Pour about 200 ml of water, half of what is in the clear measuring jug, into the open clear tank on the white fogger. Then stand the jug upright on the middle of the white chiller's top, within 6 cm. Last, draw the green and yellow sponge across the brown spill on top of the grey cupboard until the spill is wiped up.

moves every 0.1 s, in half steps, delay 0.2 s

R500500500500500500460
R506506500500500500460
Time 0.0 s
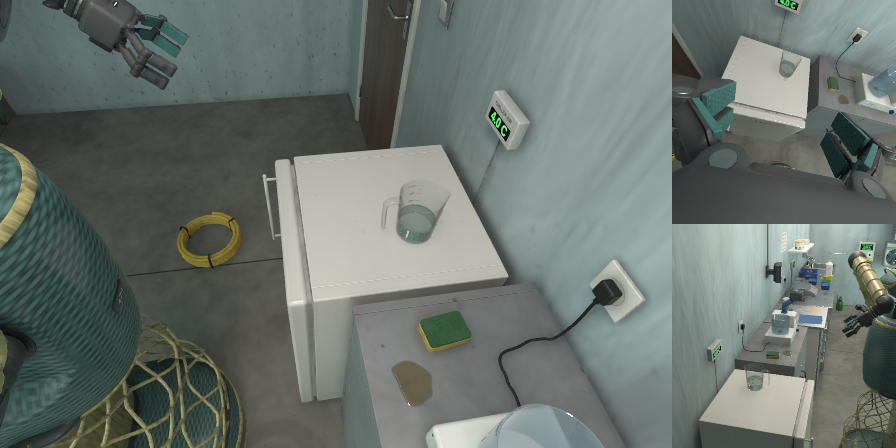C551 R428588421575566507511497401112e435518314

R516514498500500500461
R530528499
R544542497500498498500
R558554497502498496500
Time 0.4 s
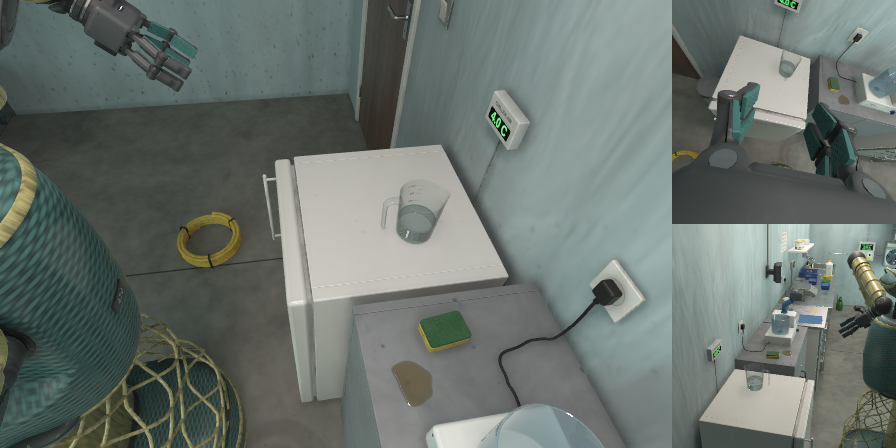C551 R431592421575566506511497401068e437519314

R568564496
R574570496502498498500
R576572496
R574572496502498496500e548532503
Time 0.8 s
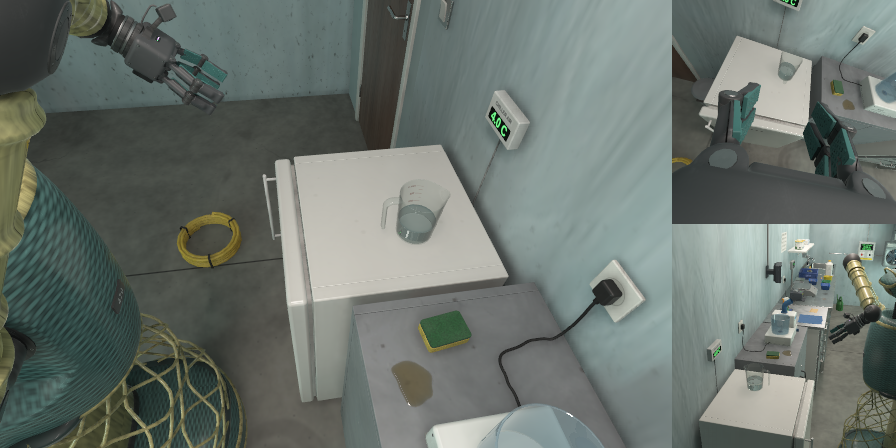C551 R446605420577564508513498401068e445524313

R574572496
R574570496500498496500
R576570496502498496500
R574572496
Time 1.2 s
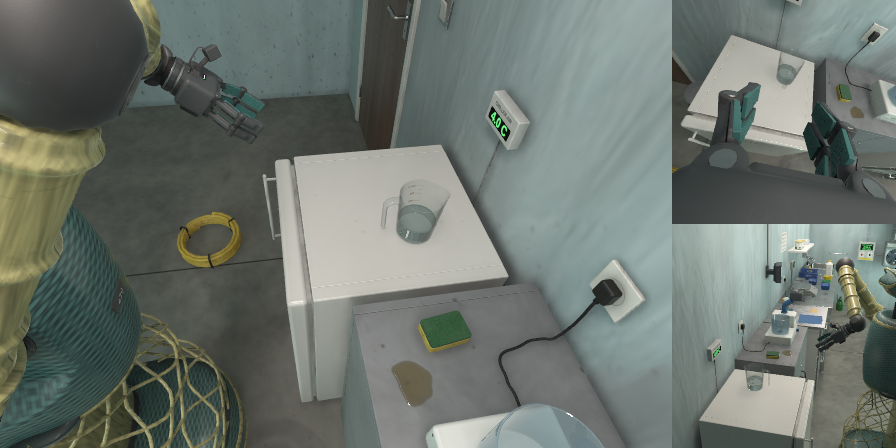C551 R463621419578562509513498401068e455530314

R574570496502498498500
R574570498502496498500
R574570498502496496500
R576570498
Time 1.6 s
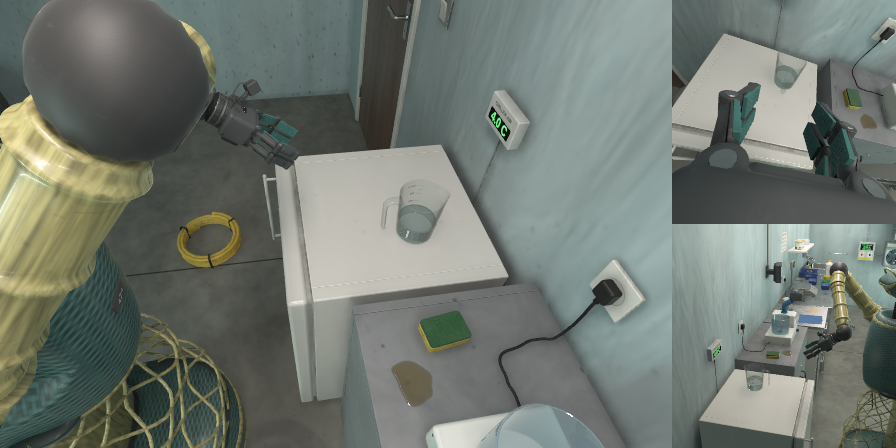C551 R479637419579560512515499401068e464538315

R576570500
R578570502500498498500
R578566502502498496500
R578566504
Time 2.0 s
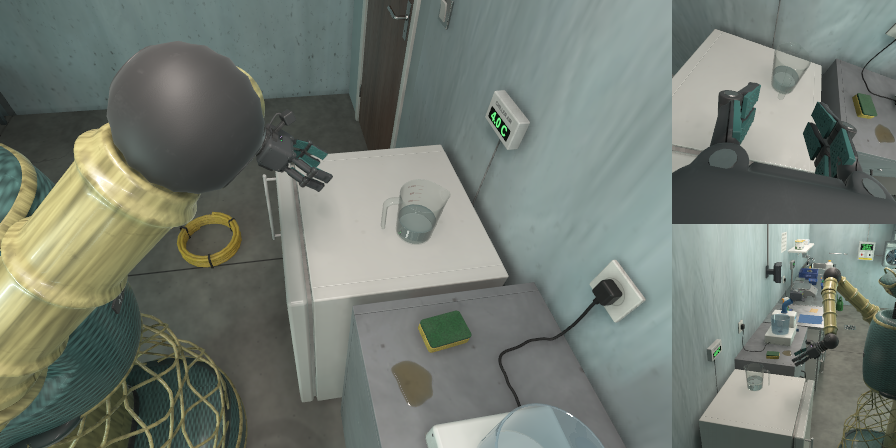C551 R496653418580559513516499401068e473548317

R580564506
R574560508500498498500
R566550508
R550536507
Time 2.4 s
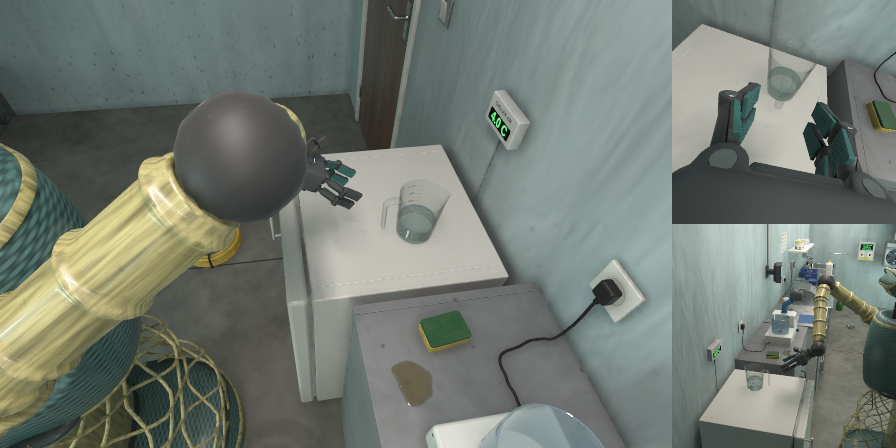C551 R514667419581558513517500401068e481559319

R536522507
R520512504
hold
hold
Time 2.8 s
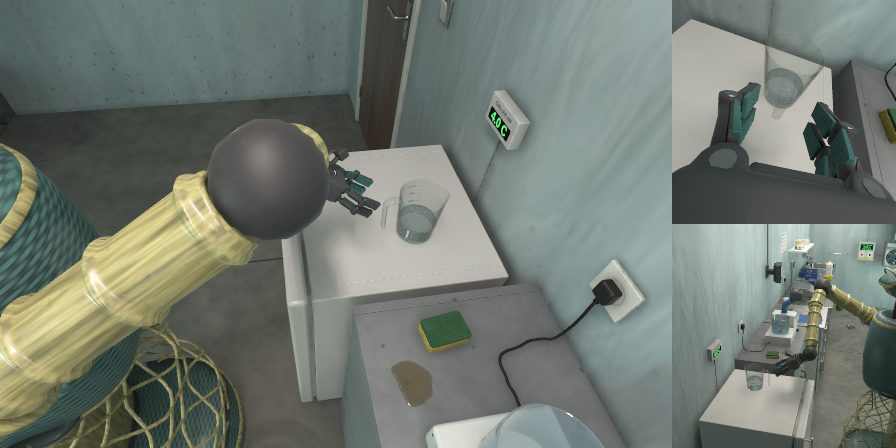C551 R522673421581557514517500401068e484565319

hold
hold
R510504502
R520512504
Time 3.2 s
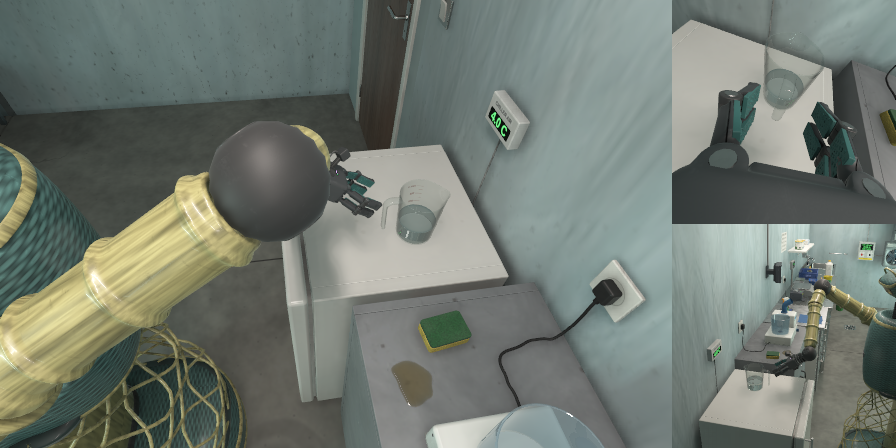C551 R522673421581557514517500401068e485565319

R530520505
R536524505e510520506
R536522505e508518506
R532520505
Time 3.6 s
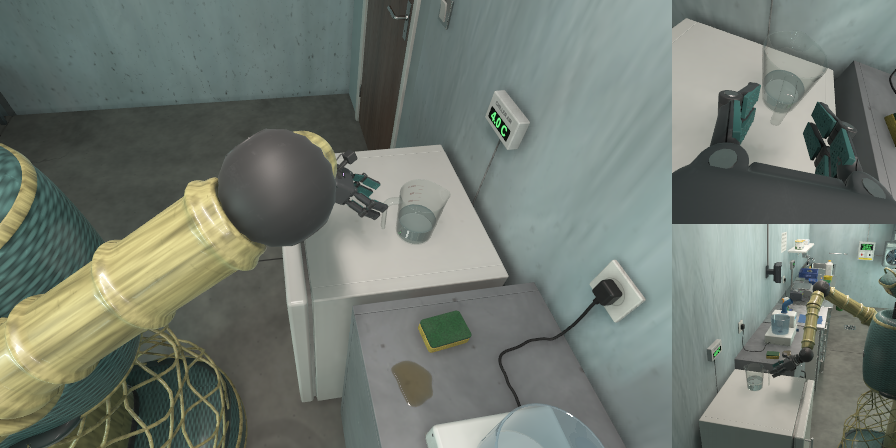C551 R528677421581557514517500401068e486569320

R526518505
R520514504502502500500
R512506502
R502502500500500500500
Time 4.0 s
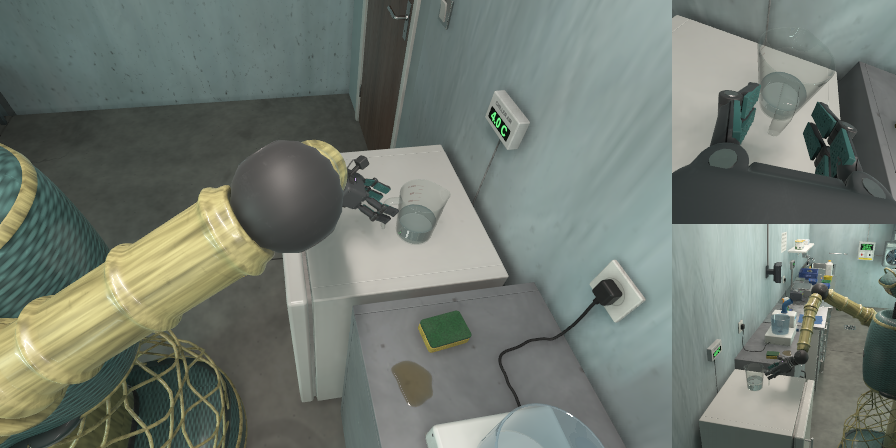C551 R535681422581557513516500401068e488573321

hold
hold
R500498500500500500460
R500498500500500500460
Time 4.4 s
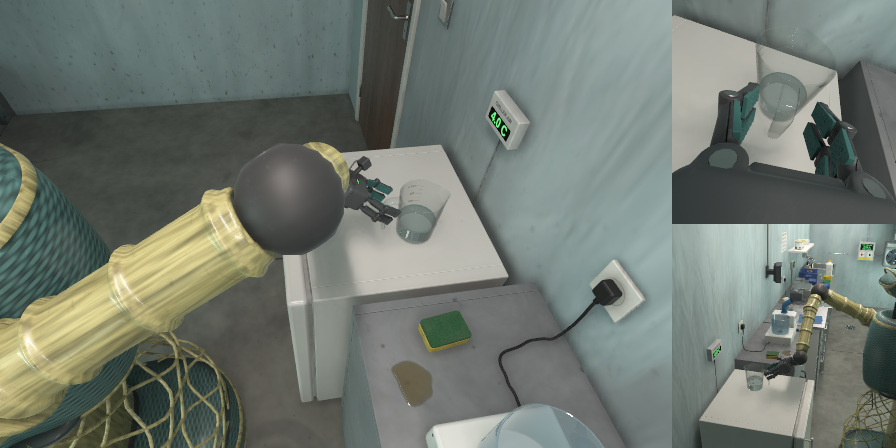C551 R535681422581557513516500401068e488573321

R500500500500500500460
R500500500500500500460
R500500500500500500470
hold
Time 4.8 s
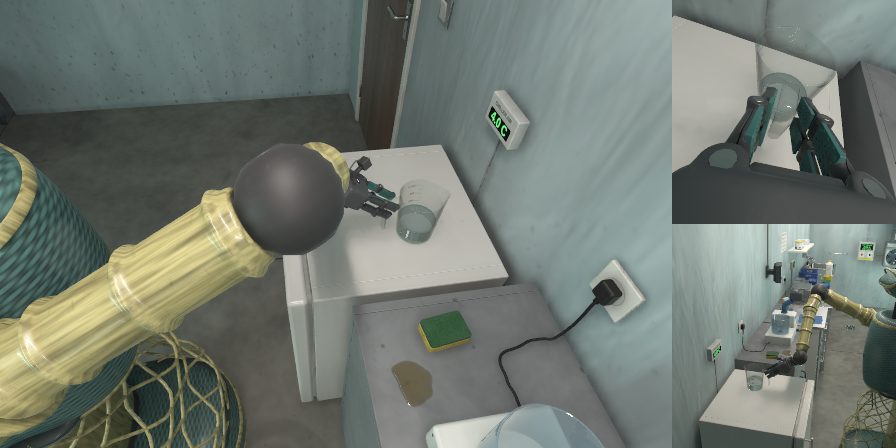C551 R535681422581557513516500401022e488573321

R500498500
R498488502
R498476502
R500458500
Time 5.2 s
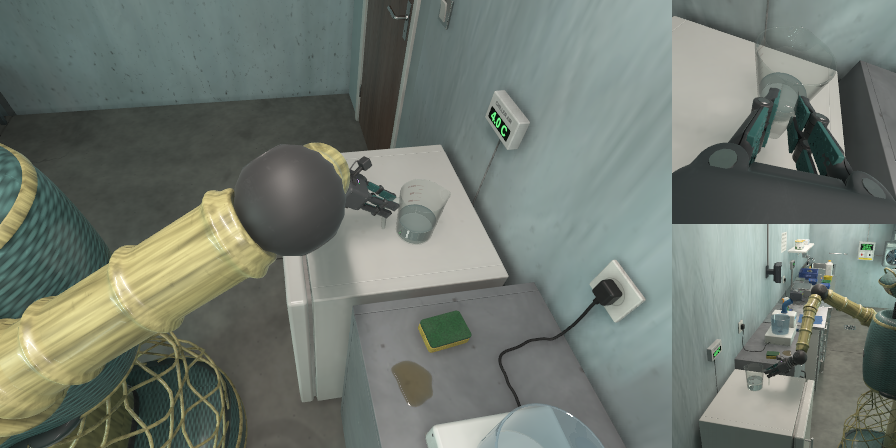C551 R535681422580558513516500401022e488573321

R500444498
R498438498
R498442500
R500454502
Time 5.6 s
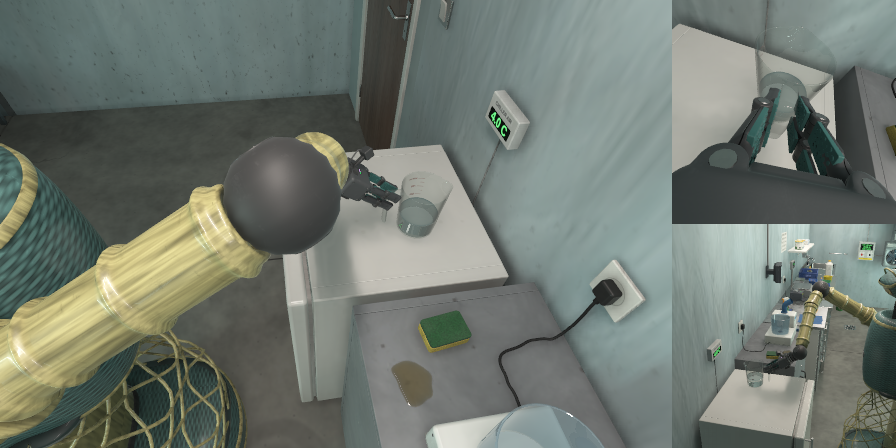C551 R535671422580559513516500401022e486567317

R500468500
R500482500
hold
hold
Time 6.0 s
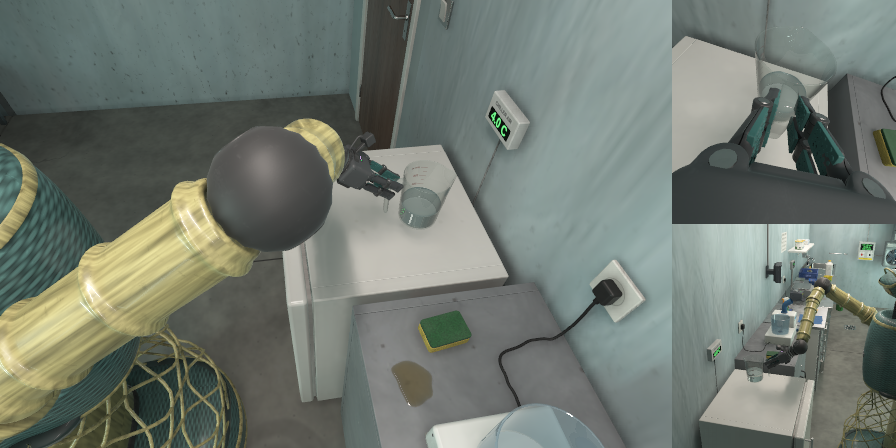C551 R535664422580559513516500401022e485563315

R502488492502502496500e494490498
R504478480502506496500e494484488
R511464464502510500500e495478472
R515456454504514504500e495474460
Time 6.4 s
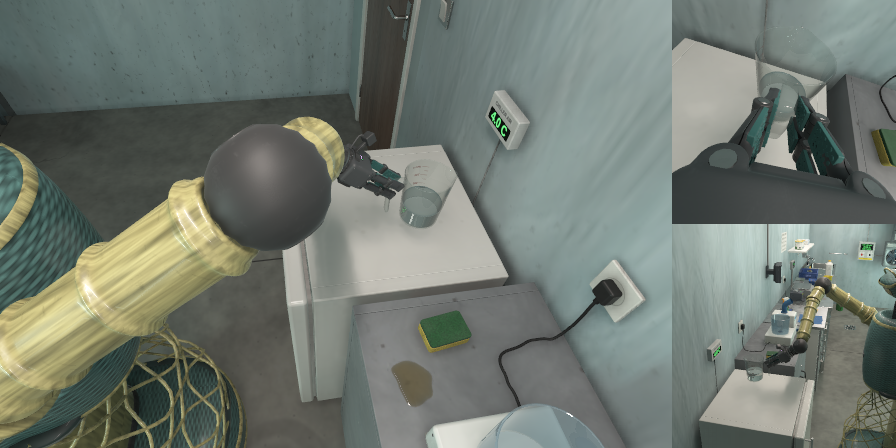C551 R536662420580559512514501401022e484562314

R521440440506518504500e493468446
R526430431506522506500e490466436
R528426423506524508500e488466432
R528424421506524508500e488468432
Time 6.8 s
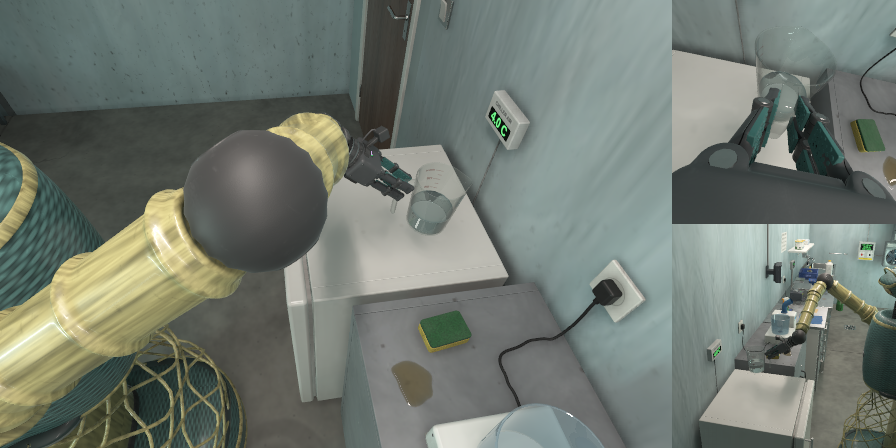C551 R540651408576564503501504400022e483556302

R526426421504524508500e488470432
R524428417504524508500e486474432
R520430412506526508500e484476430
R516434408506526508500e482478430
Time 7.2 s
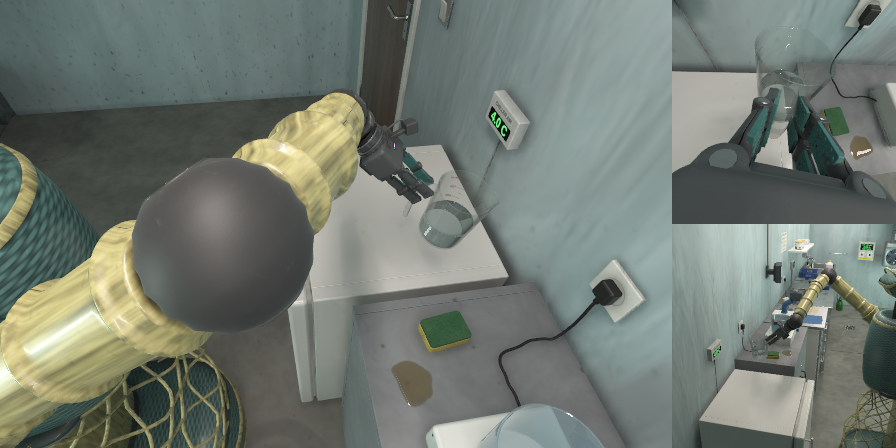C551 R546635390569572492482506402022e481550286

R512440406506526508500e482480430
R510446404506526508500e482482430
R504450400504526510500e480484429
R499456396504526510500e478488427
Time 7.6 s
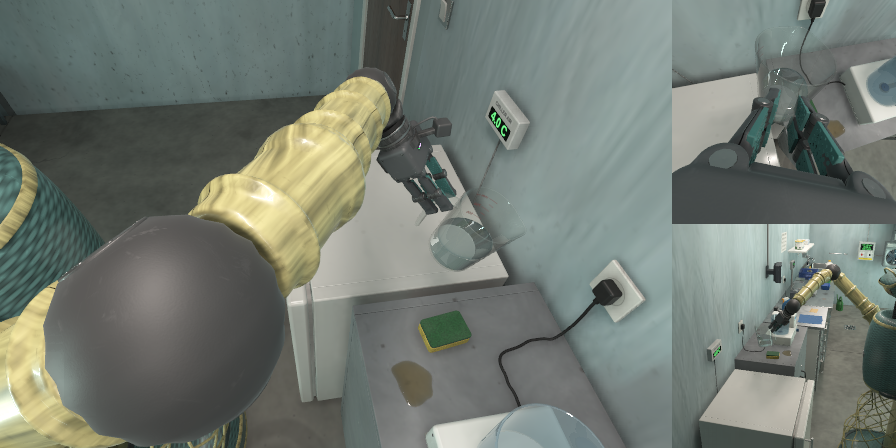C551 R549623370559579483462508408022e478546270

R495462394506526510500e476492425
R491468392506526510500
R487476392504526510500
R487478392504526512500
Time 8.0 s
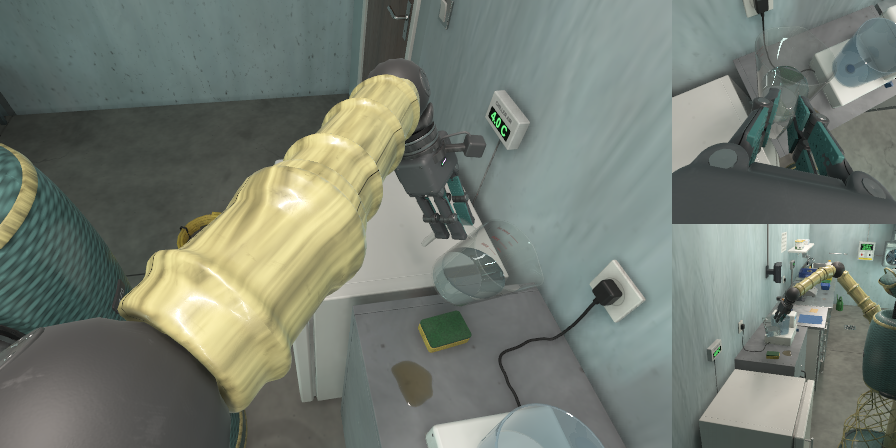C551 R548615346546586476444507418022e473545252

R491478392508524514500
R497476392510522514500
R505476394514520518500
R510476402516516520500
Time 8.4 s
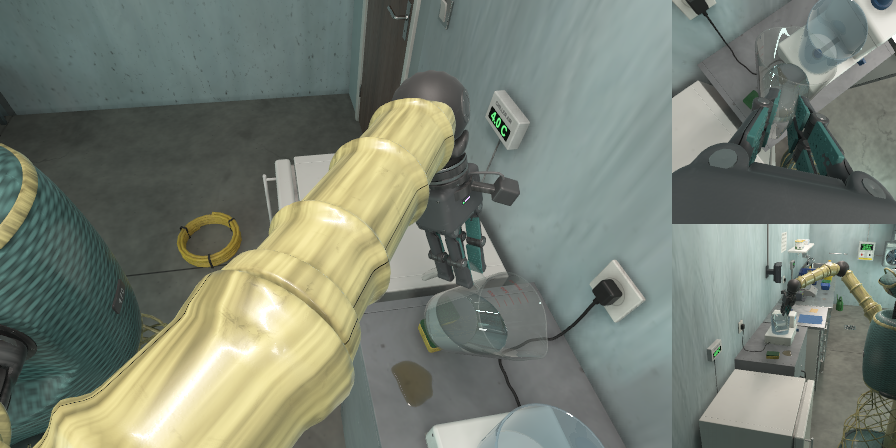C551 R546611323530592474429504429022e468547234

R518480424516512516500e495534440
R519484448514506512500e503532458
R517488468512502510500e505522478
R512490482508500506500e502512490
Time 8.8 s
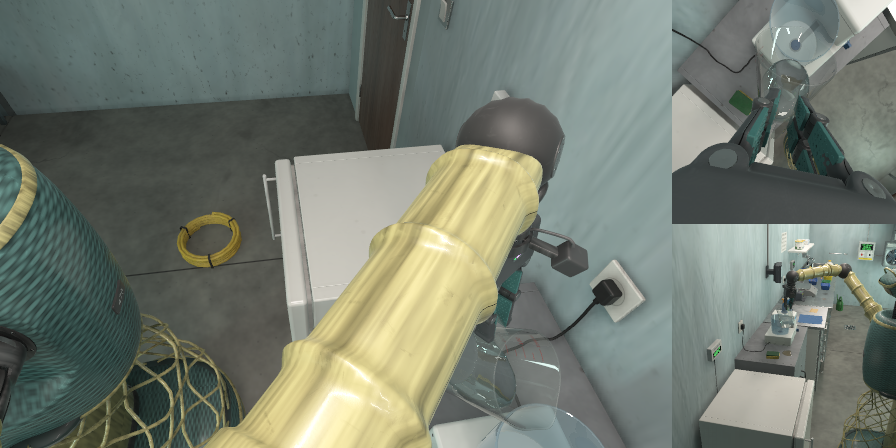C551 R549608305514598485423501436022e466554221

Re502504498
R500494500
hold
R498496502500500500500
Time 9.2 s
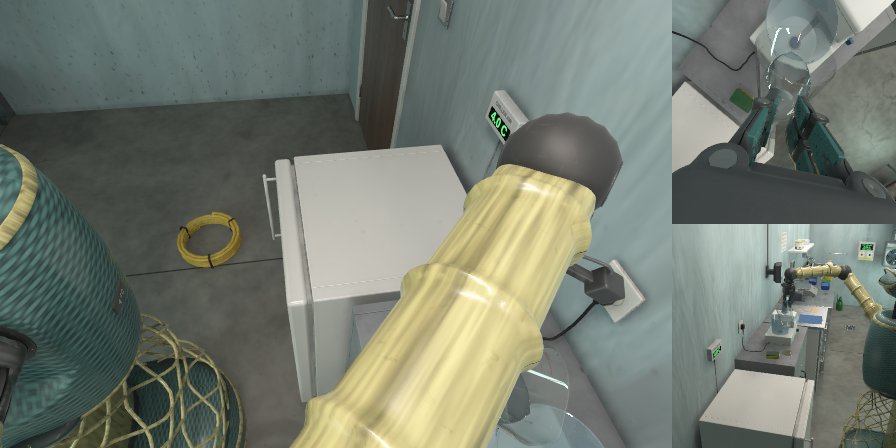C551 R551607303511599488423501436022e466556219

hold
R500496500
hold
R498496502498500502500
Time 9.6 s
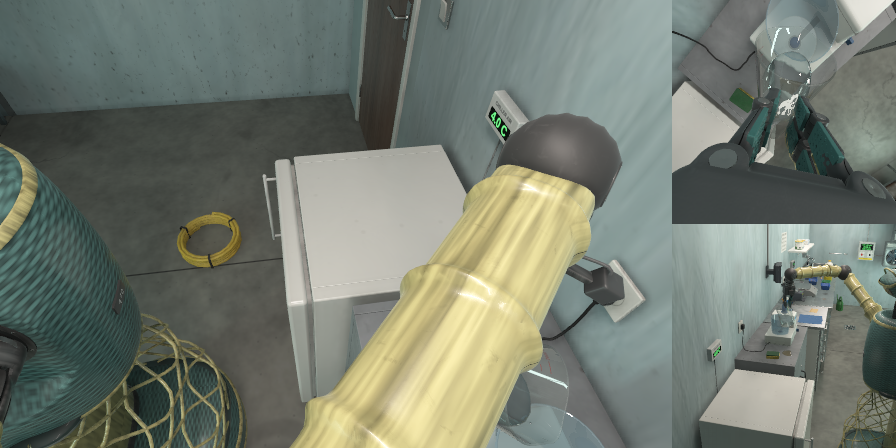C551 R551607303511599488423501436022e466556219

hold
hold
hold
hold
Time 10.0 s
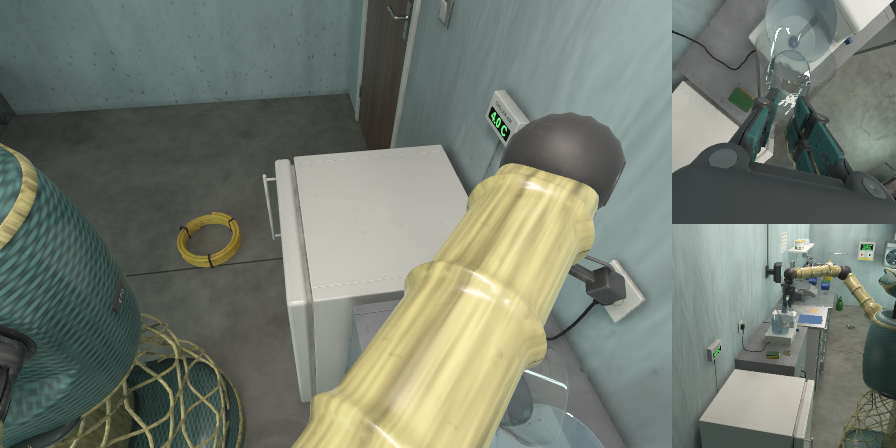C551 R551607303510599488423500436022e467556219

hold
hold
hold
R506492492508500506500
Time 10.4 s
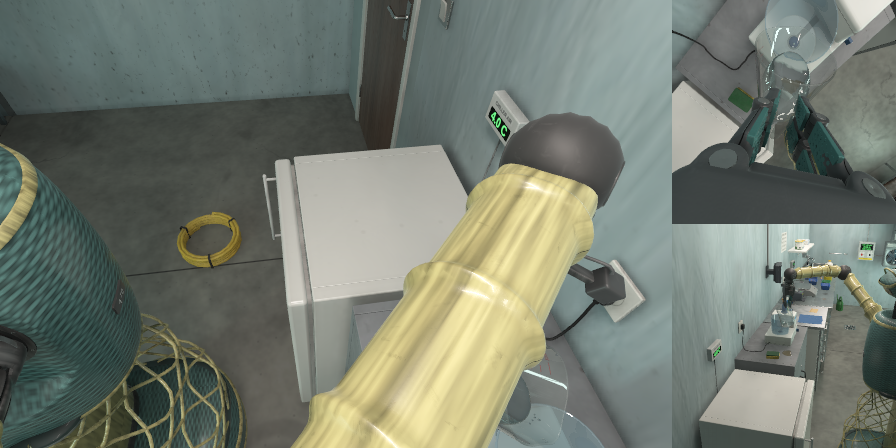C551 R551607303510599488423500436022e467556219

R514488482516500512500
R521488474518502514500
R521490474518502512500
R516492480516500512500
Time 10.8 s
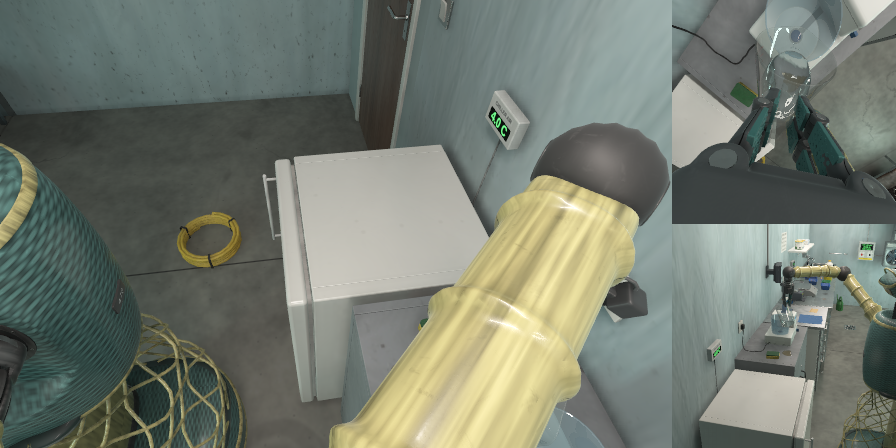C551 R554606299502600498423500436022e468560217

R514492480514500512500
R514490482514500510500
R514488482514500510500
R512488484512500508500
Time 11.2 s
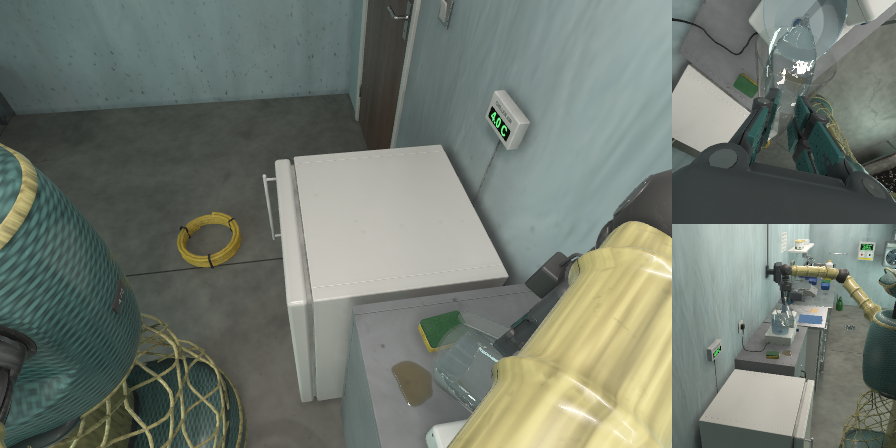C551 R557605295492599510423500436022e470565214

R510488488510500506500
R506490492508500506500
R506492494506500506500
R504494496
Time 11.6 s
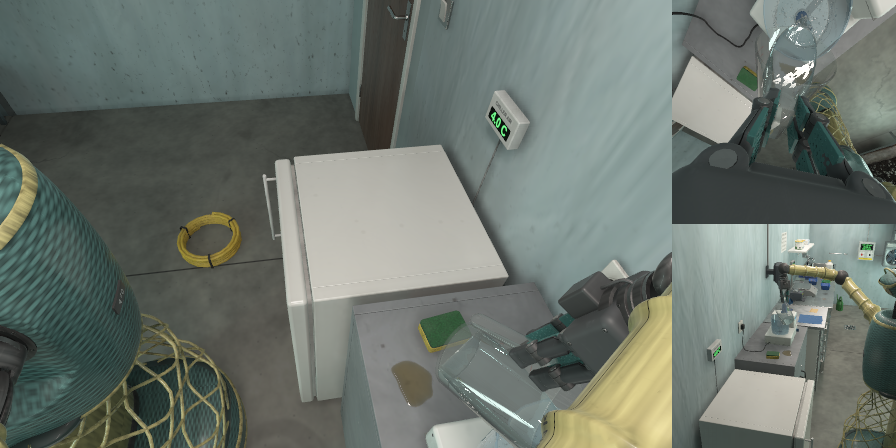C551 R560603291485597518423500436022e472568213

R502494498502500502500
hold
hold
hold
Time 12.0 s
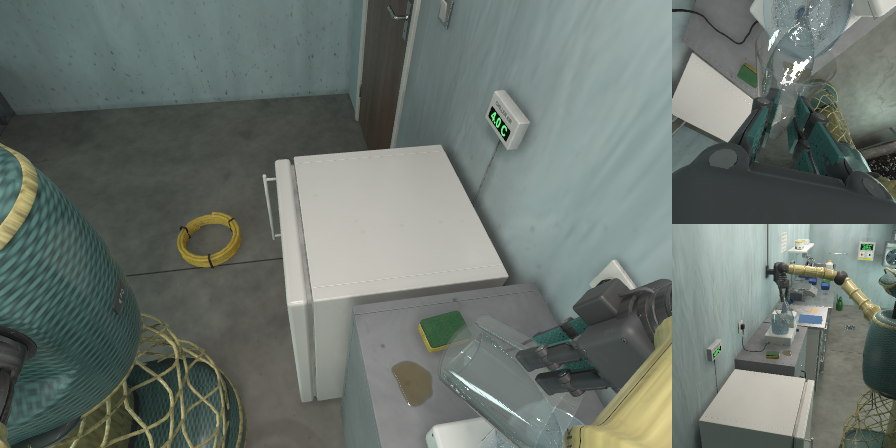C551 R561603291483597520423500436022e472569214

hold
hold
hold
hold
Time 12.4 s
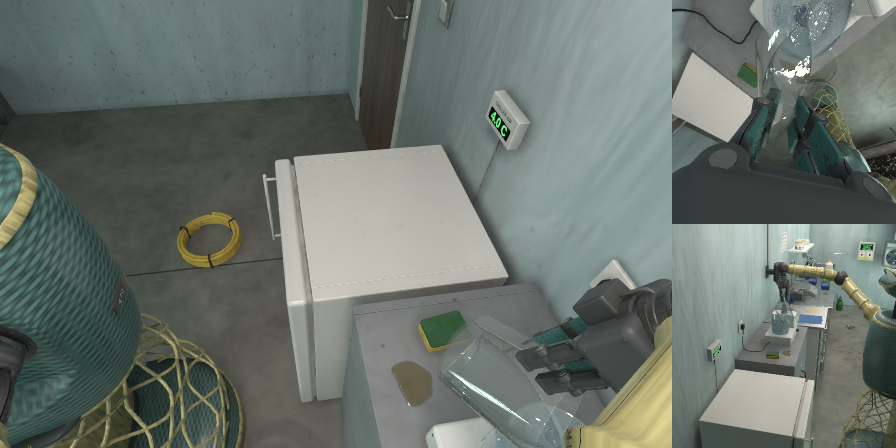C551 R561603291483597520423500436022e472569214

hold
hold
hold
hold
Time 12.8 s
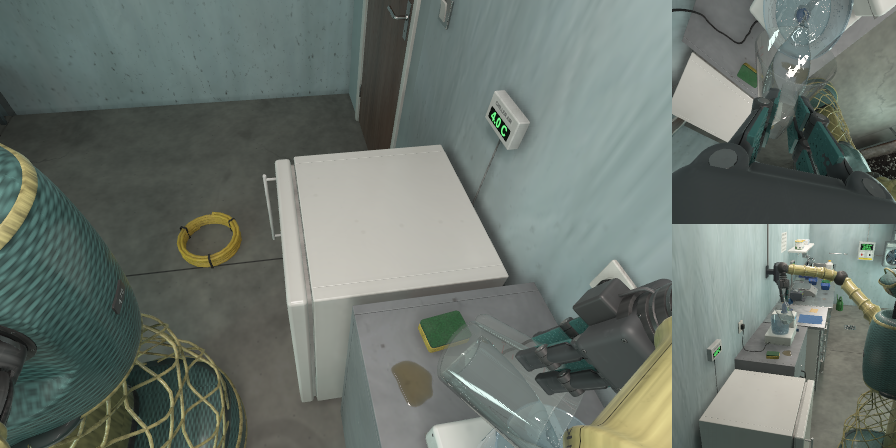C551 R561603291483597520423500436022e472569214

hold
hold
hold
hold
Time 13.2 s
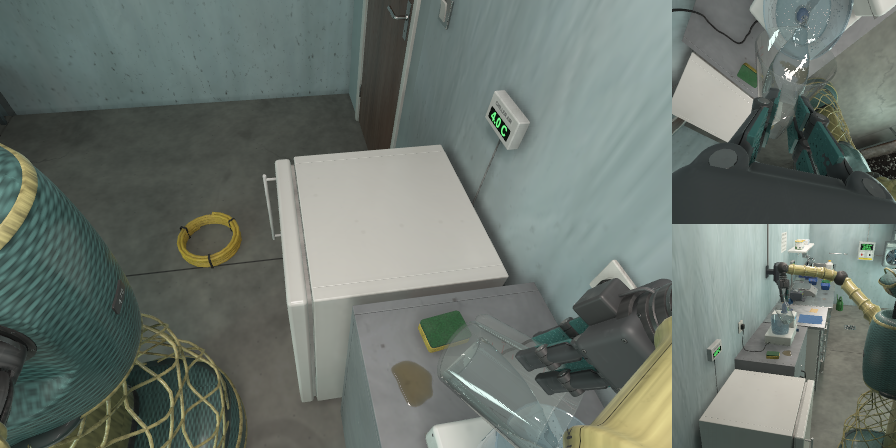C551 R561603291483597520423500436022e472569214

hold
R494500506496500496500
R488502514492500492500
R481504522486500488500
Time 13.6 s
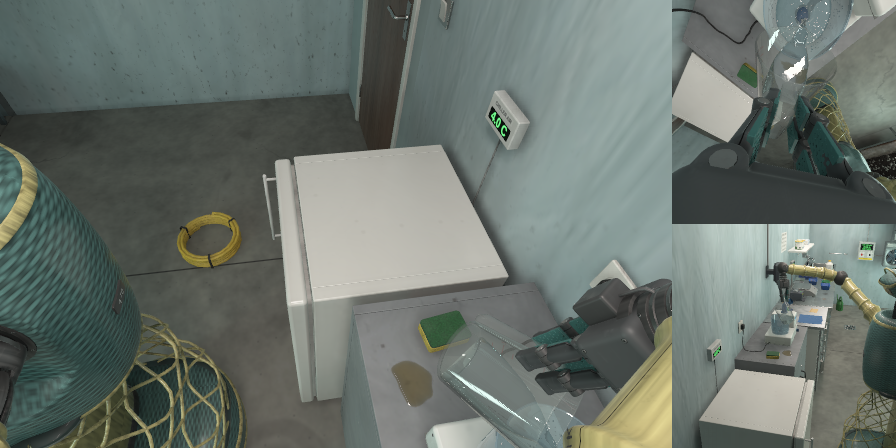C551 R561603291485597519423500436022e472568214

R477506527482500486500
R473506531478500483500
R471506535476500481500
R467506539474500481500
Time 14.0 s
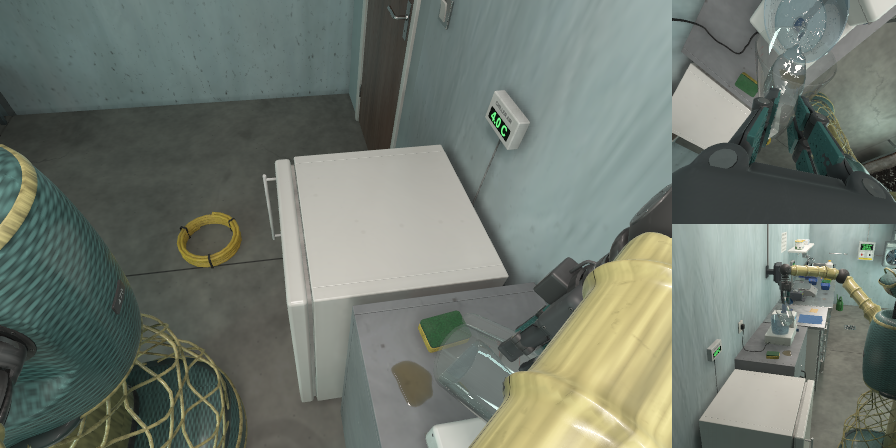C551 R556605296496600505423500436022e469563215

R463508541474500479500
R463510545474500479500
R463512543474500479500
R465514541472500479500e495464542
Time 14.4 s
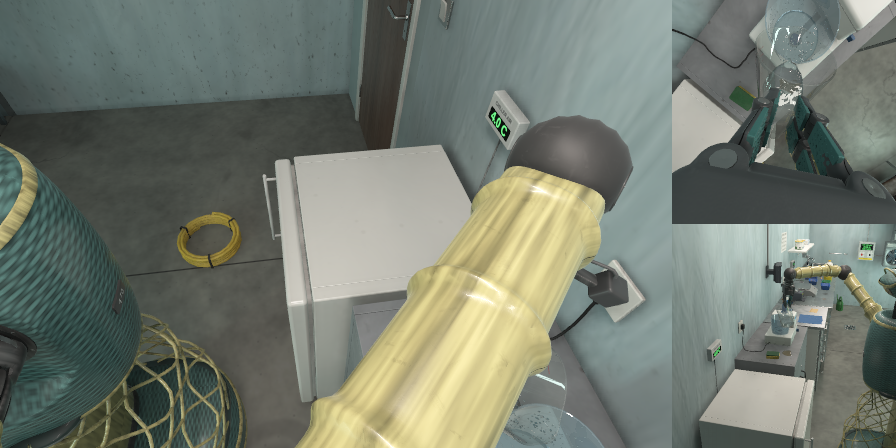C551 R549608305513598485423500437022e466554221

R465516541473500477500
R467518539473500477500
R467518539472500479500
R469518537472500479500
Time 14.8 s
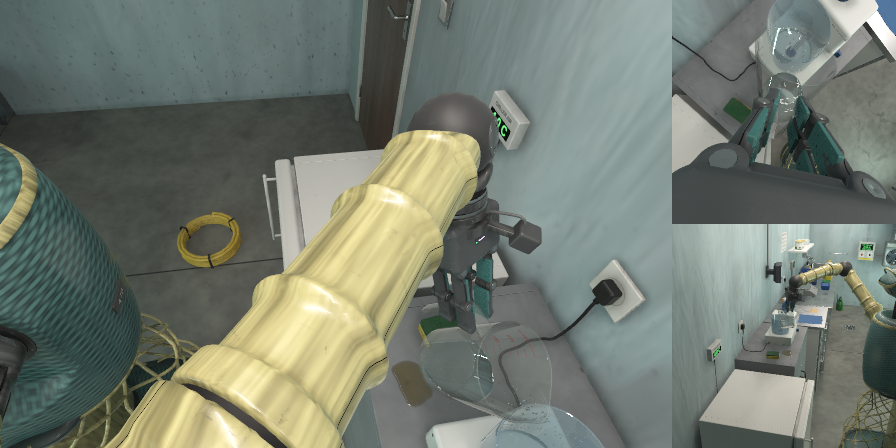C551 R542612314529589465423500436022e464545232

R471520535473500477500
R471524533473500477500
R473522531474500479500
R477520527476500481500
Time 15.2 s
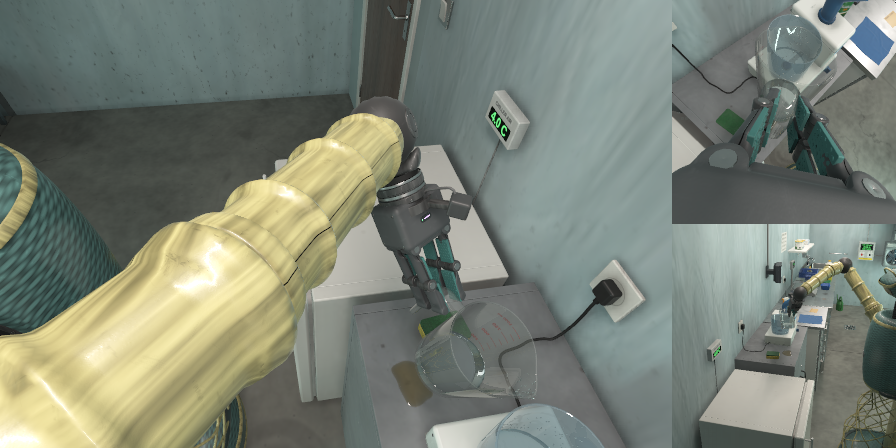C551 R535617321543574448423500436022e464537248

R481516522480500484500
R486510516486500488500
R490506510490500494500
R494502506
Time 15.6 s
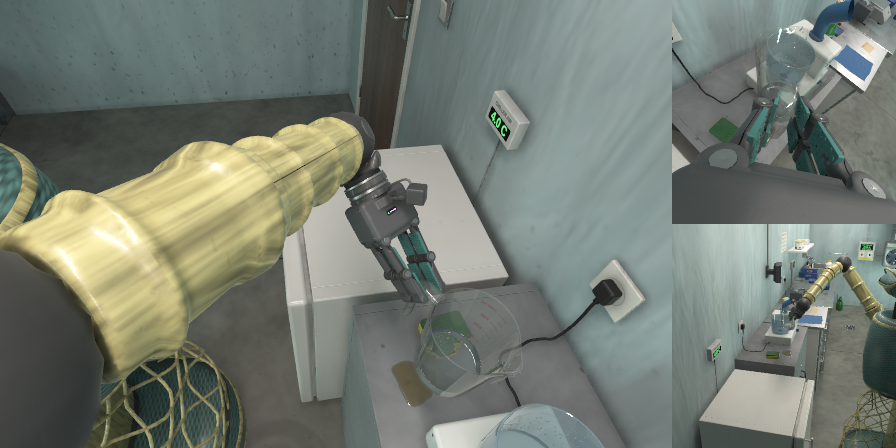C551 R532621326551560438423500436022e463534261

R498498502498500498500
hold
R498498500498500498500
R500498500496500498500
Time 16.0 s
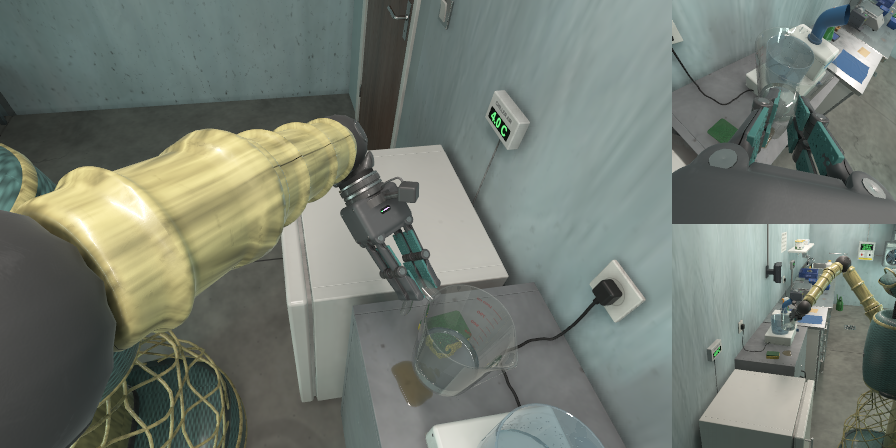C551 R531622327552558437423500436022e464533263

R500498502
hold
hold
hold
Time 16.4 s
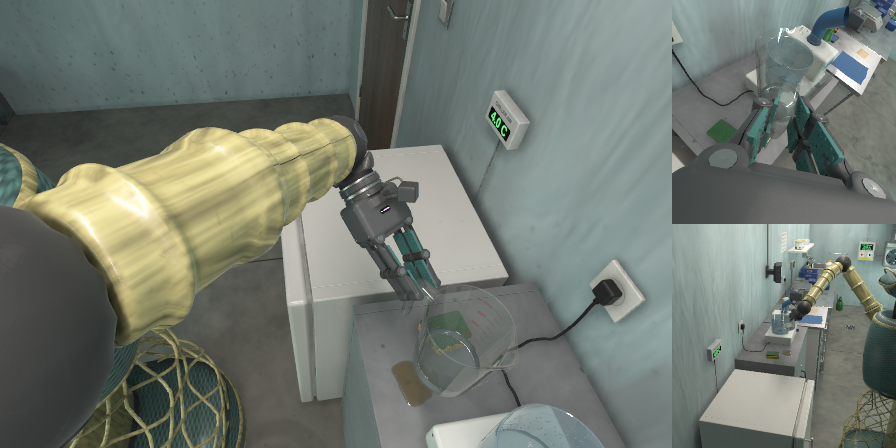C551 R531622327552558437423500436022e464533264

R498498500498500498500
hold
hold
hold
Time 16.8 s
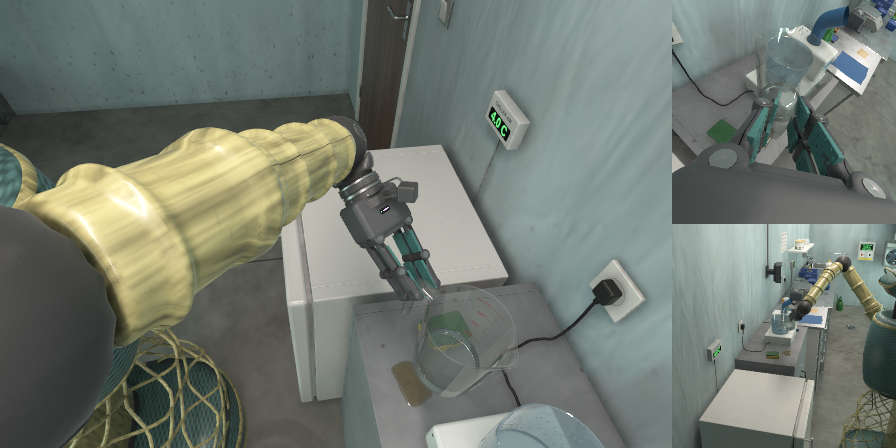C551 R531622327552557437423500436022e463533263

hold
hold
R498498514498496498500
R497500530498490498500
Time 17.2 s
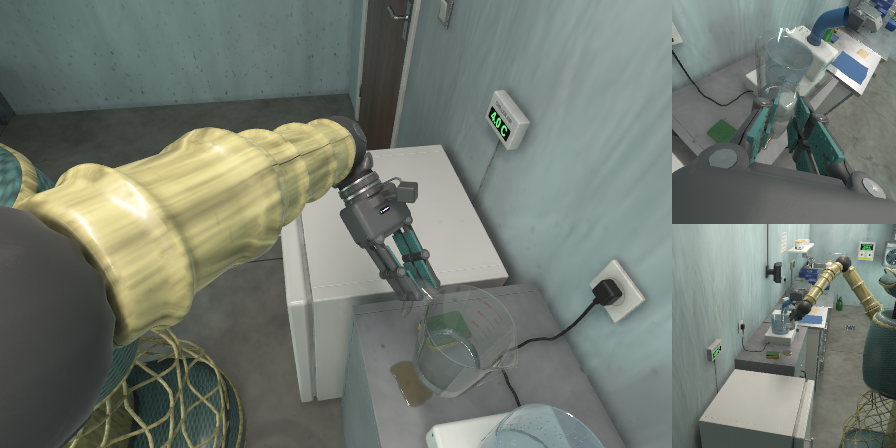C551 R531622327552557437423500436022e463533263

R495502552498482498500
R490504572498476500500e509504530
R488506590498470500500e511506538
R490510602498466498500e509504546
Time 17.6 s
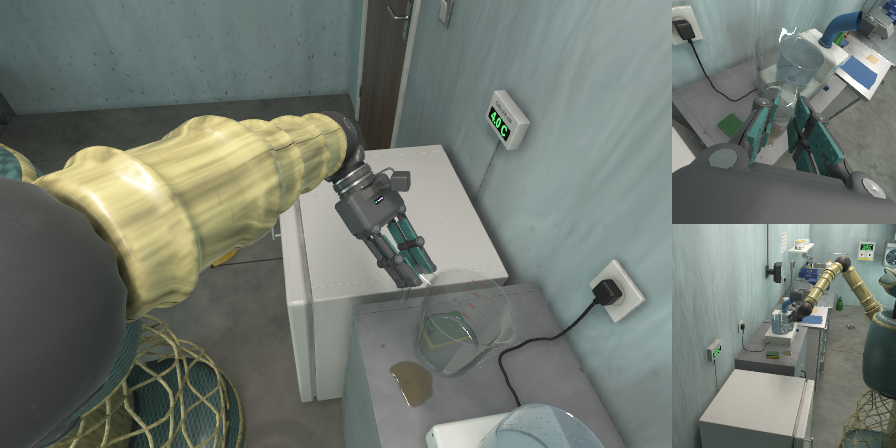C551 R530622337560557444432500427022e465533268

R489512610498464498500e509504552
R487514612498464500500e511506552
R487518612498464500500e513508552
R487522610500464498500e513512552
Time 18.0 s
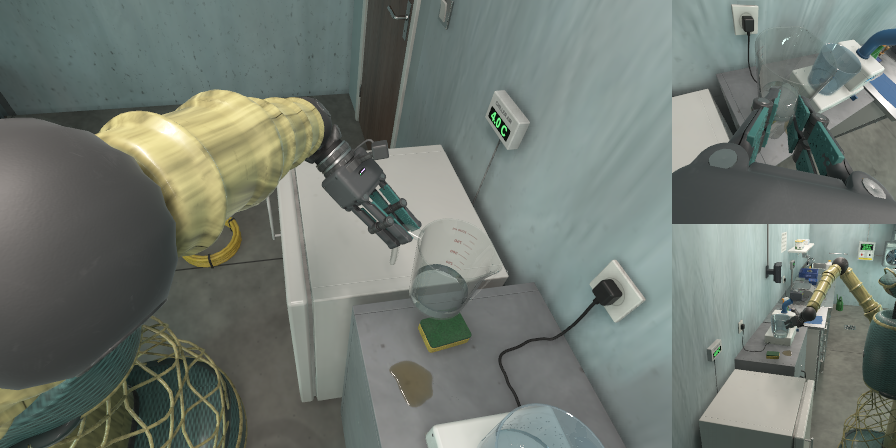C551 R528625360572557461453500412022e467535279

R487526608500464498500e513514552
R487530608498466498500e515518554
R487532606498468498500e517522556
R489538604500468500500e517524556
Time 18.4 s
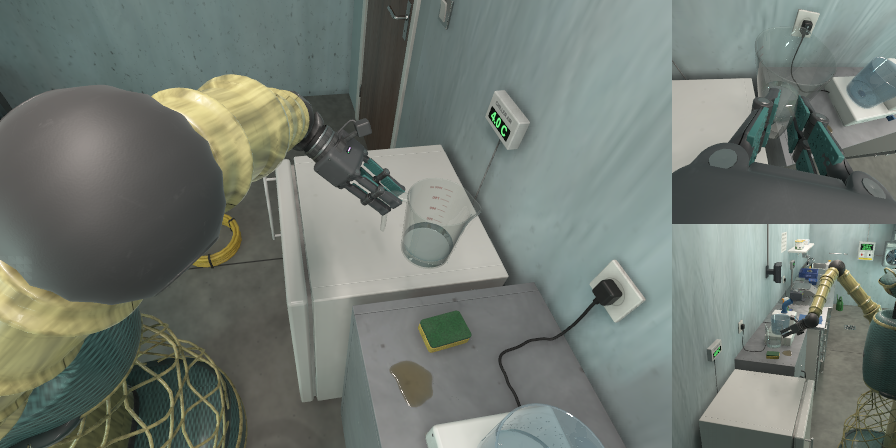C551 R525631384580557482479500402022e471539291

R488544602500468500500e517528556
R488546602500470498500e519534558
R488550600500472498500e519536560
R488552598500472498500e517538560
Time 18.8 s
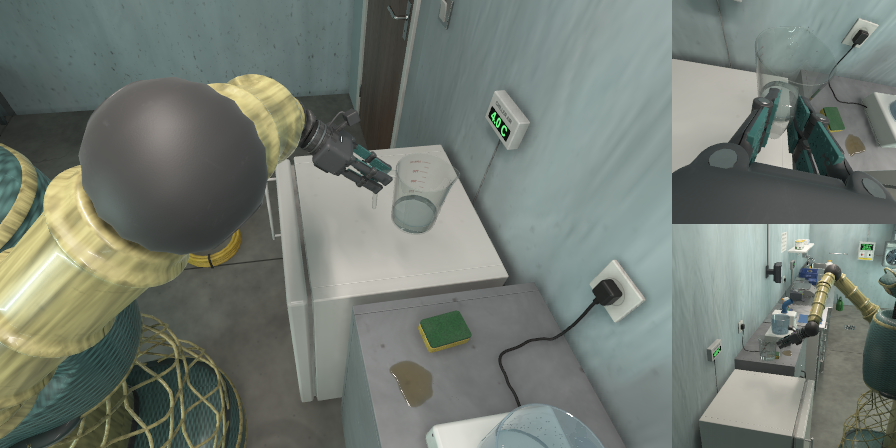C551 R523640407582558501502499400022e475546303

R488554596500472498500e517542560
R488558592500474498500e517546558
R490566584500476498500e517550558
R492574572500480498500e517554554
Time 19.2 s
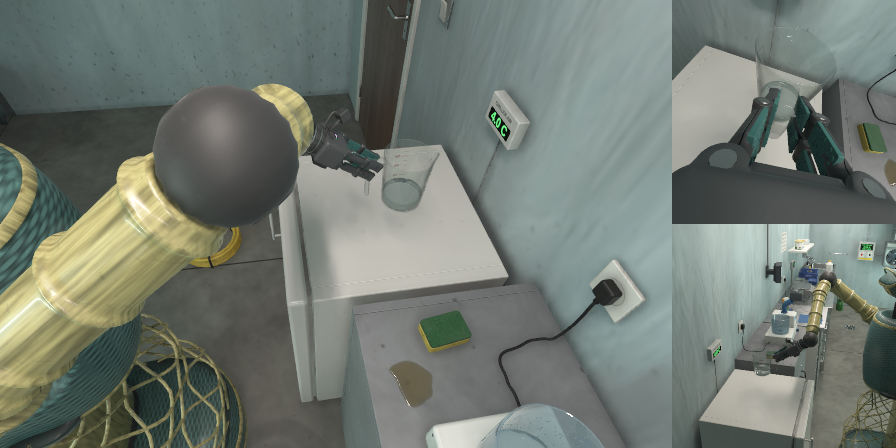C551 R520653428580558518523499403022e479555316

R493580548500486498500e519554546
R495580522e517550536
R500568506500498498500e515540524
R500552500e512532516
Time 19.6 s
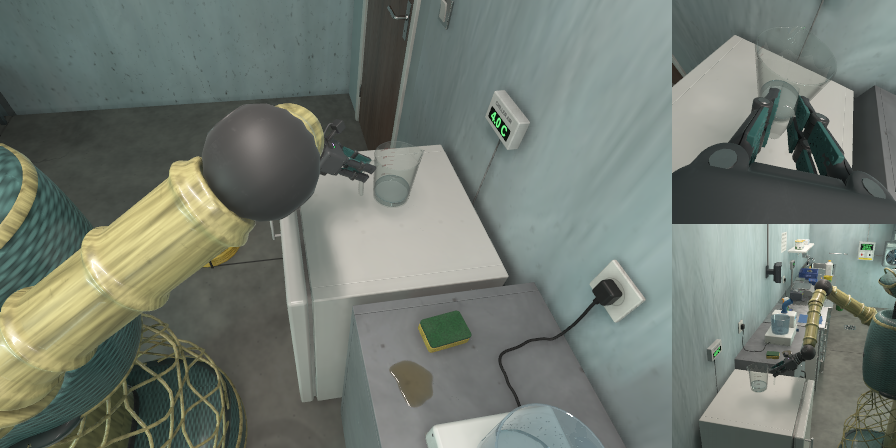C551 R519670439577557526533499406022e483567327

R500536498e508520510
R498524498e504514508
R498516500e502510506
R498514500502500498500e502508504
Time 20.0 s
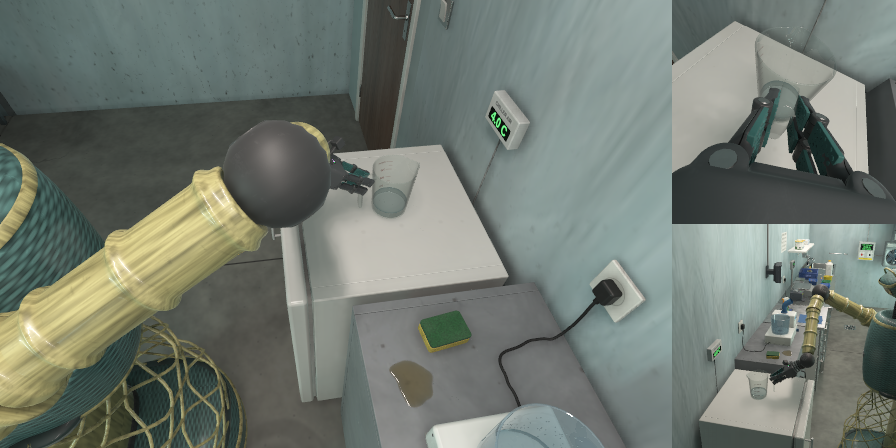C551 R519679439577558527534499406022e485572329

R500508500e502504502
Re500500502
hold
hold
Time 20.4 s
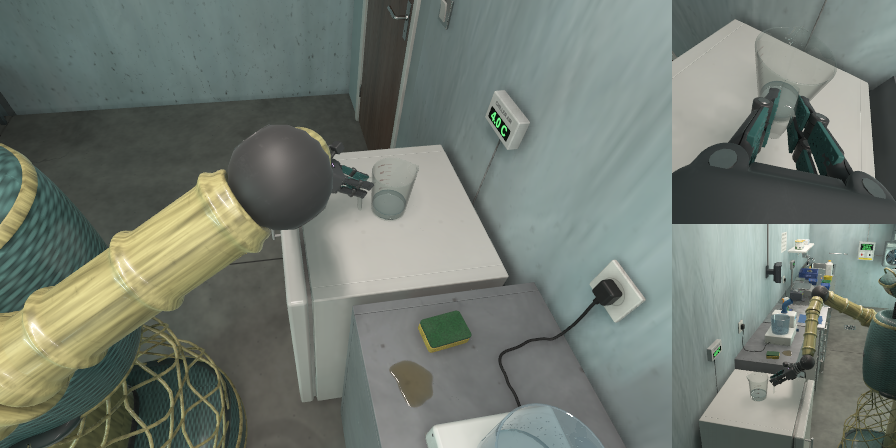C551 R519681439577557528534500406022e485574330

hold
hold
hold
hold
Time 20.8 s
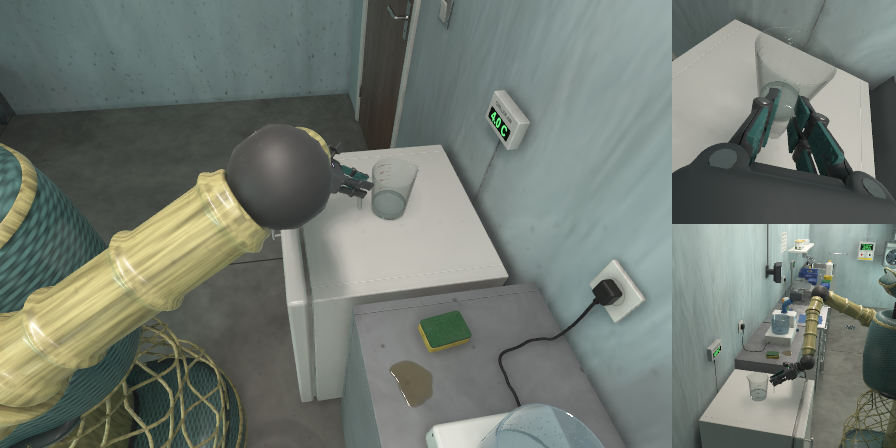C551 R519681439578557528534500406022e485574330

hold
hold
hold
hold
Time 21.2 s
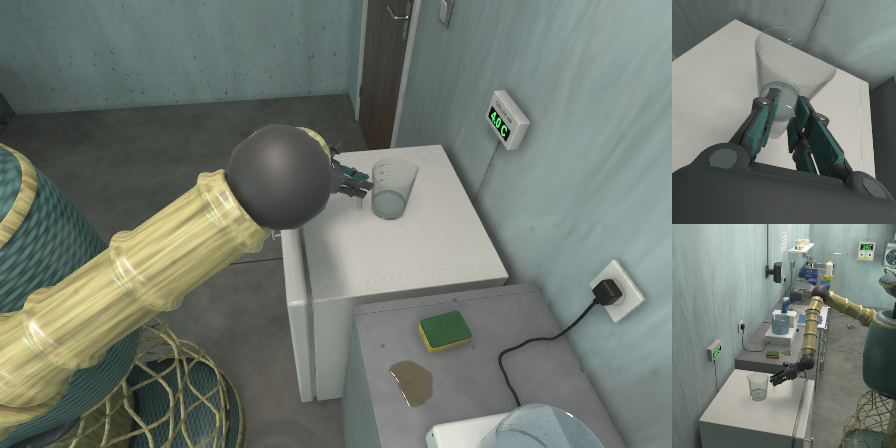C551 R519681439578557528534500406022e485574330

hold
hold
R500502500500500502540
R500502500500500502540
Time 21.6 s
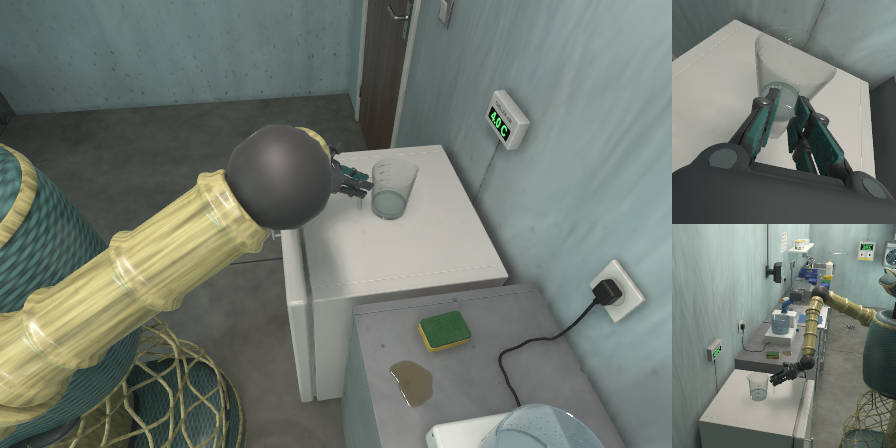C551 R519681439578557528534500406022e485574330

R500500500500500500540
R498498500500500500540
R498500500498500500527
R500500500
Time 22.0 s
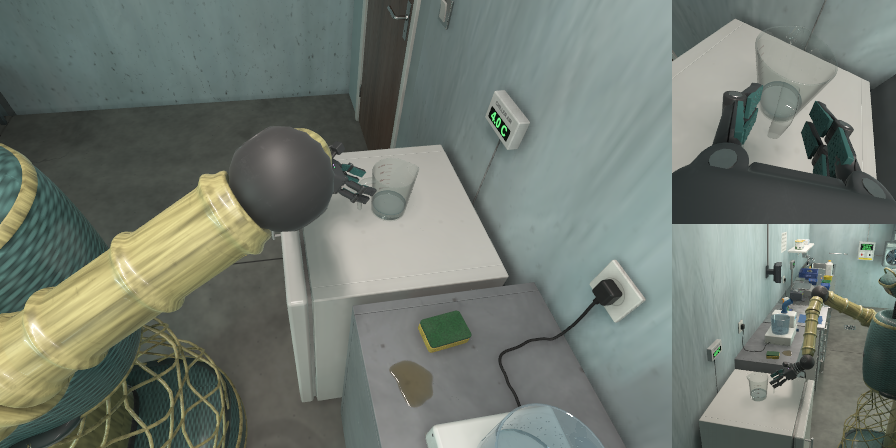C551 R519681439577557528534500406078e485574330

hold
R492494498
R482486494
R468474487
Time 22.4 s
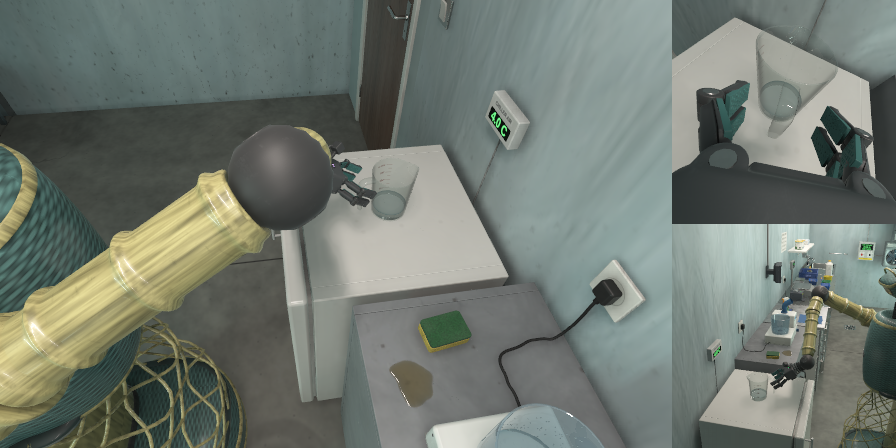C551 R519681439577558527534500406090e485573330

R452462483
R451460477
R461464469e484460480
R483474456e493466466
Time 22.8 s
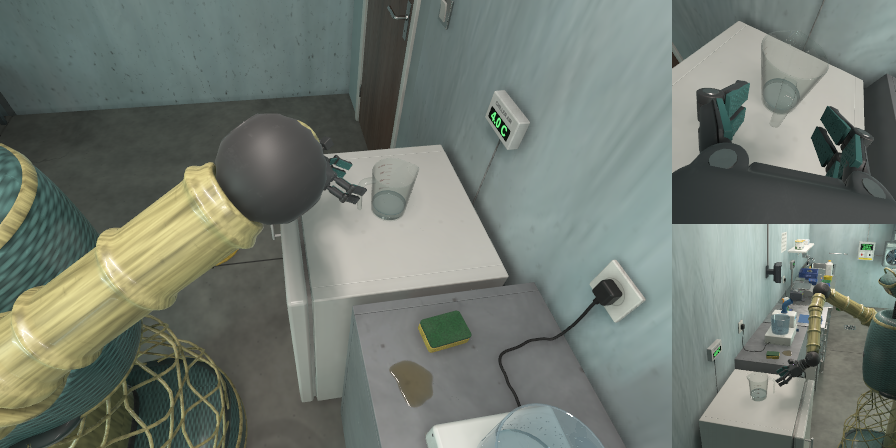C551 R510674435577557527534500406090e483567327

R507484442e503474448
R530490425e514482430
R540492413e516482416
R542492407e514482408
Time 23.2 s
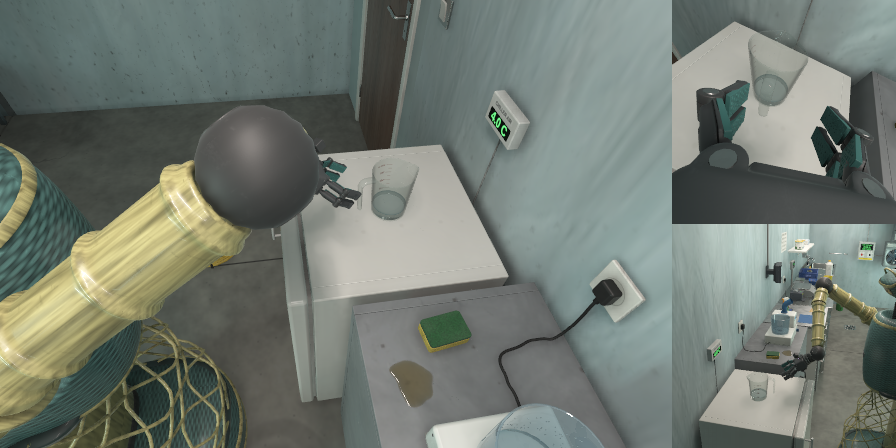C551 R510670423577557527534500406090e483561316

R544492405500500500500e512486406
R544492405e510488404
R544494405500500500500e506490404
R544492407e502490402
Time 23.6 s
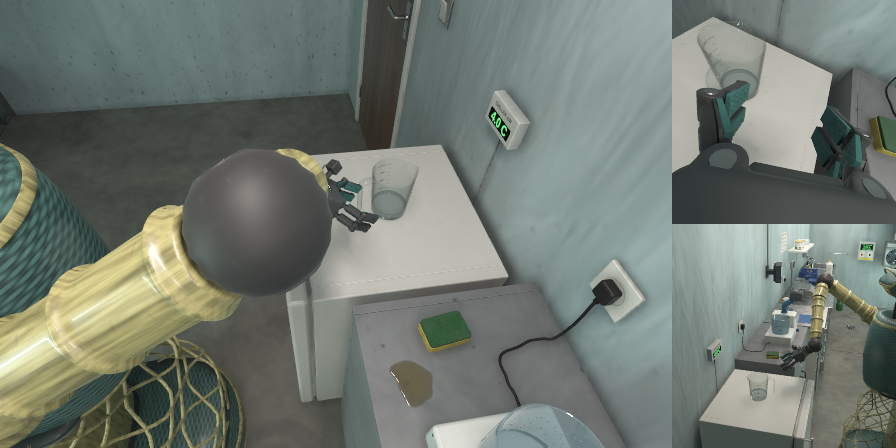C551 R520668402577557528534500406090e486557295

R544490407e498492402
R542492407e494494402
R544494405500500500500e490498402
R544492407
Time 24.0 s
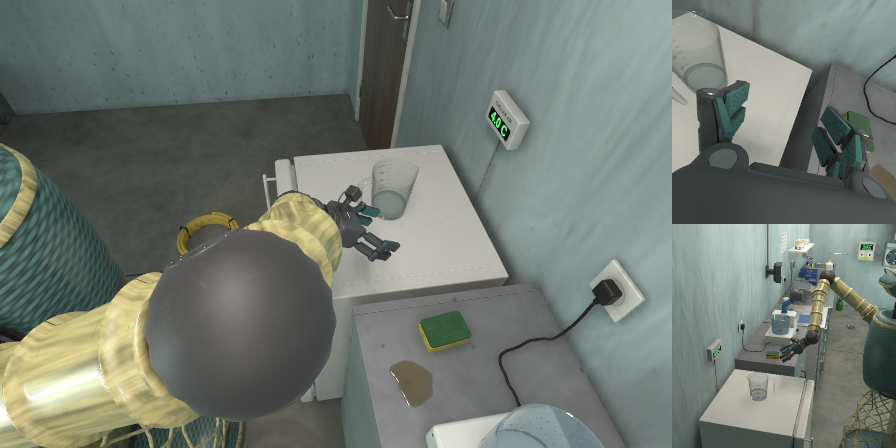C551 R529666381577557528534500406090e486556273

R544490407
R544494407498500500500
R544496407
R550504411500498500500
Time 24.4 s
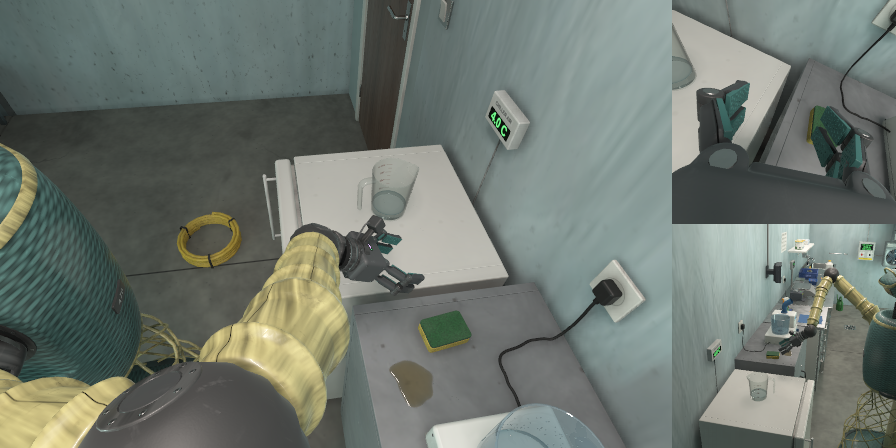C551 R539665360577557529535500406090e482557251

R554516417e488522424
R552530437
R545542463
R534542485
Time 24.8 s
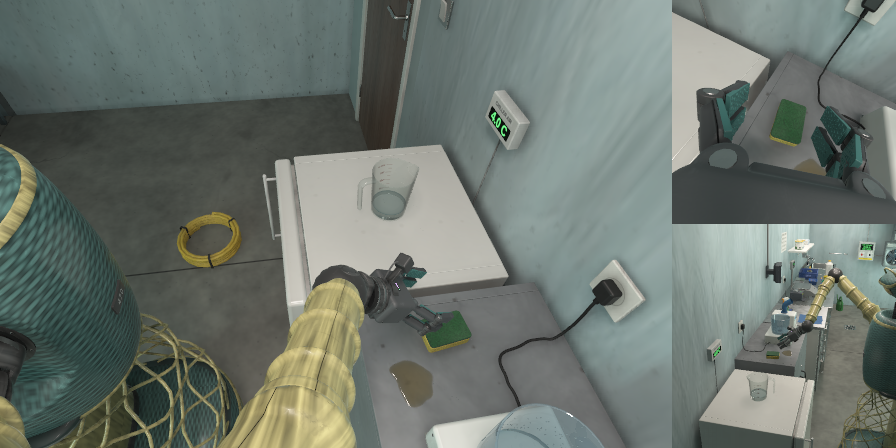C551 R550668343576557530536500407090e480562235

R522532499
R512516502
R502506502
hold
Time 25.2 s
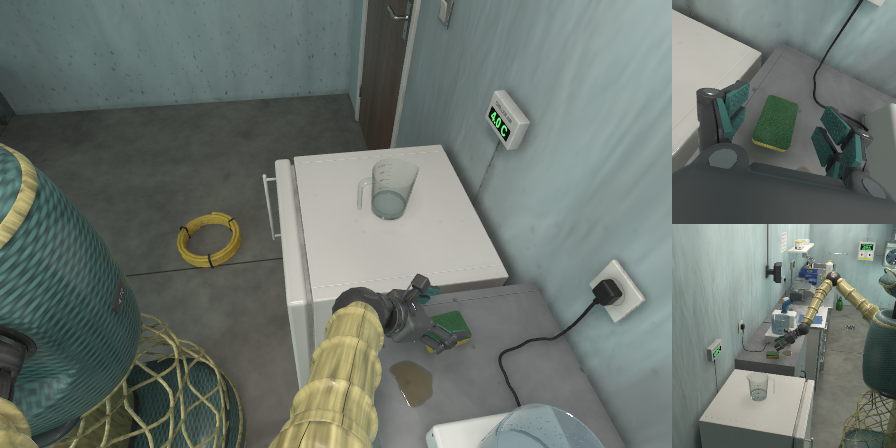C551 R556676341576557529536500407090e484568234

hold
hold
hold
hold
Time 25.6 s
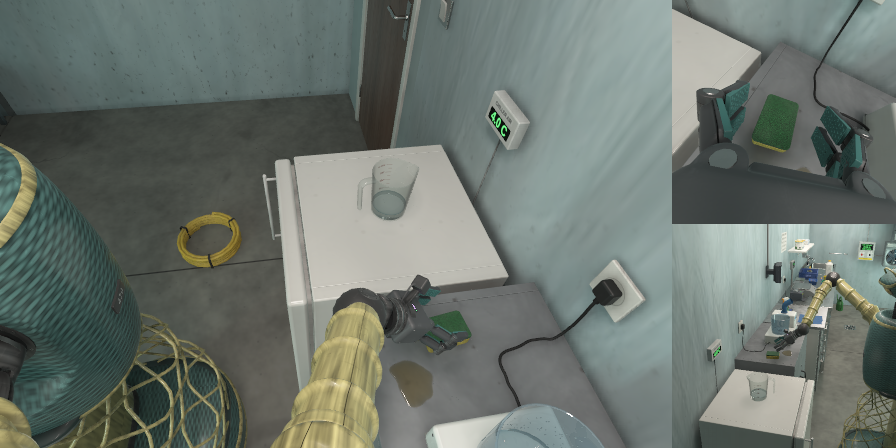C551 R556676341577557529536500407090e484568234

R500498504
hold
hold
hold
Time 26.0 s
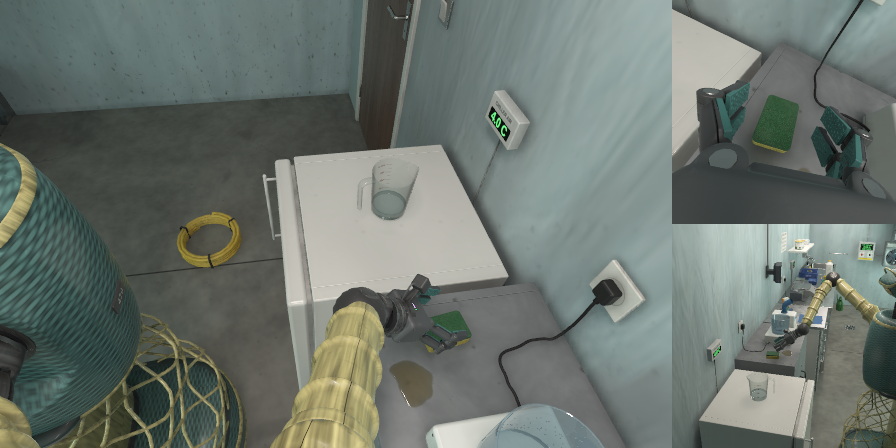C551 R556675341577557529536500407090e484568234

hold
hold
hold
hold
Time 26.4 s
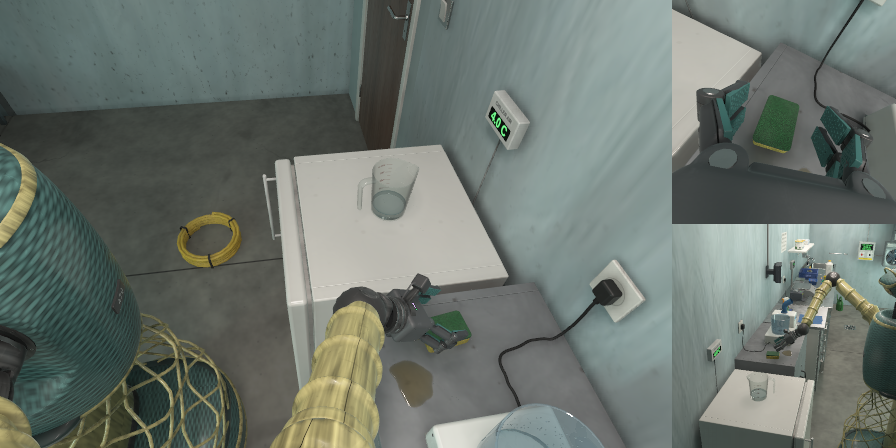C551 R556675341577557529536500407090e484568234

hold
hold
hold
hold
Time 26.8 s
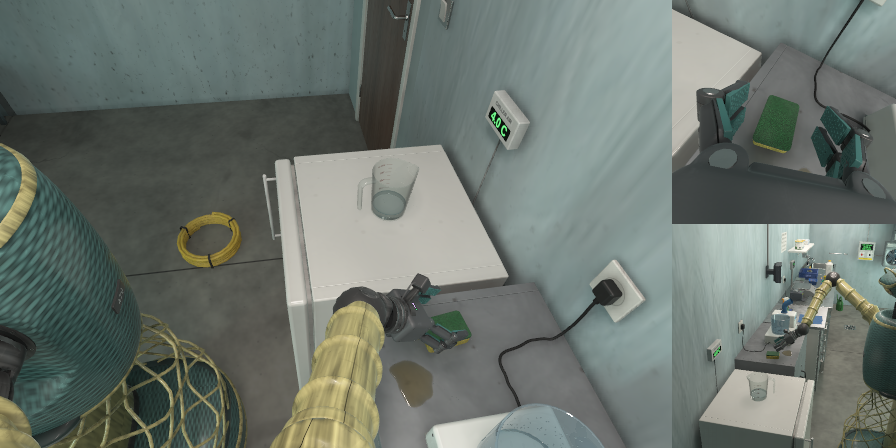C551 R556675341577557529536500407090e484568234

hold
hold
R506510502500502500500
R516524506500506500500
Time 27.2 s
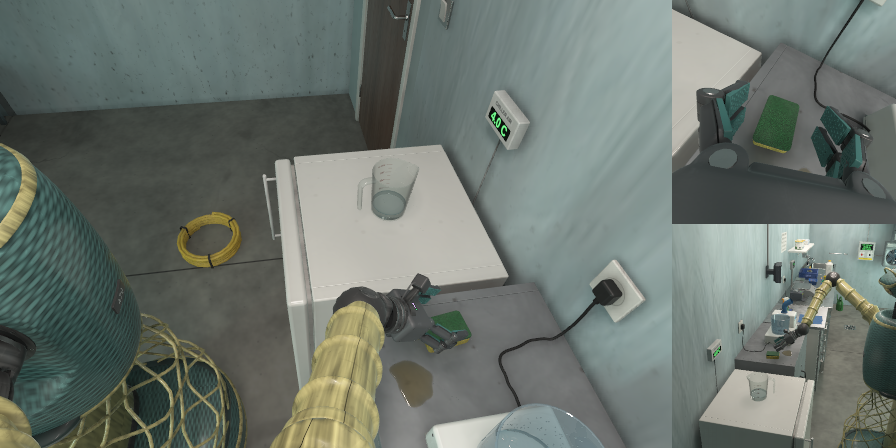C551 R556675341577557529536500407090e484568234

R524538509500508500500
R528546511500508500500
R524544509500506500500
R516536504
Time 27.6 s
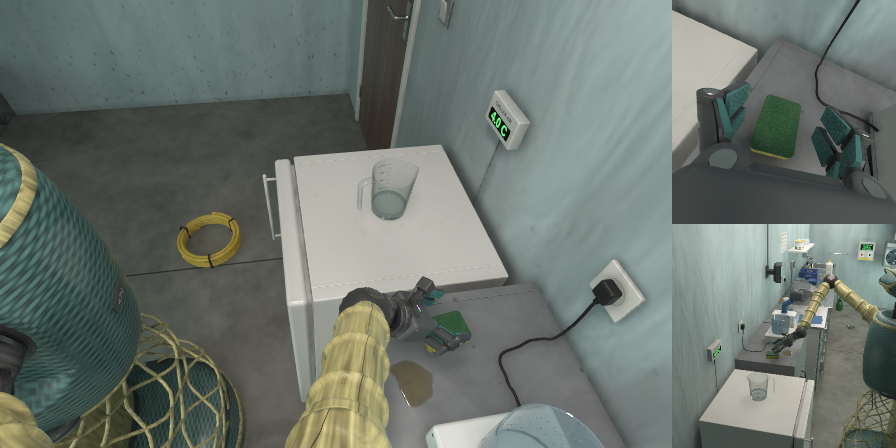C551 R561683343578557525531500405090e489574239

R510530502e514520514
R508524502
R504514504500502500500
hold
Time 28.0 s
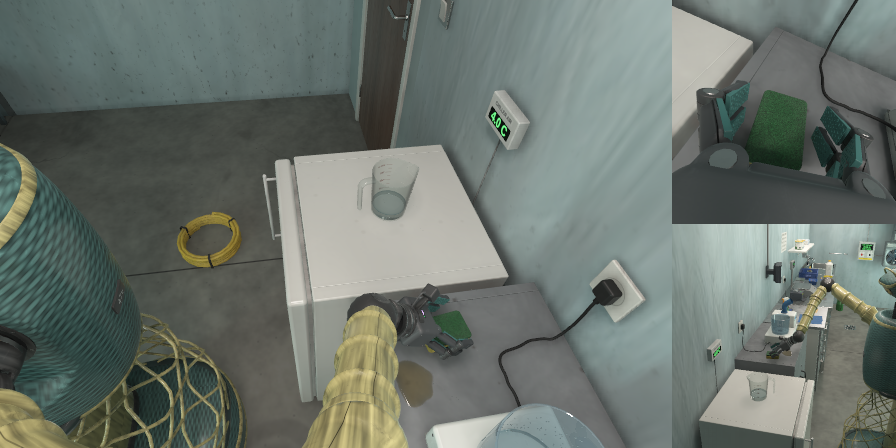C551 R564690344578557524530500405090e492579242

hold
hold
R500500500
hold
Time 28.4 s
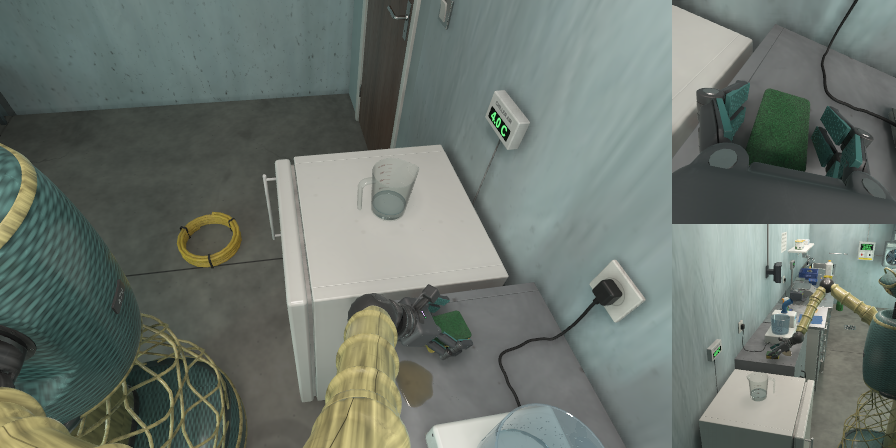C551 R564691344578557524529500404090e493579243

R500500498
R500500498
hold
hold
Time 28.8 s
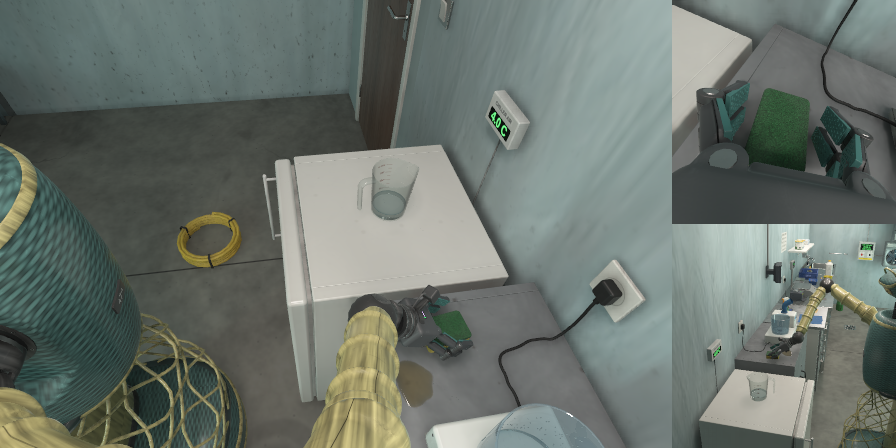C551 R564691343578557524529500404090e493579243

hold
hold
R500500500
R500500500500500500460
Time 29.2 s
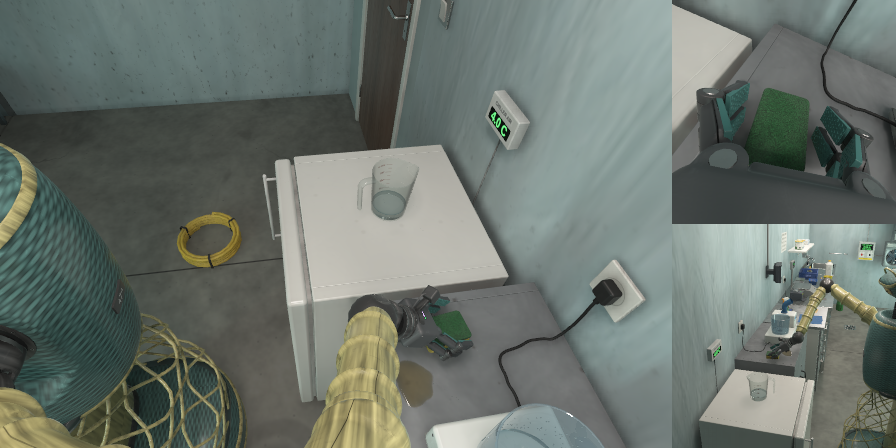C551 R564691343578557524529500404090e493579243

R500500500500500500460
R500500500500500500460
R500500502500500500474
hold
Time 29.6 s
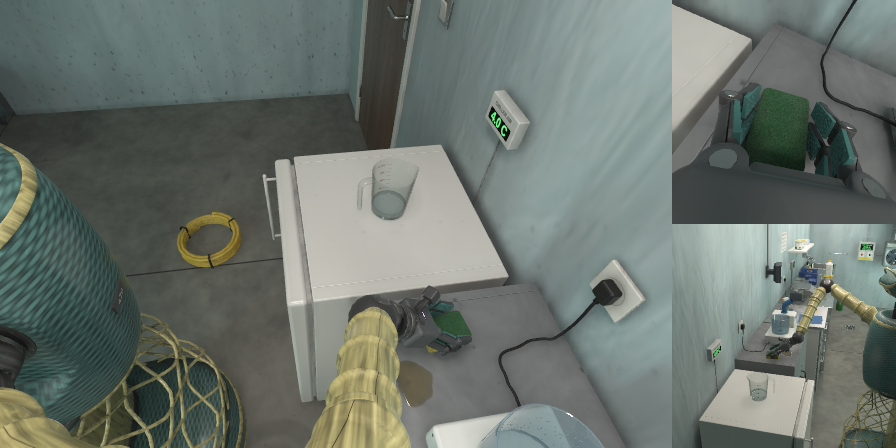C551 R564691343578557524529500404049e493579243

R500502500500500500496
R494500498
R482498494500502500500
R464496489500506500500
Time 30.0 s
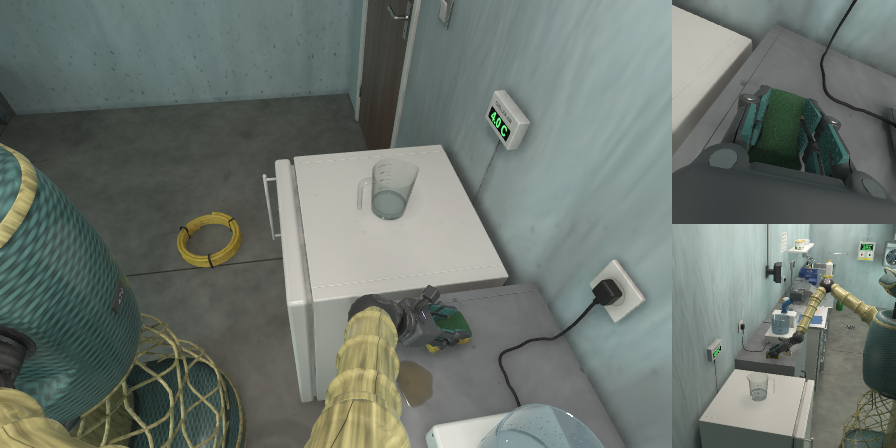C551 R563690343578557524529500404043e493579242

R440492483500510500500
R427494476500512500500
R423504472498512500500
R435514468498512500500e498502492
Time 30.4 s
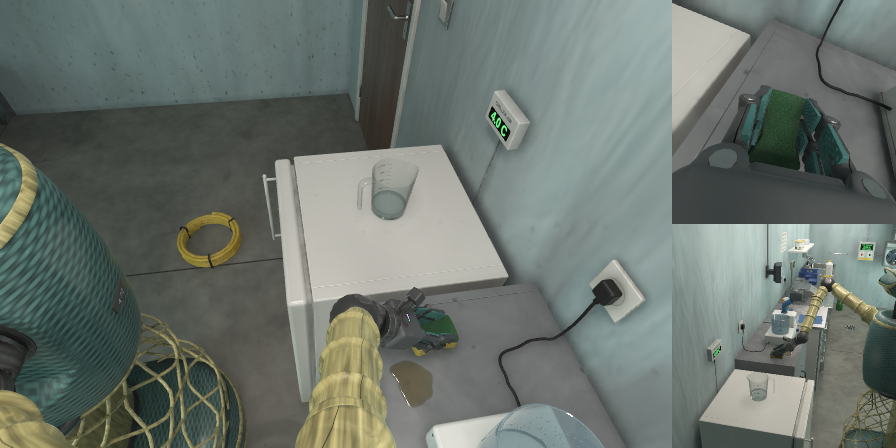C551 R552689339580557519523500403046e491578239

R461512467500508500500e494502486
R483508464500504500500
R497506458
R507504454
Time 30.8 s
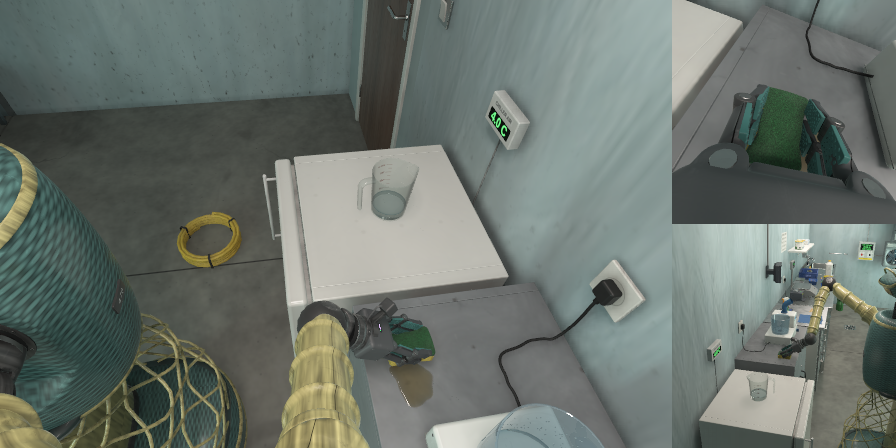C551 R543691332581557514517500401050e489578235

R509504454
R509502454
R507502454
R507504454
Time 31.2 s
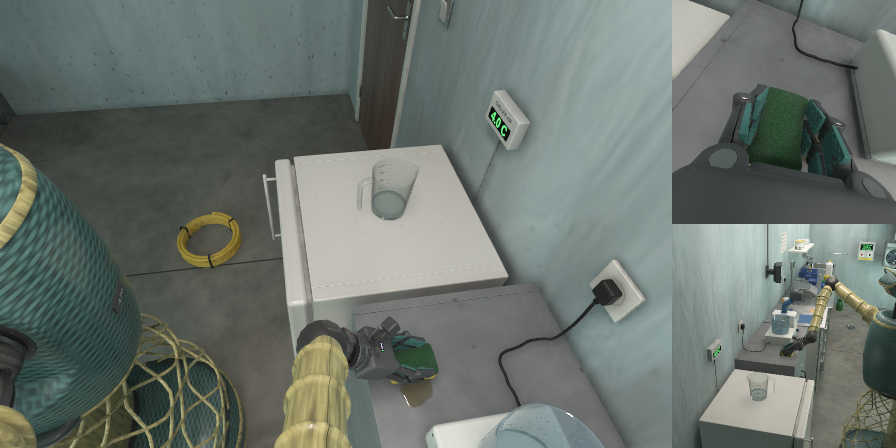C551 R544691323581557514517500401050e485579225

R509504454
R509504456e481500468
R509504462
R505504478
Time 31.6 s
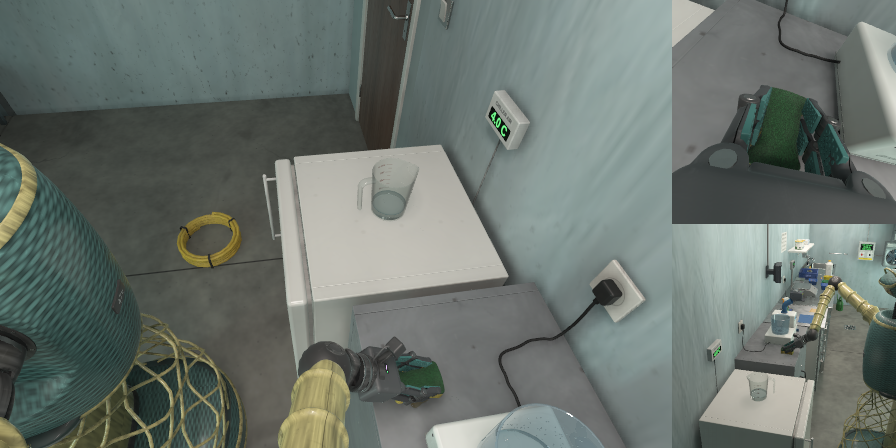C551 R545691313581557514517500401043e480579217

R496504500
R492504520
R491504534
R491504542
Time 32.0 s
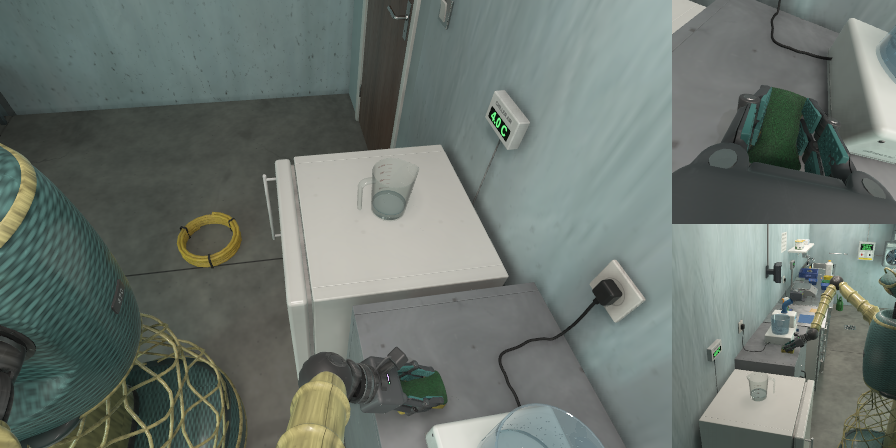C551 R545691312581557514517500401043e480579216

R491504544
R493504544
R493502544
R495504544
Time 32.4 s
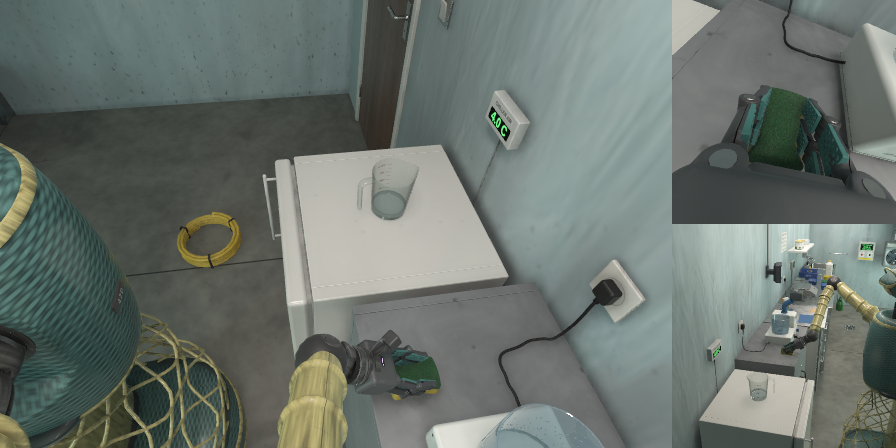C551 R543691321581557513516499401043e484579224

R495504544e519498544
R493504540e517496542
R493502538
R497504524
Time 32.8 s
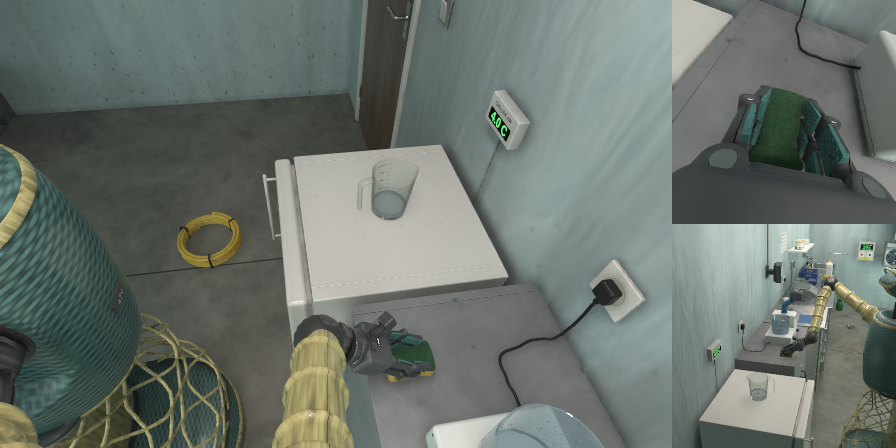C551 R542691329581557513516499401043e488578233

R506504498
R511502478
R511504466
R511504462
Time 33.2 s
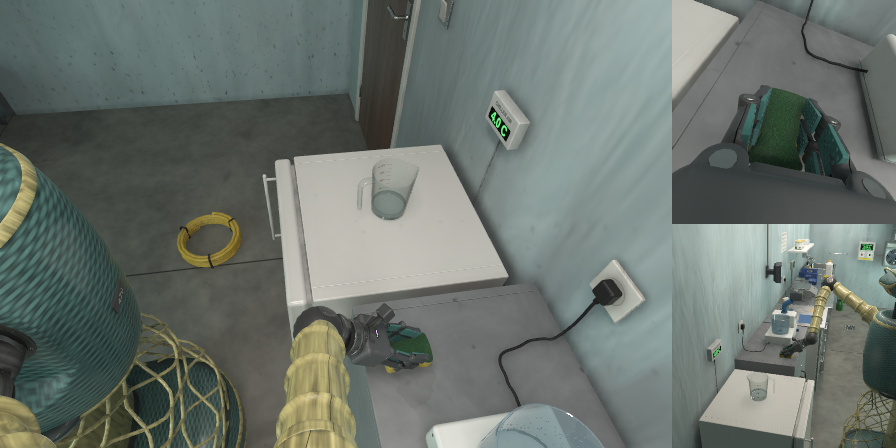C551 R542691330581557513517500401043e488578233

R509504460
R509504458
R507504458
R507504458
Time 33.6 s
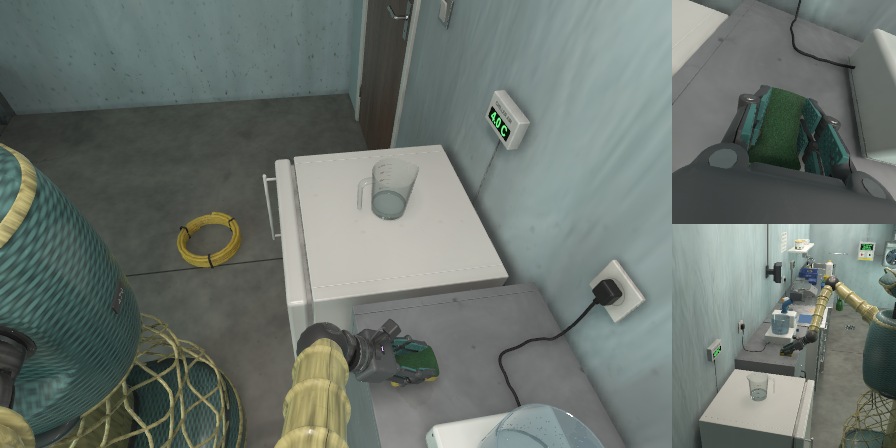C551 R544691322581557514517500401043e485579224

R509504458
R509504460e481500470
R507504464
hold
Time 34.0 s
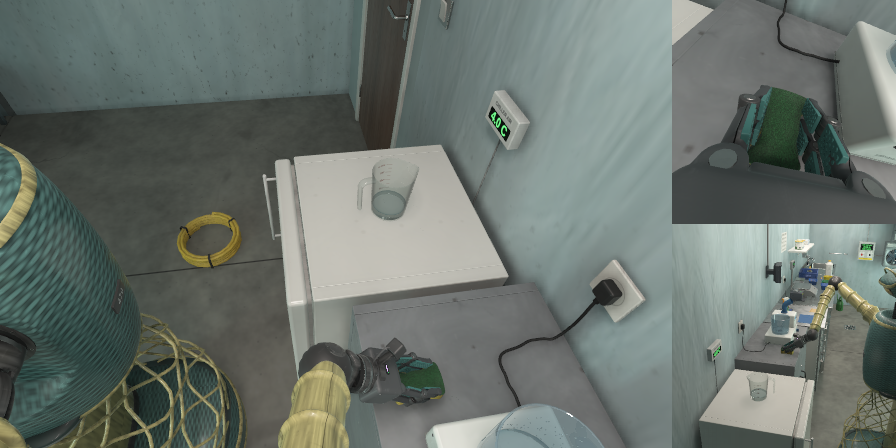C551 R546691313581557514517500401043e480579216

R496504504
R491504526
R489504540
R489502546
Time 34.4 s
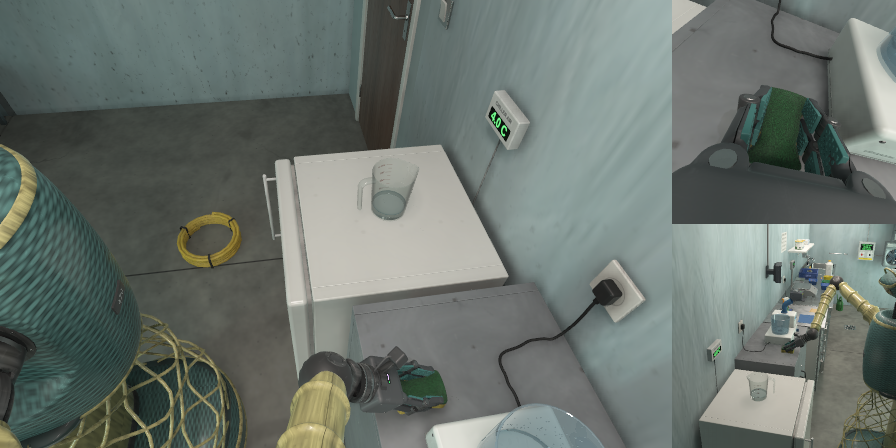C551 R545691313581557514517500401043e480579216

R491504548
R493504548
R493502548
R497502548e523498551
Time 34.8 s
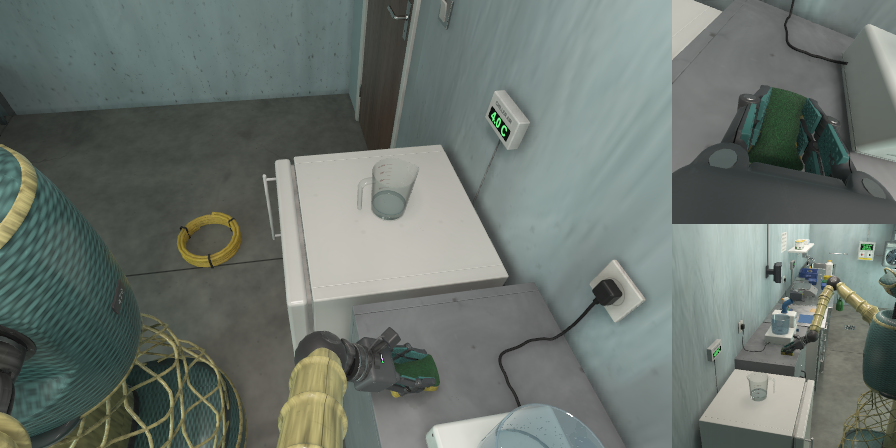C551 R543691322581557513516499401043e485579225

R503502548e521496549
R517498548500496500500e517498540
R539492547500492500500e511496532
R555488541502490500500e507494524
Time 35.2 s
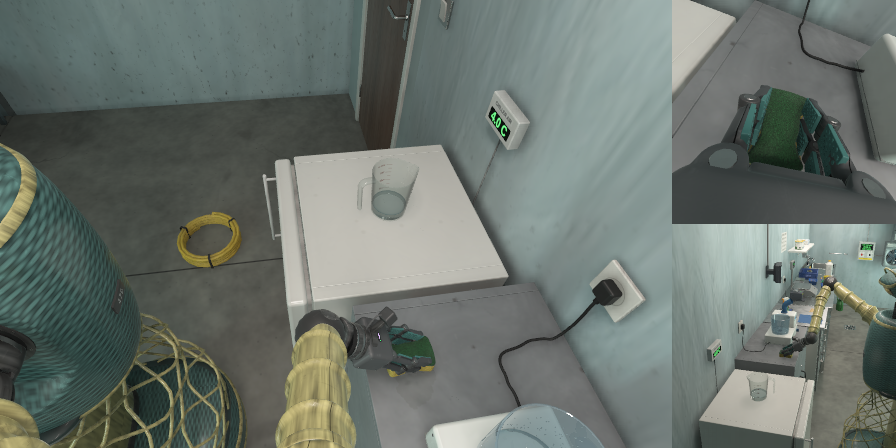C551 R544691332581557514517499402043e489578235

R557492533502490500500
R551498527500490500500
R547504523500490500500
R538504519
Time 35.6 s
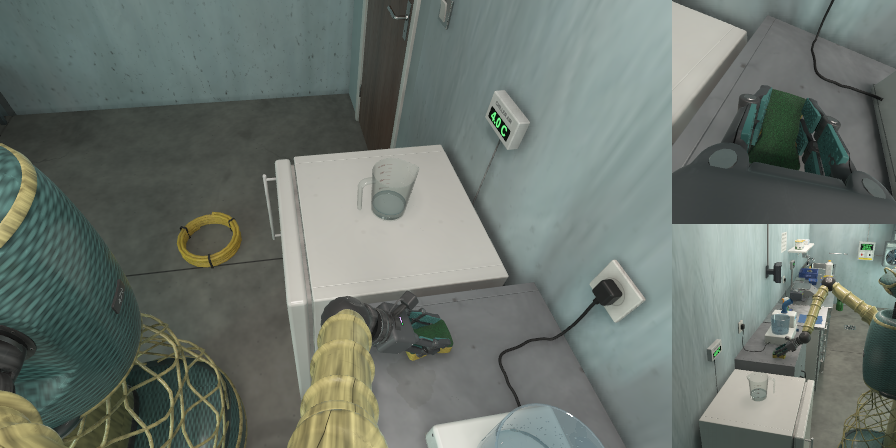C551 R556689340580557520524500403042e491577240

R518502510
R504500504500498500500
hold
hold
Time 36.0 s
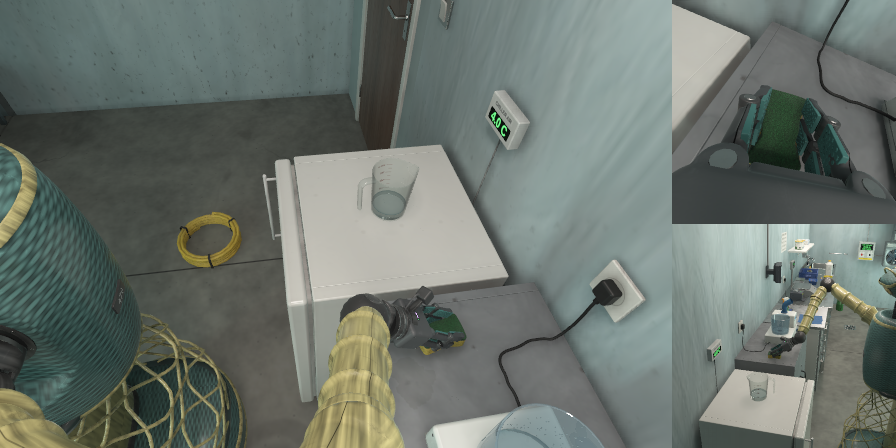C551 R561690342579558522527500404042e492578241

hold
hold
hold
R512504506500498500500
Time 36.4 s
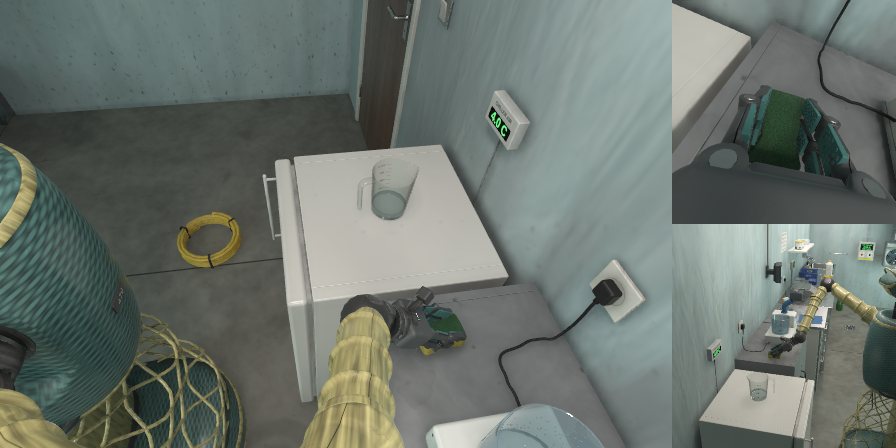C551 R561690342579558522527500404042e492578241

R524506513500496500500
R520504510
hold
hold
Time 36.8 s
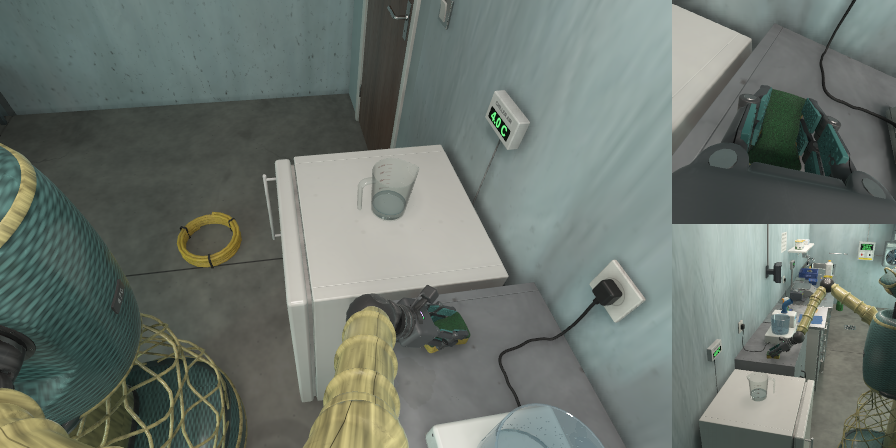C551 R564690344578558523529499404043e493579243

hold
hold
hold
hold
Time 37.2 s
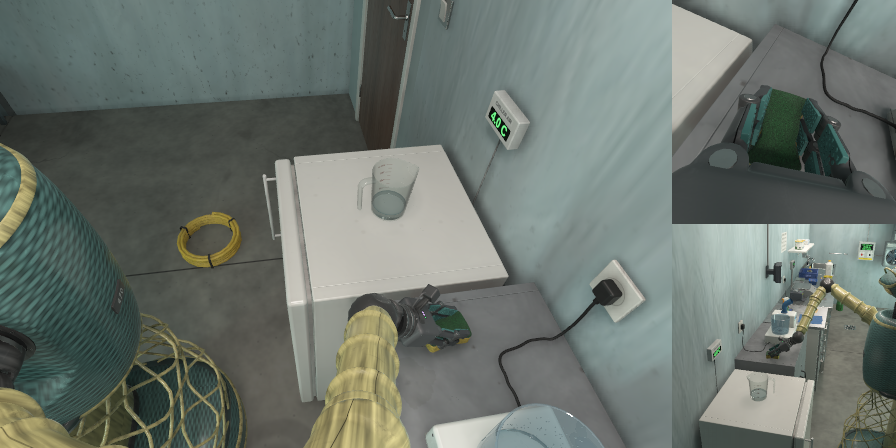C551 R564690344578558524529500404043e493579243

hold
hold
hold
hold
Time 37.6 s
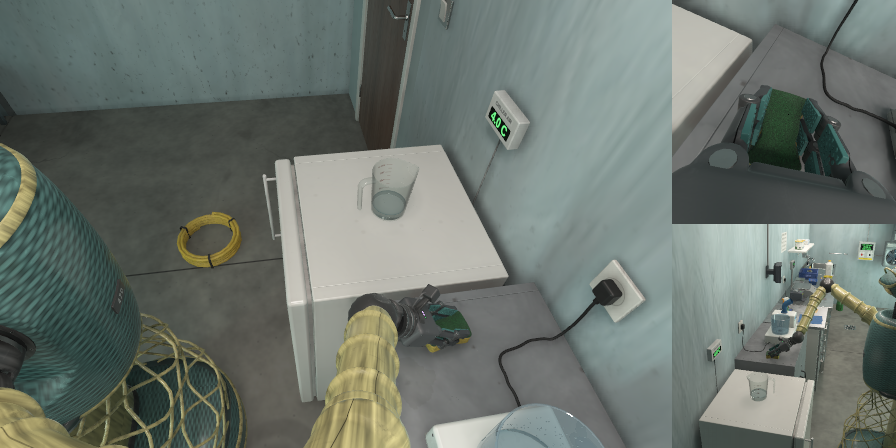C551 R564690344578558524529500404043e493579243

hold
hold
hold
hold
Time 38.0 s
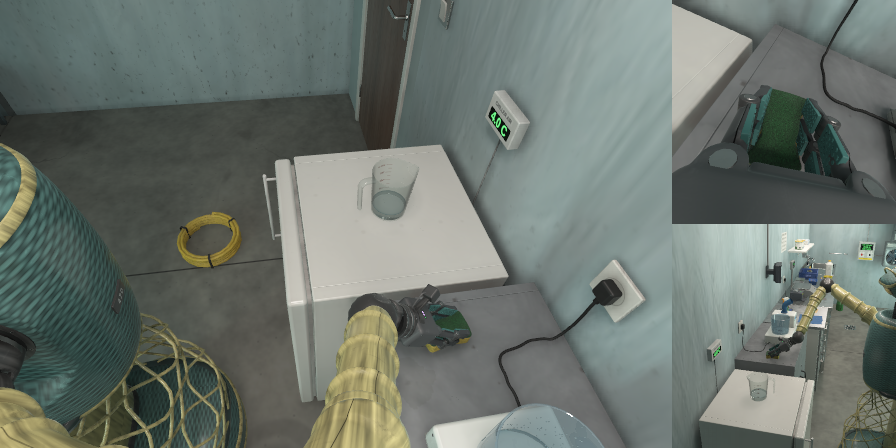C551 R564690344578558524529500404043e493579243

R502502500502500500540
R502502500502500500540
R500502500500500500540
R498500500500500498529
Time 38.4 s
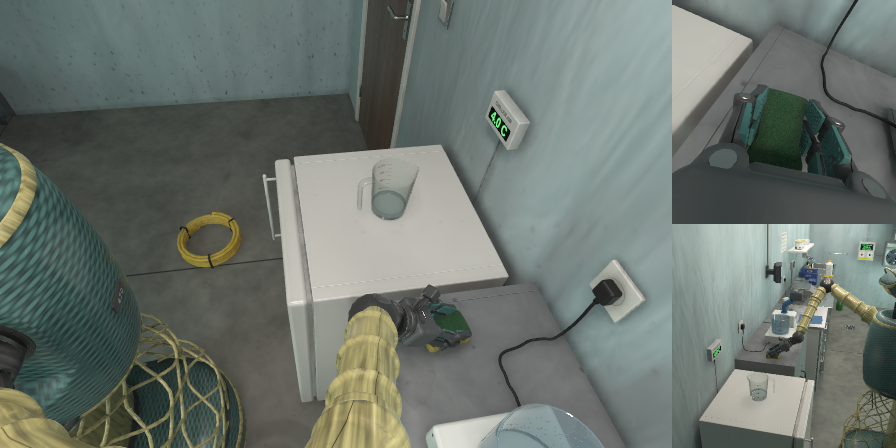C551 R564691344578558524529500404070e493580242

hold
R500500500500500500500
R498494500
R492480498
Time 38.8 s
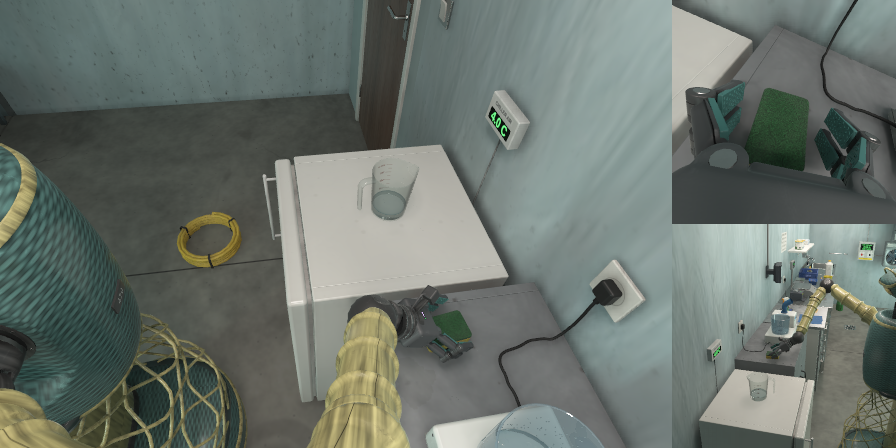C551 R564691343579557524529500404099e493580242

R484462496
R474442493e470450489
R462428489
R448418485
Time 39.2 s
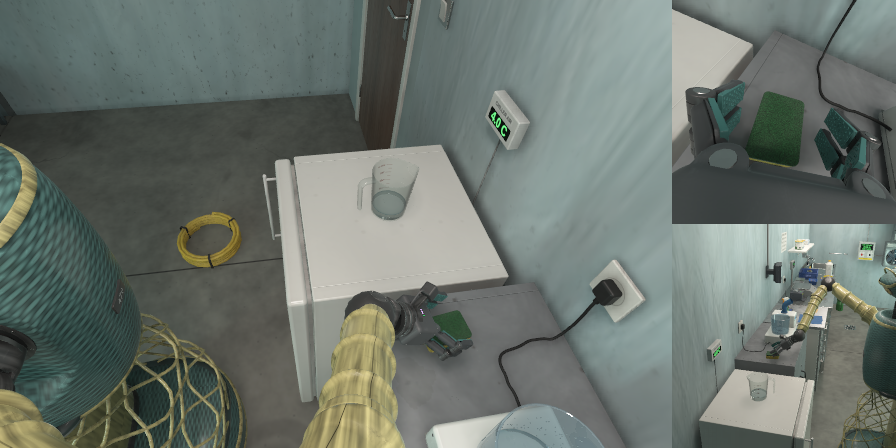C551 R561683342579557524529500404099e489574240

R444418483
R446428483
R456446489
R470464493
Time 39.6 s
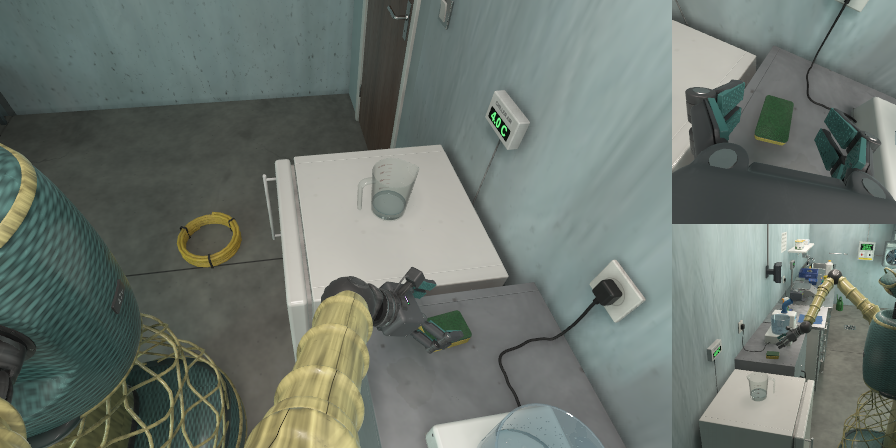C551 R549666339579557524529500404098e478561233

R484480496
R494492500
hold
R500500502
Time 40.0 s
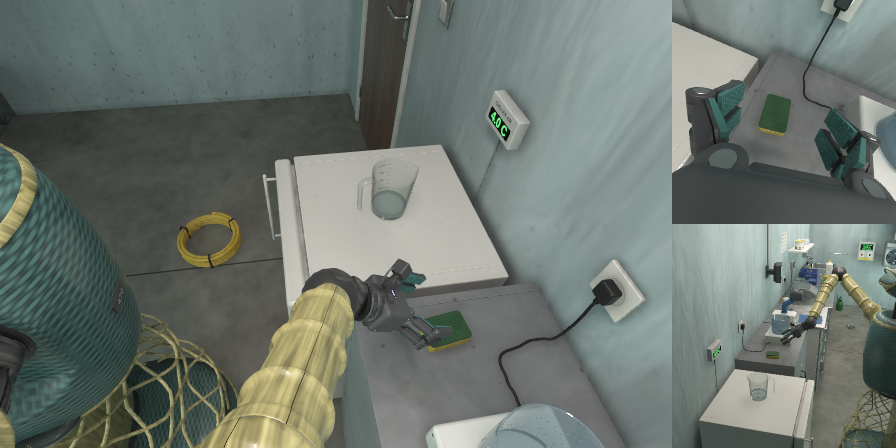C551 R545661338578557524529500404098e474557230

hold
hold
hold
hold
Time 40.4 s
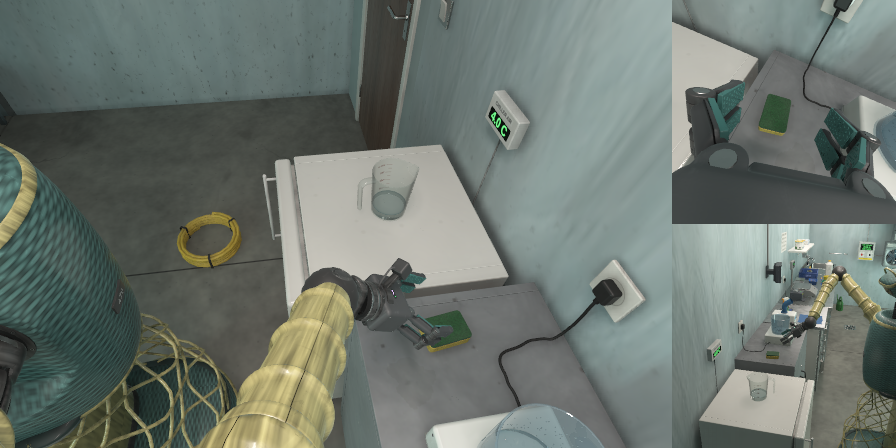C551 R545661338578557524529500404099e474557230

hold
hold
hold
hold
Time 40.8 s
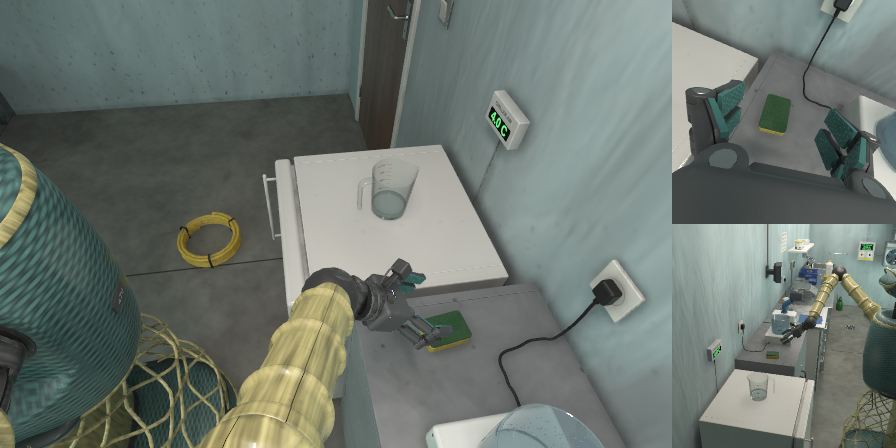C551 R545661338578557524529500404098e474557230

hold
hold
hold
hold
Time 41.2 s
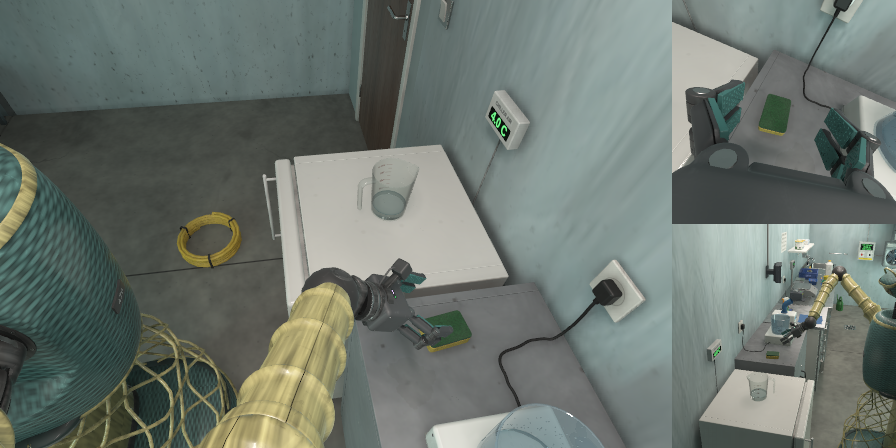C551 R545661338578557524529500404098e474557230

hold
hold
hold
hold
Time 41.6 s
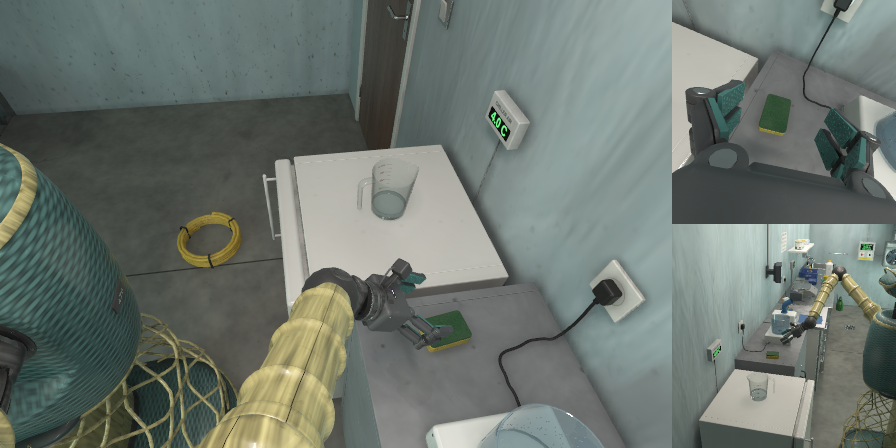C551 R545661338578557524529500404098e474557230

hold
hold
hold
hold
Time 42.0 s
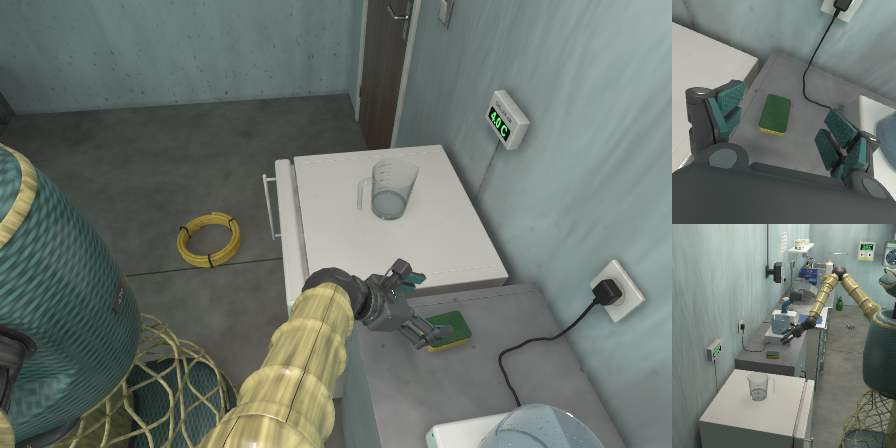C551 R545661338578557524529500404098e474557230

hold
hold
hold
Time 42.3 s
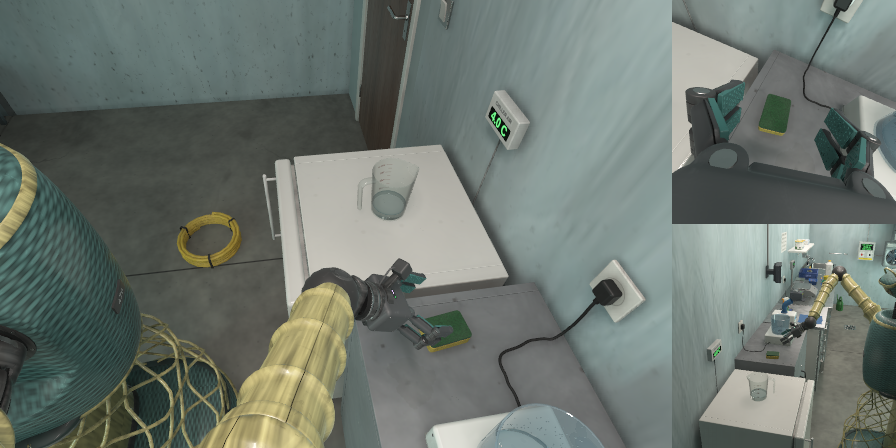C551 R545661338578557524529500404098e474557230

hold
hold
hold
hold
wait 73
done
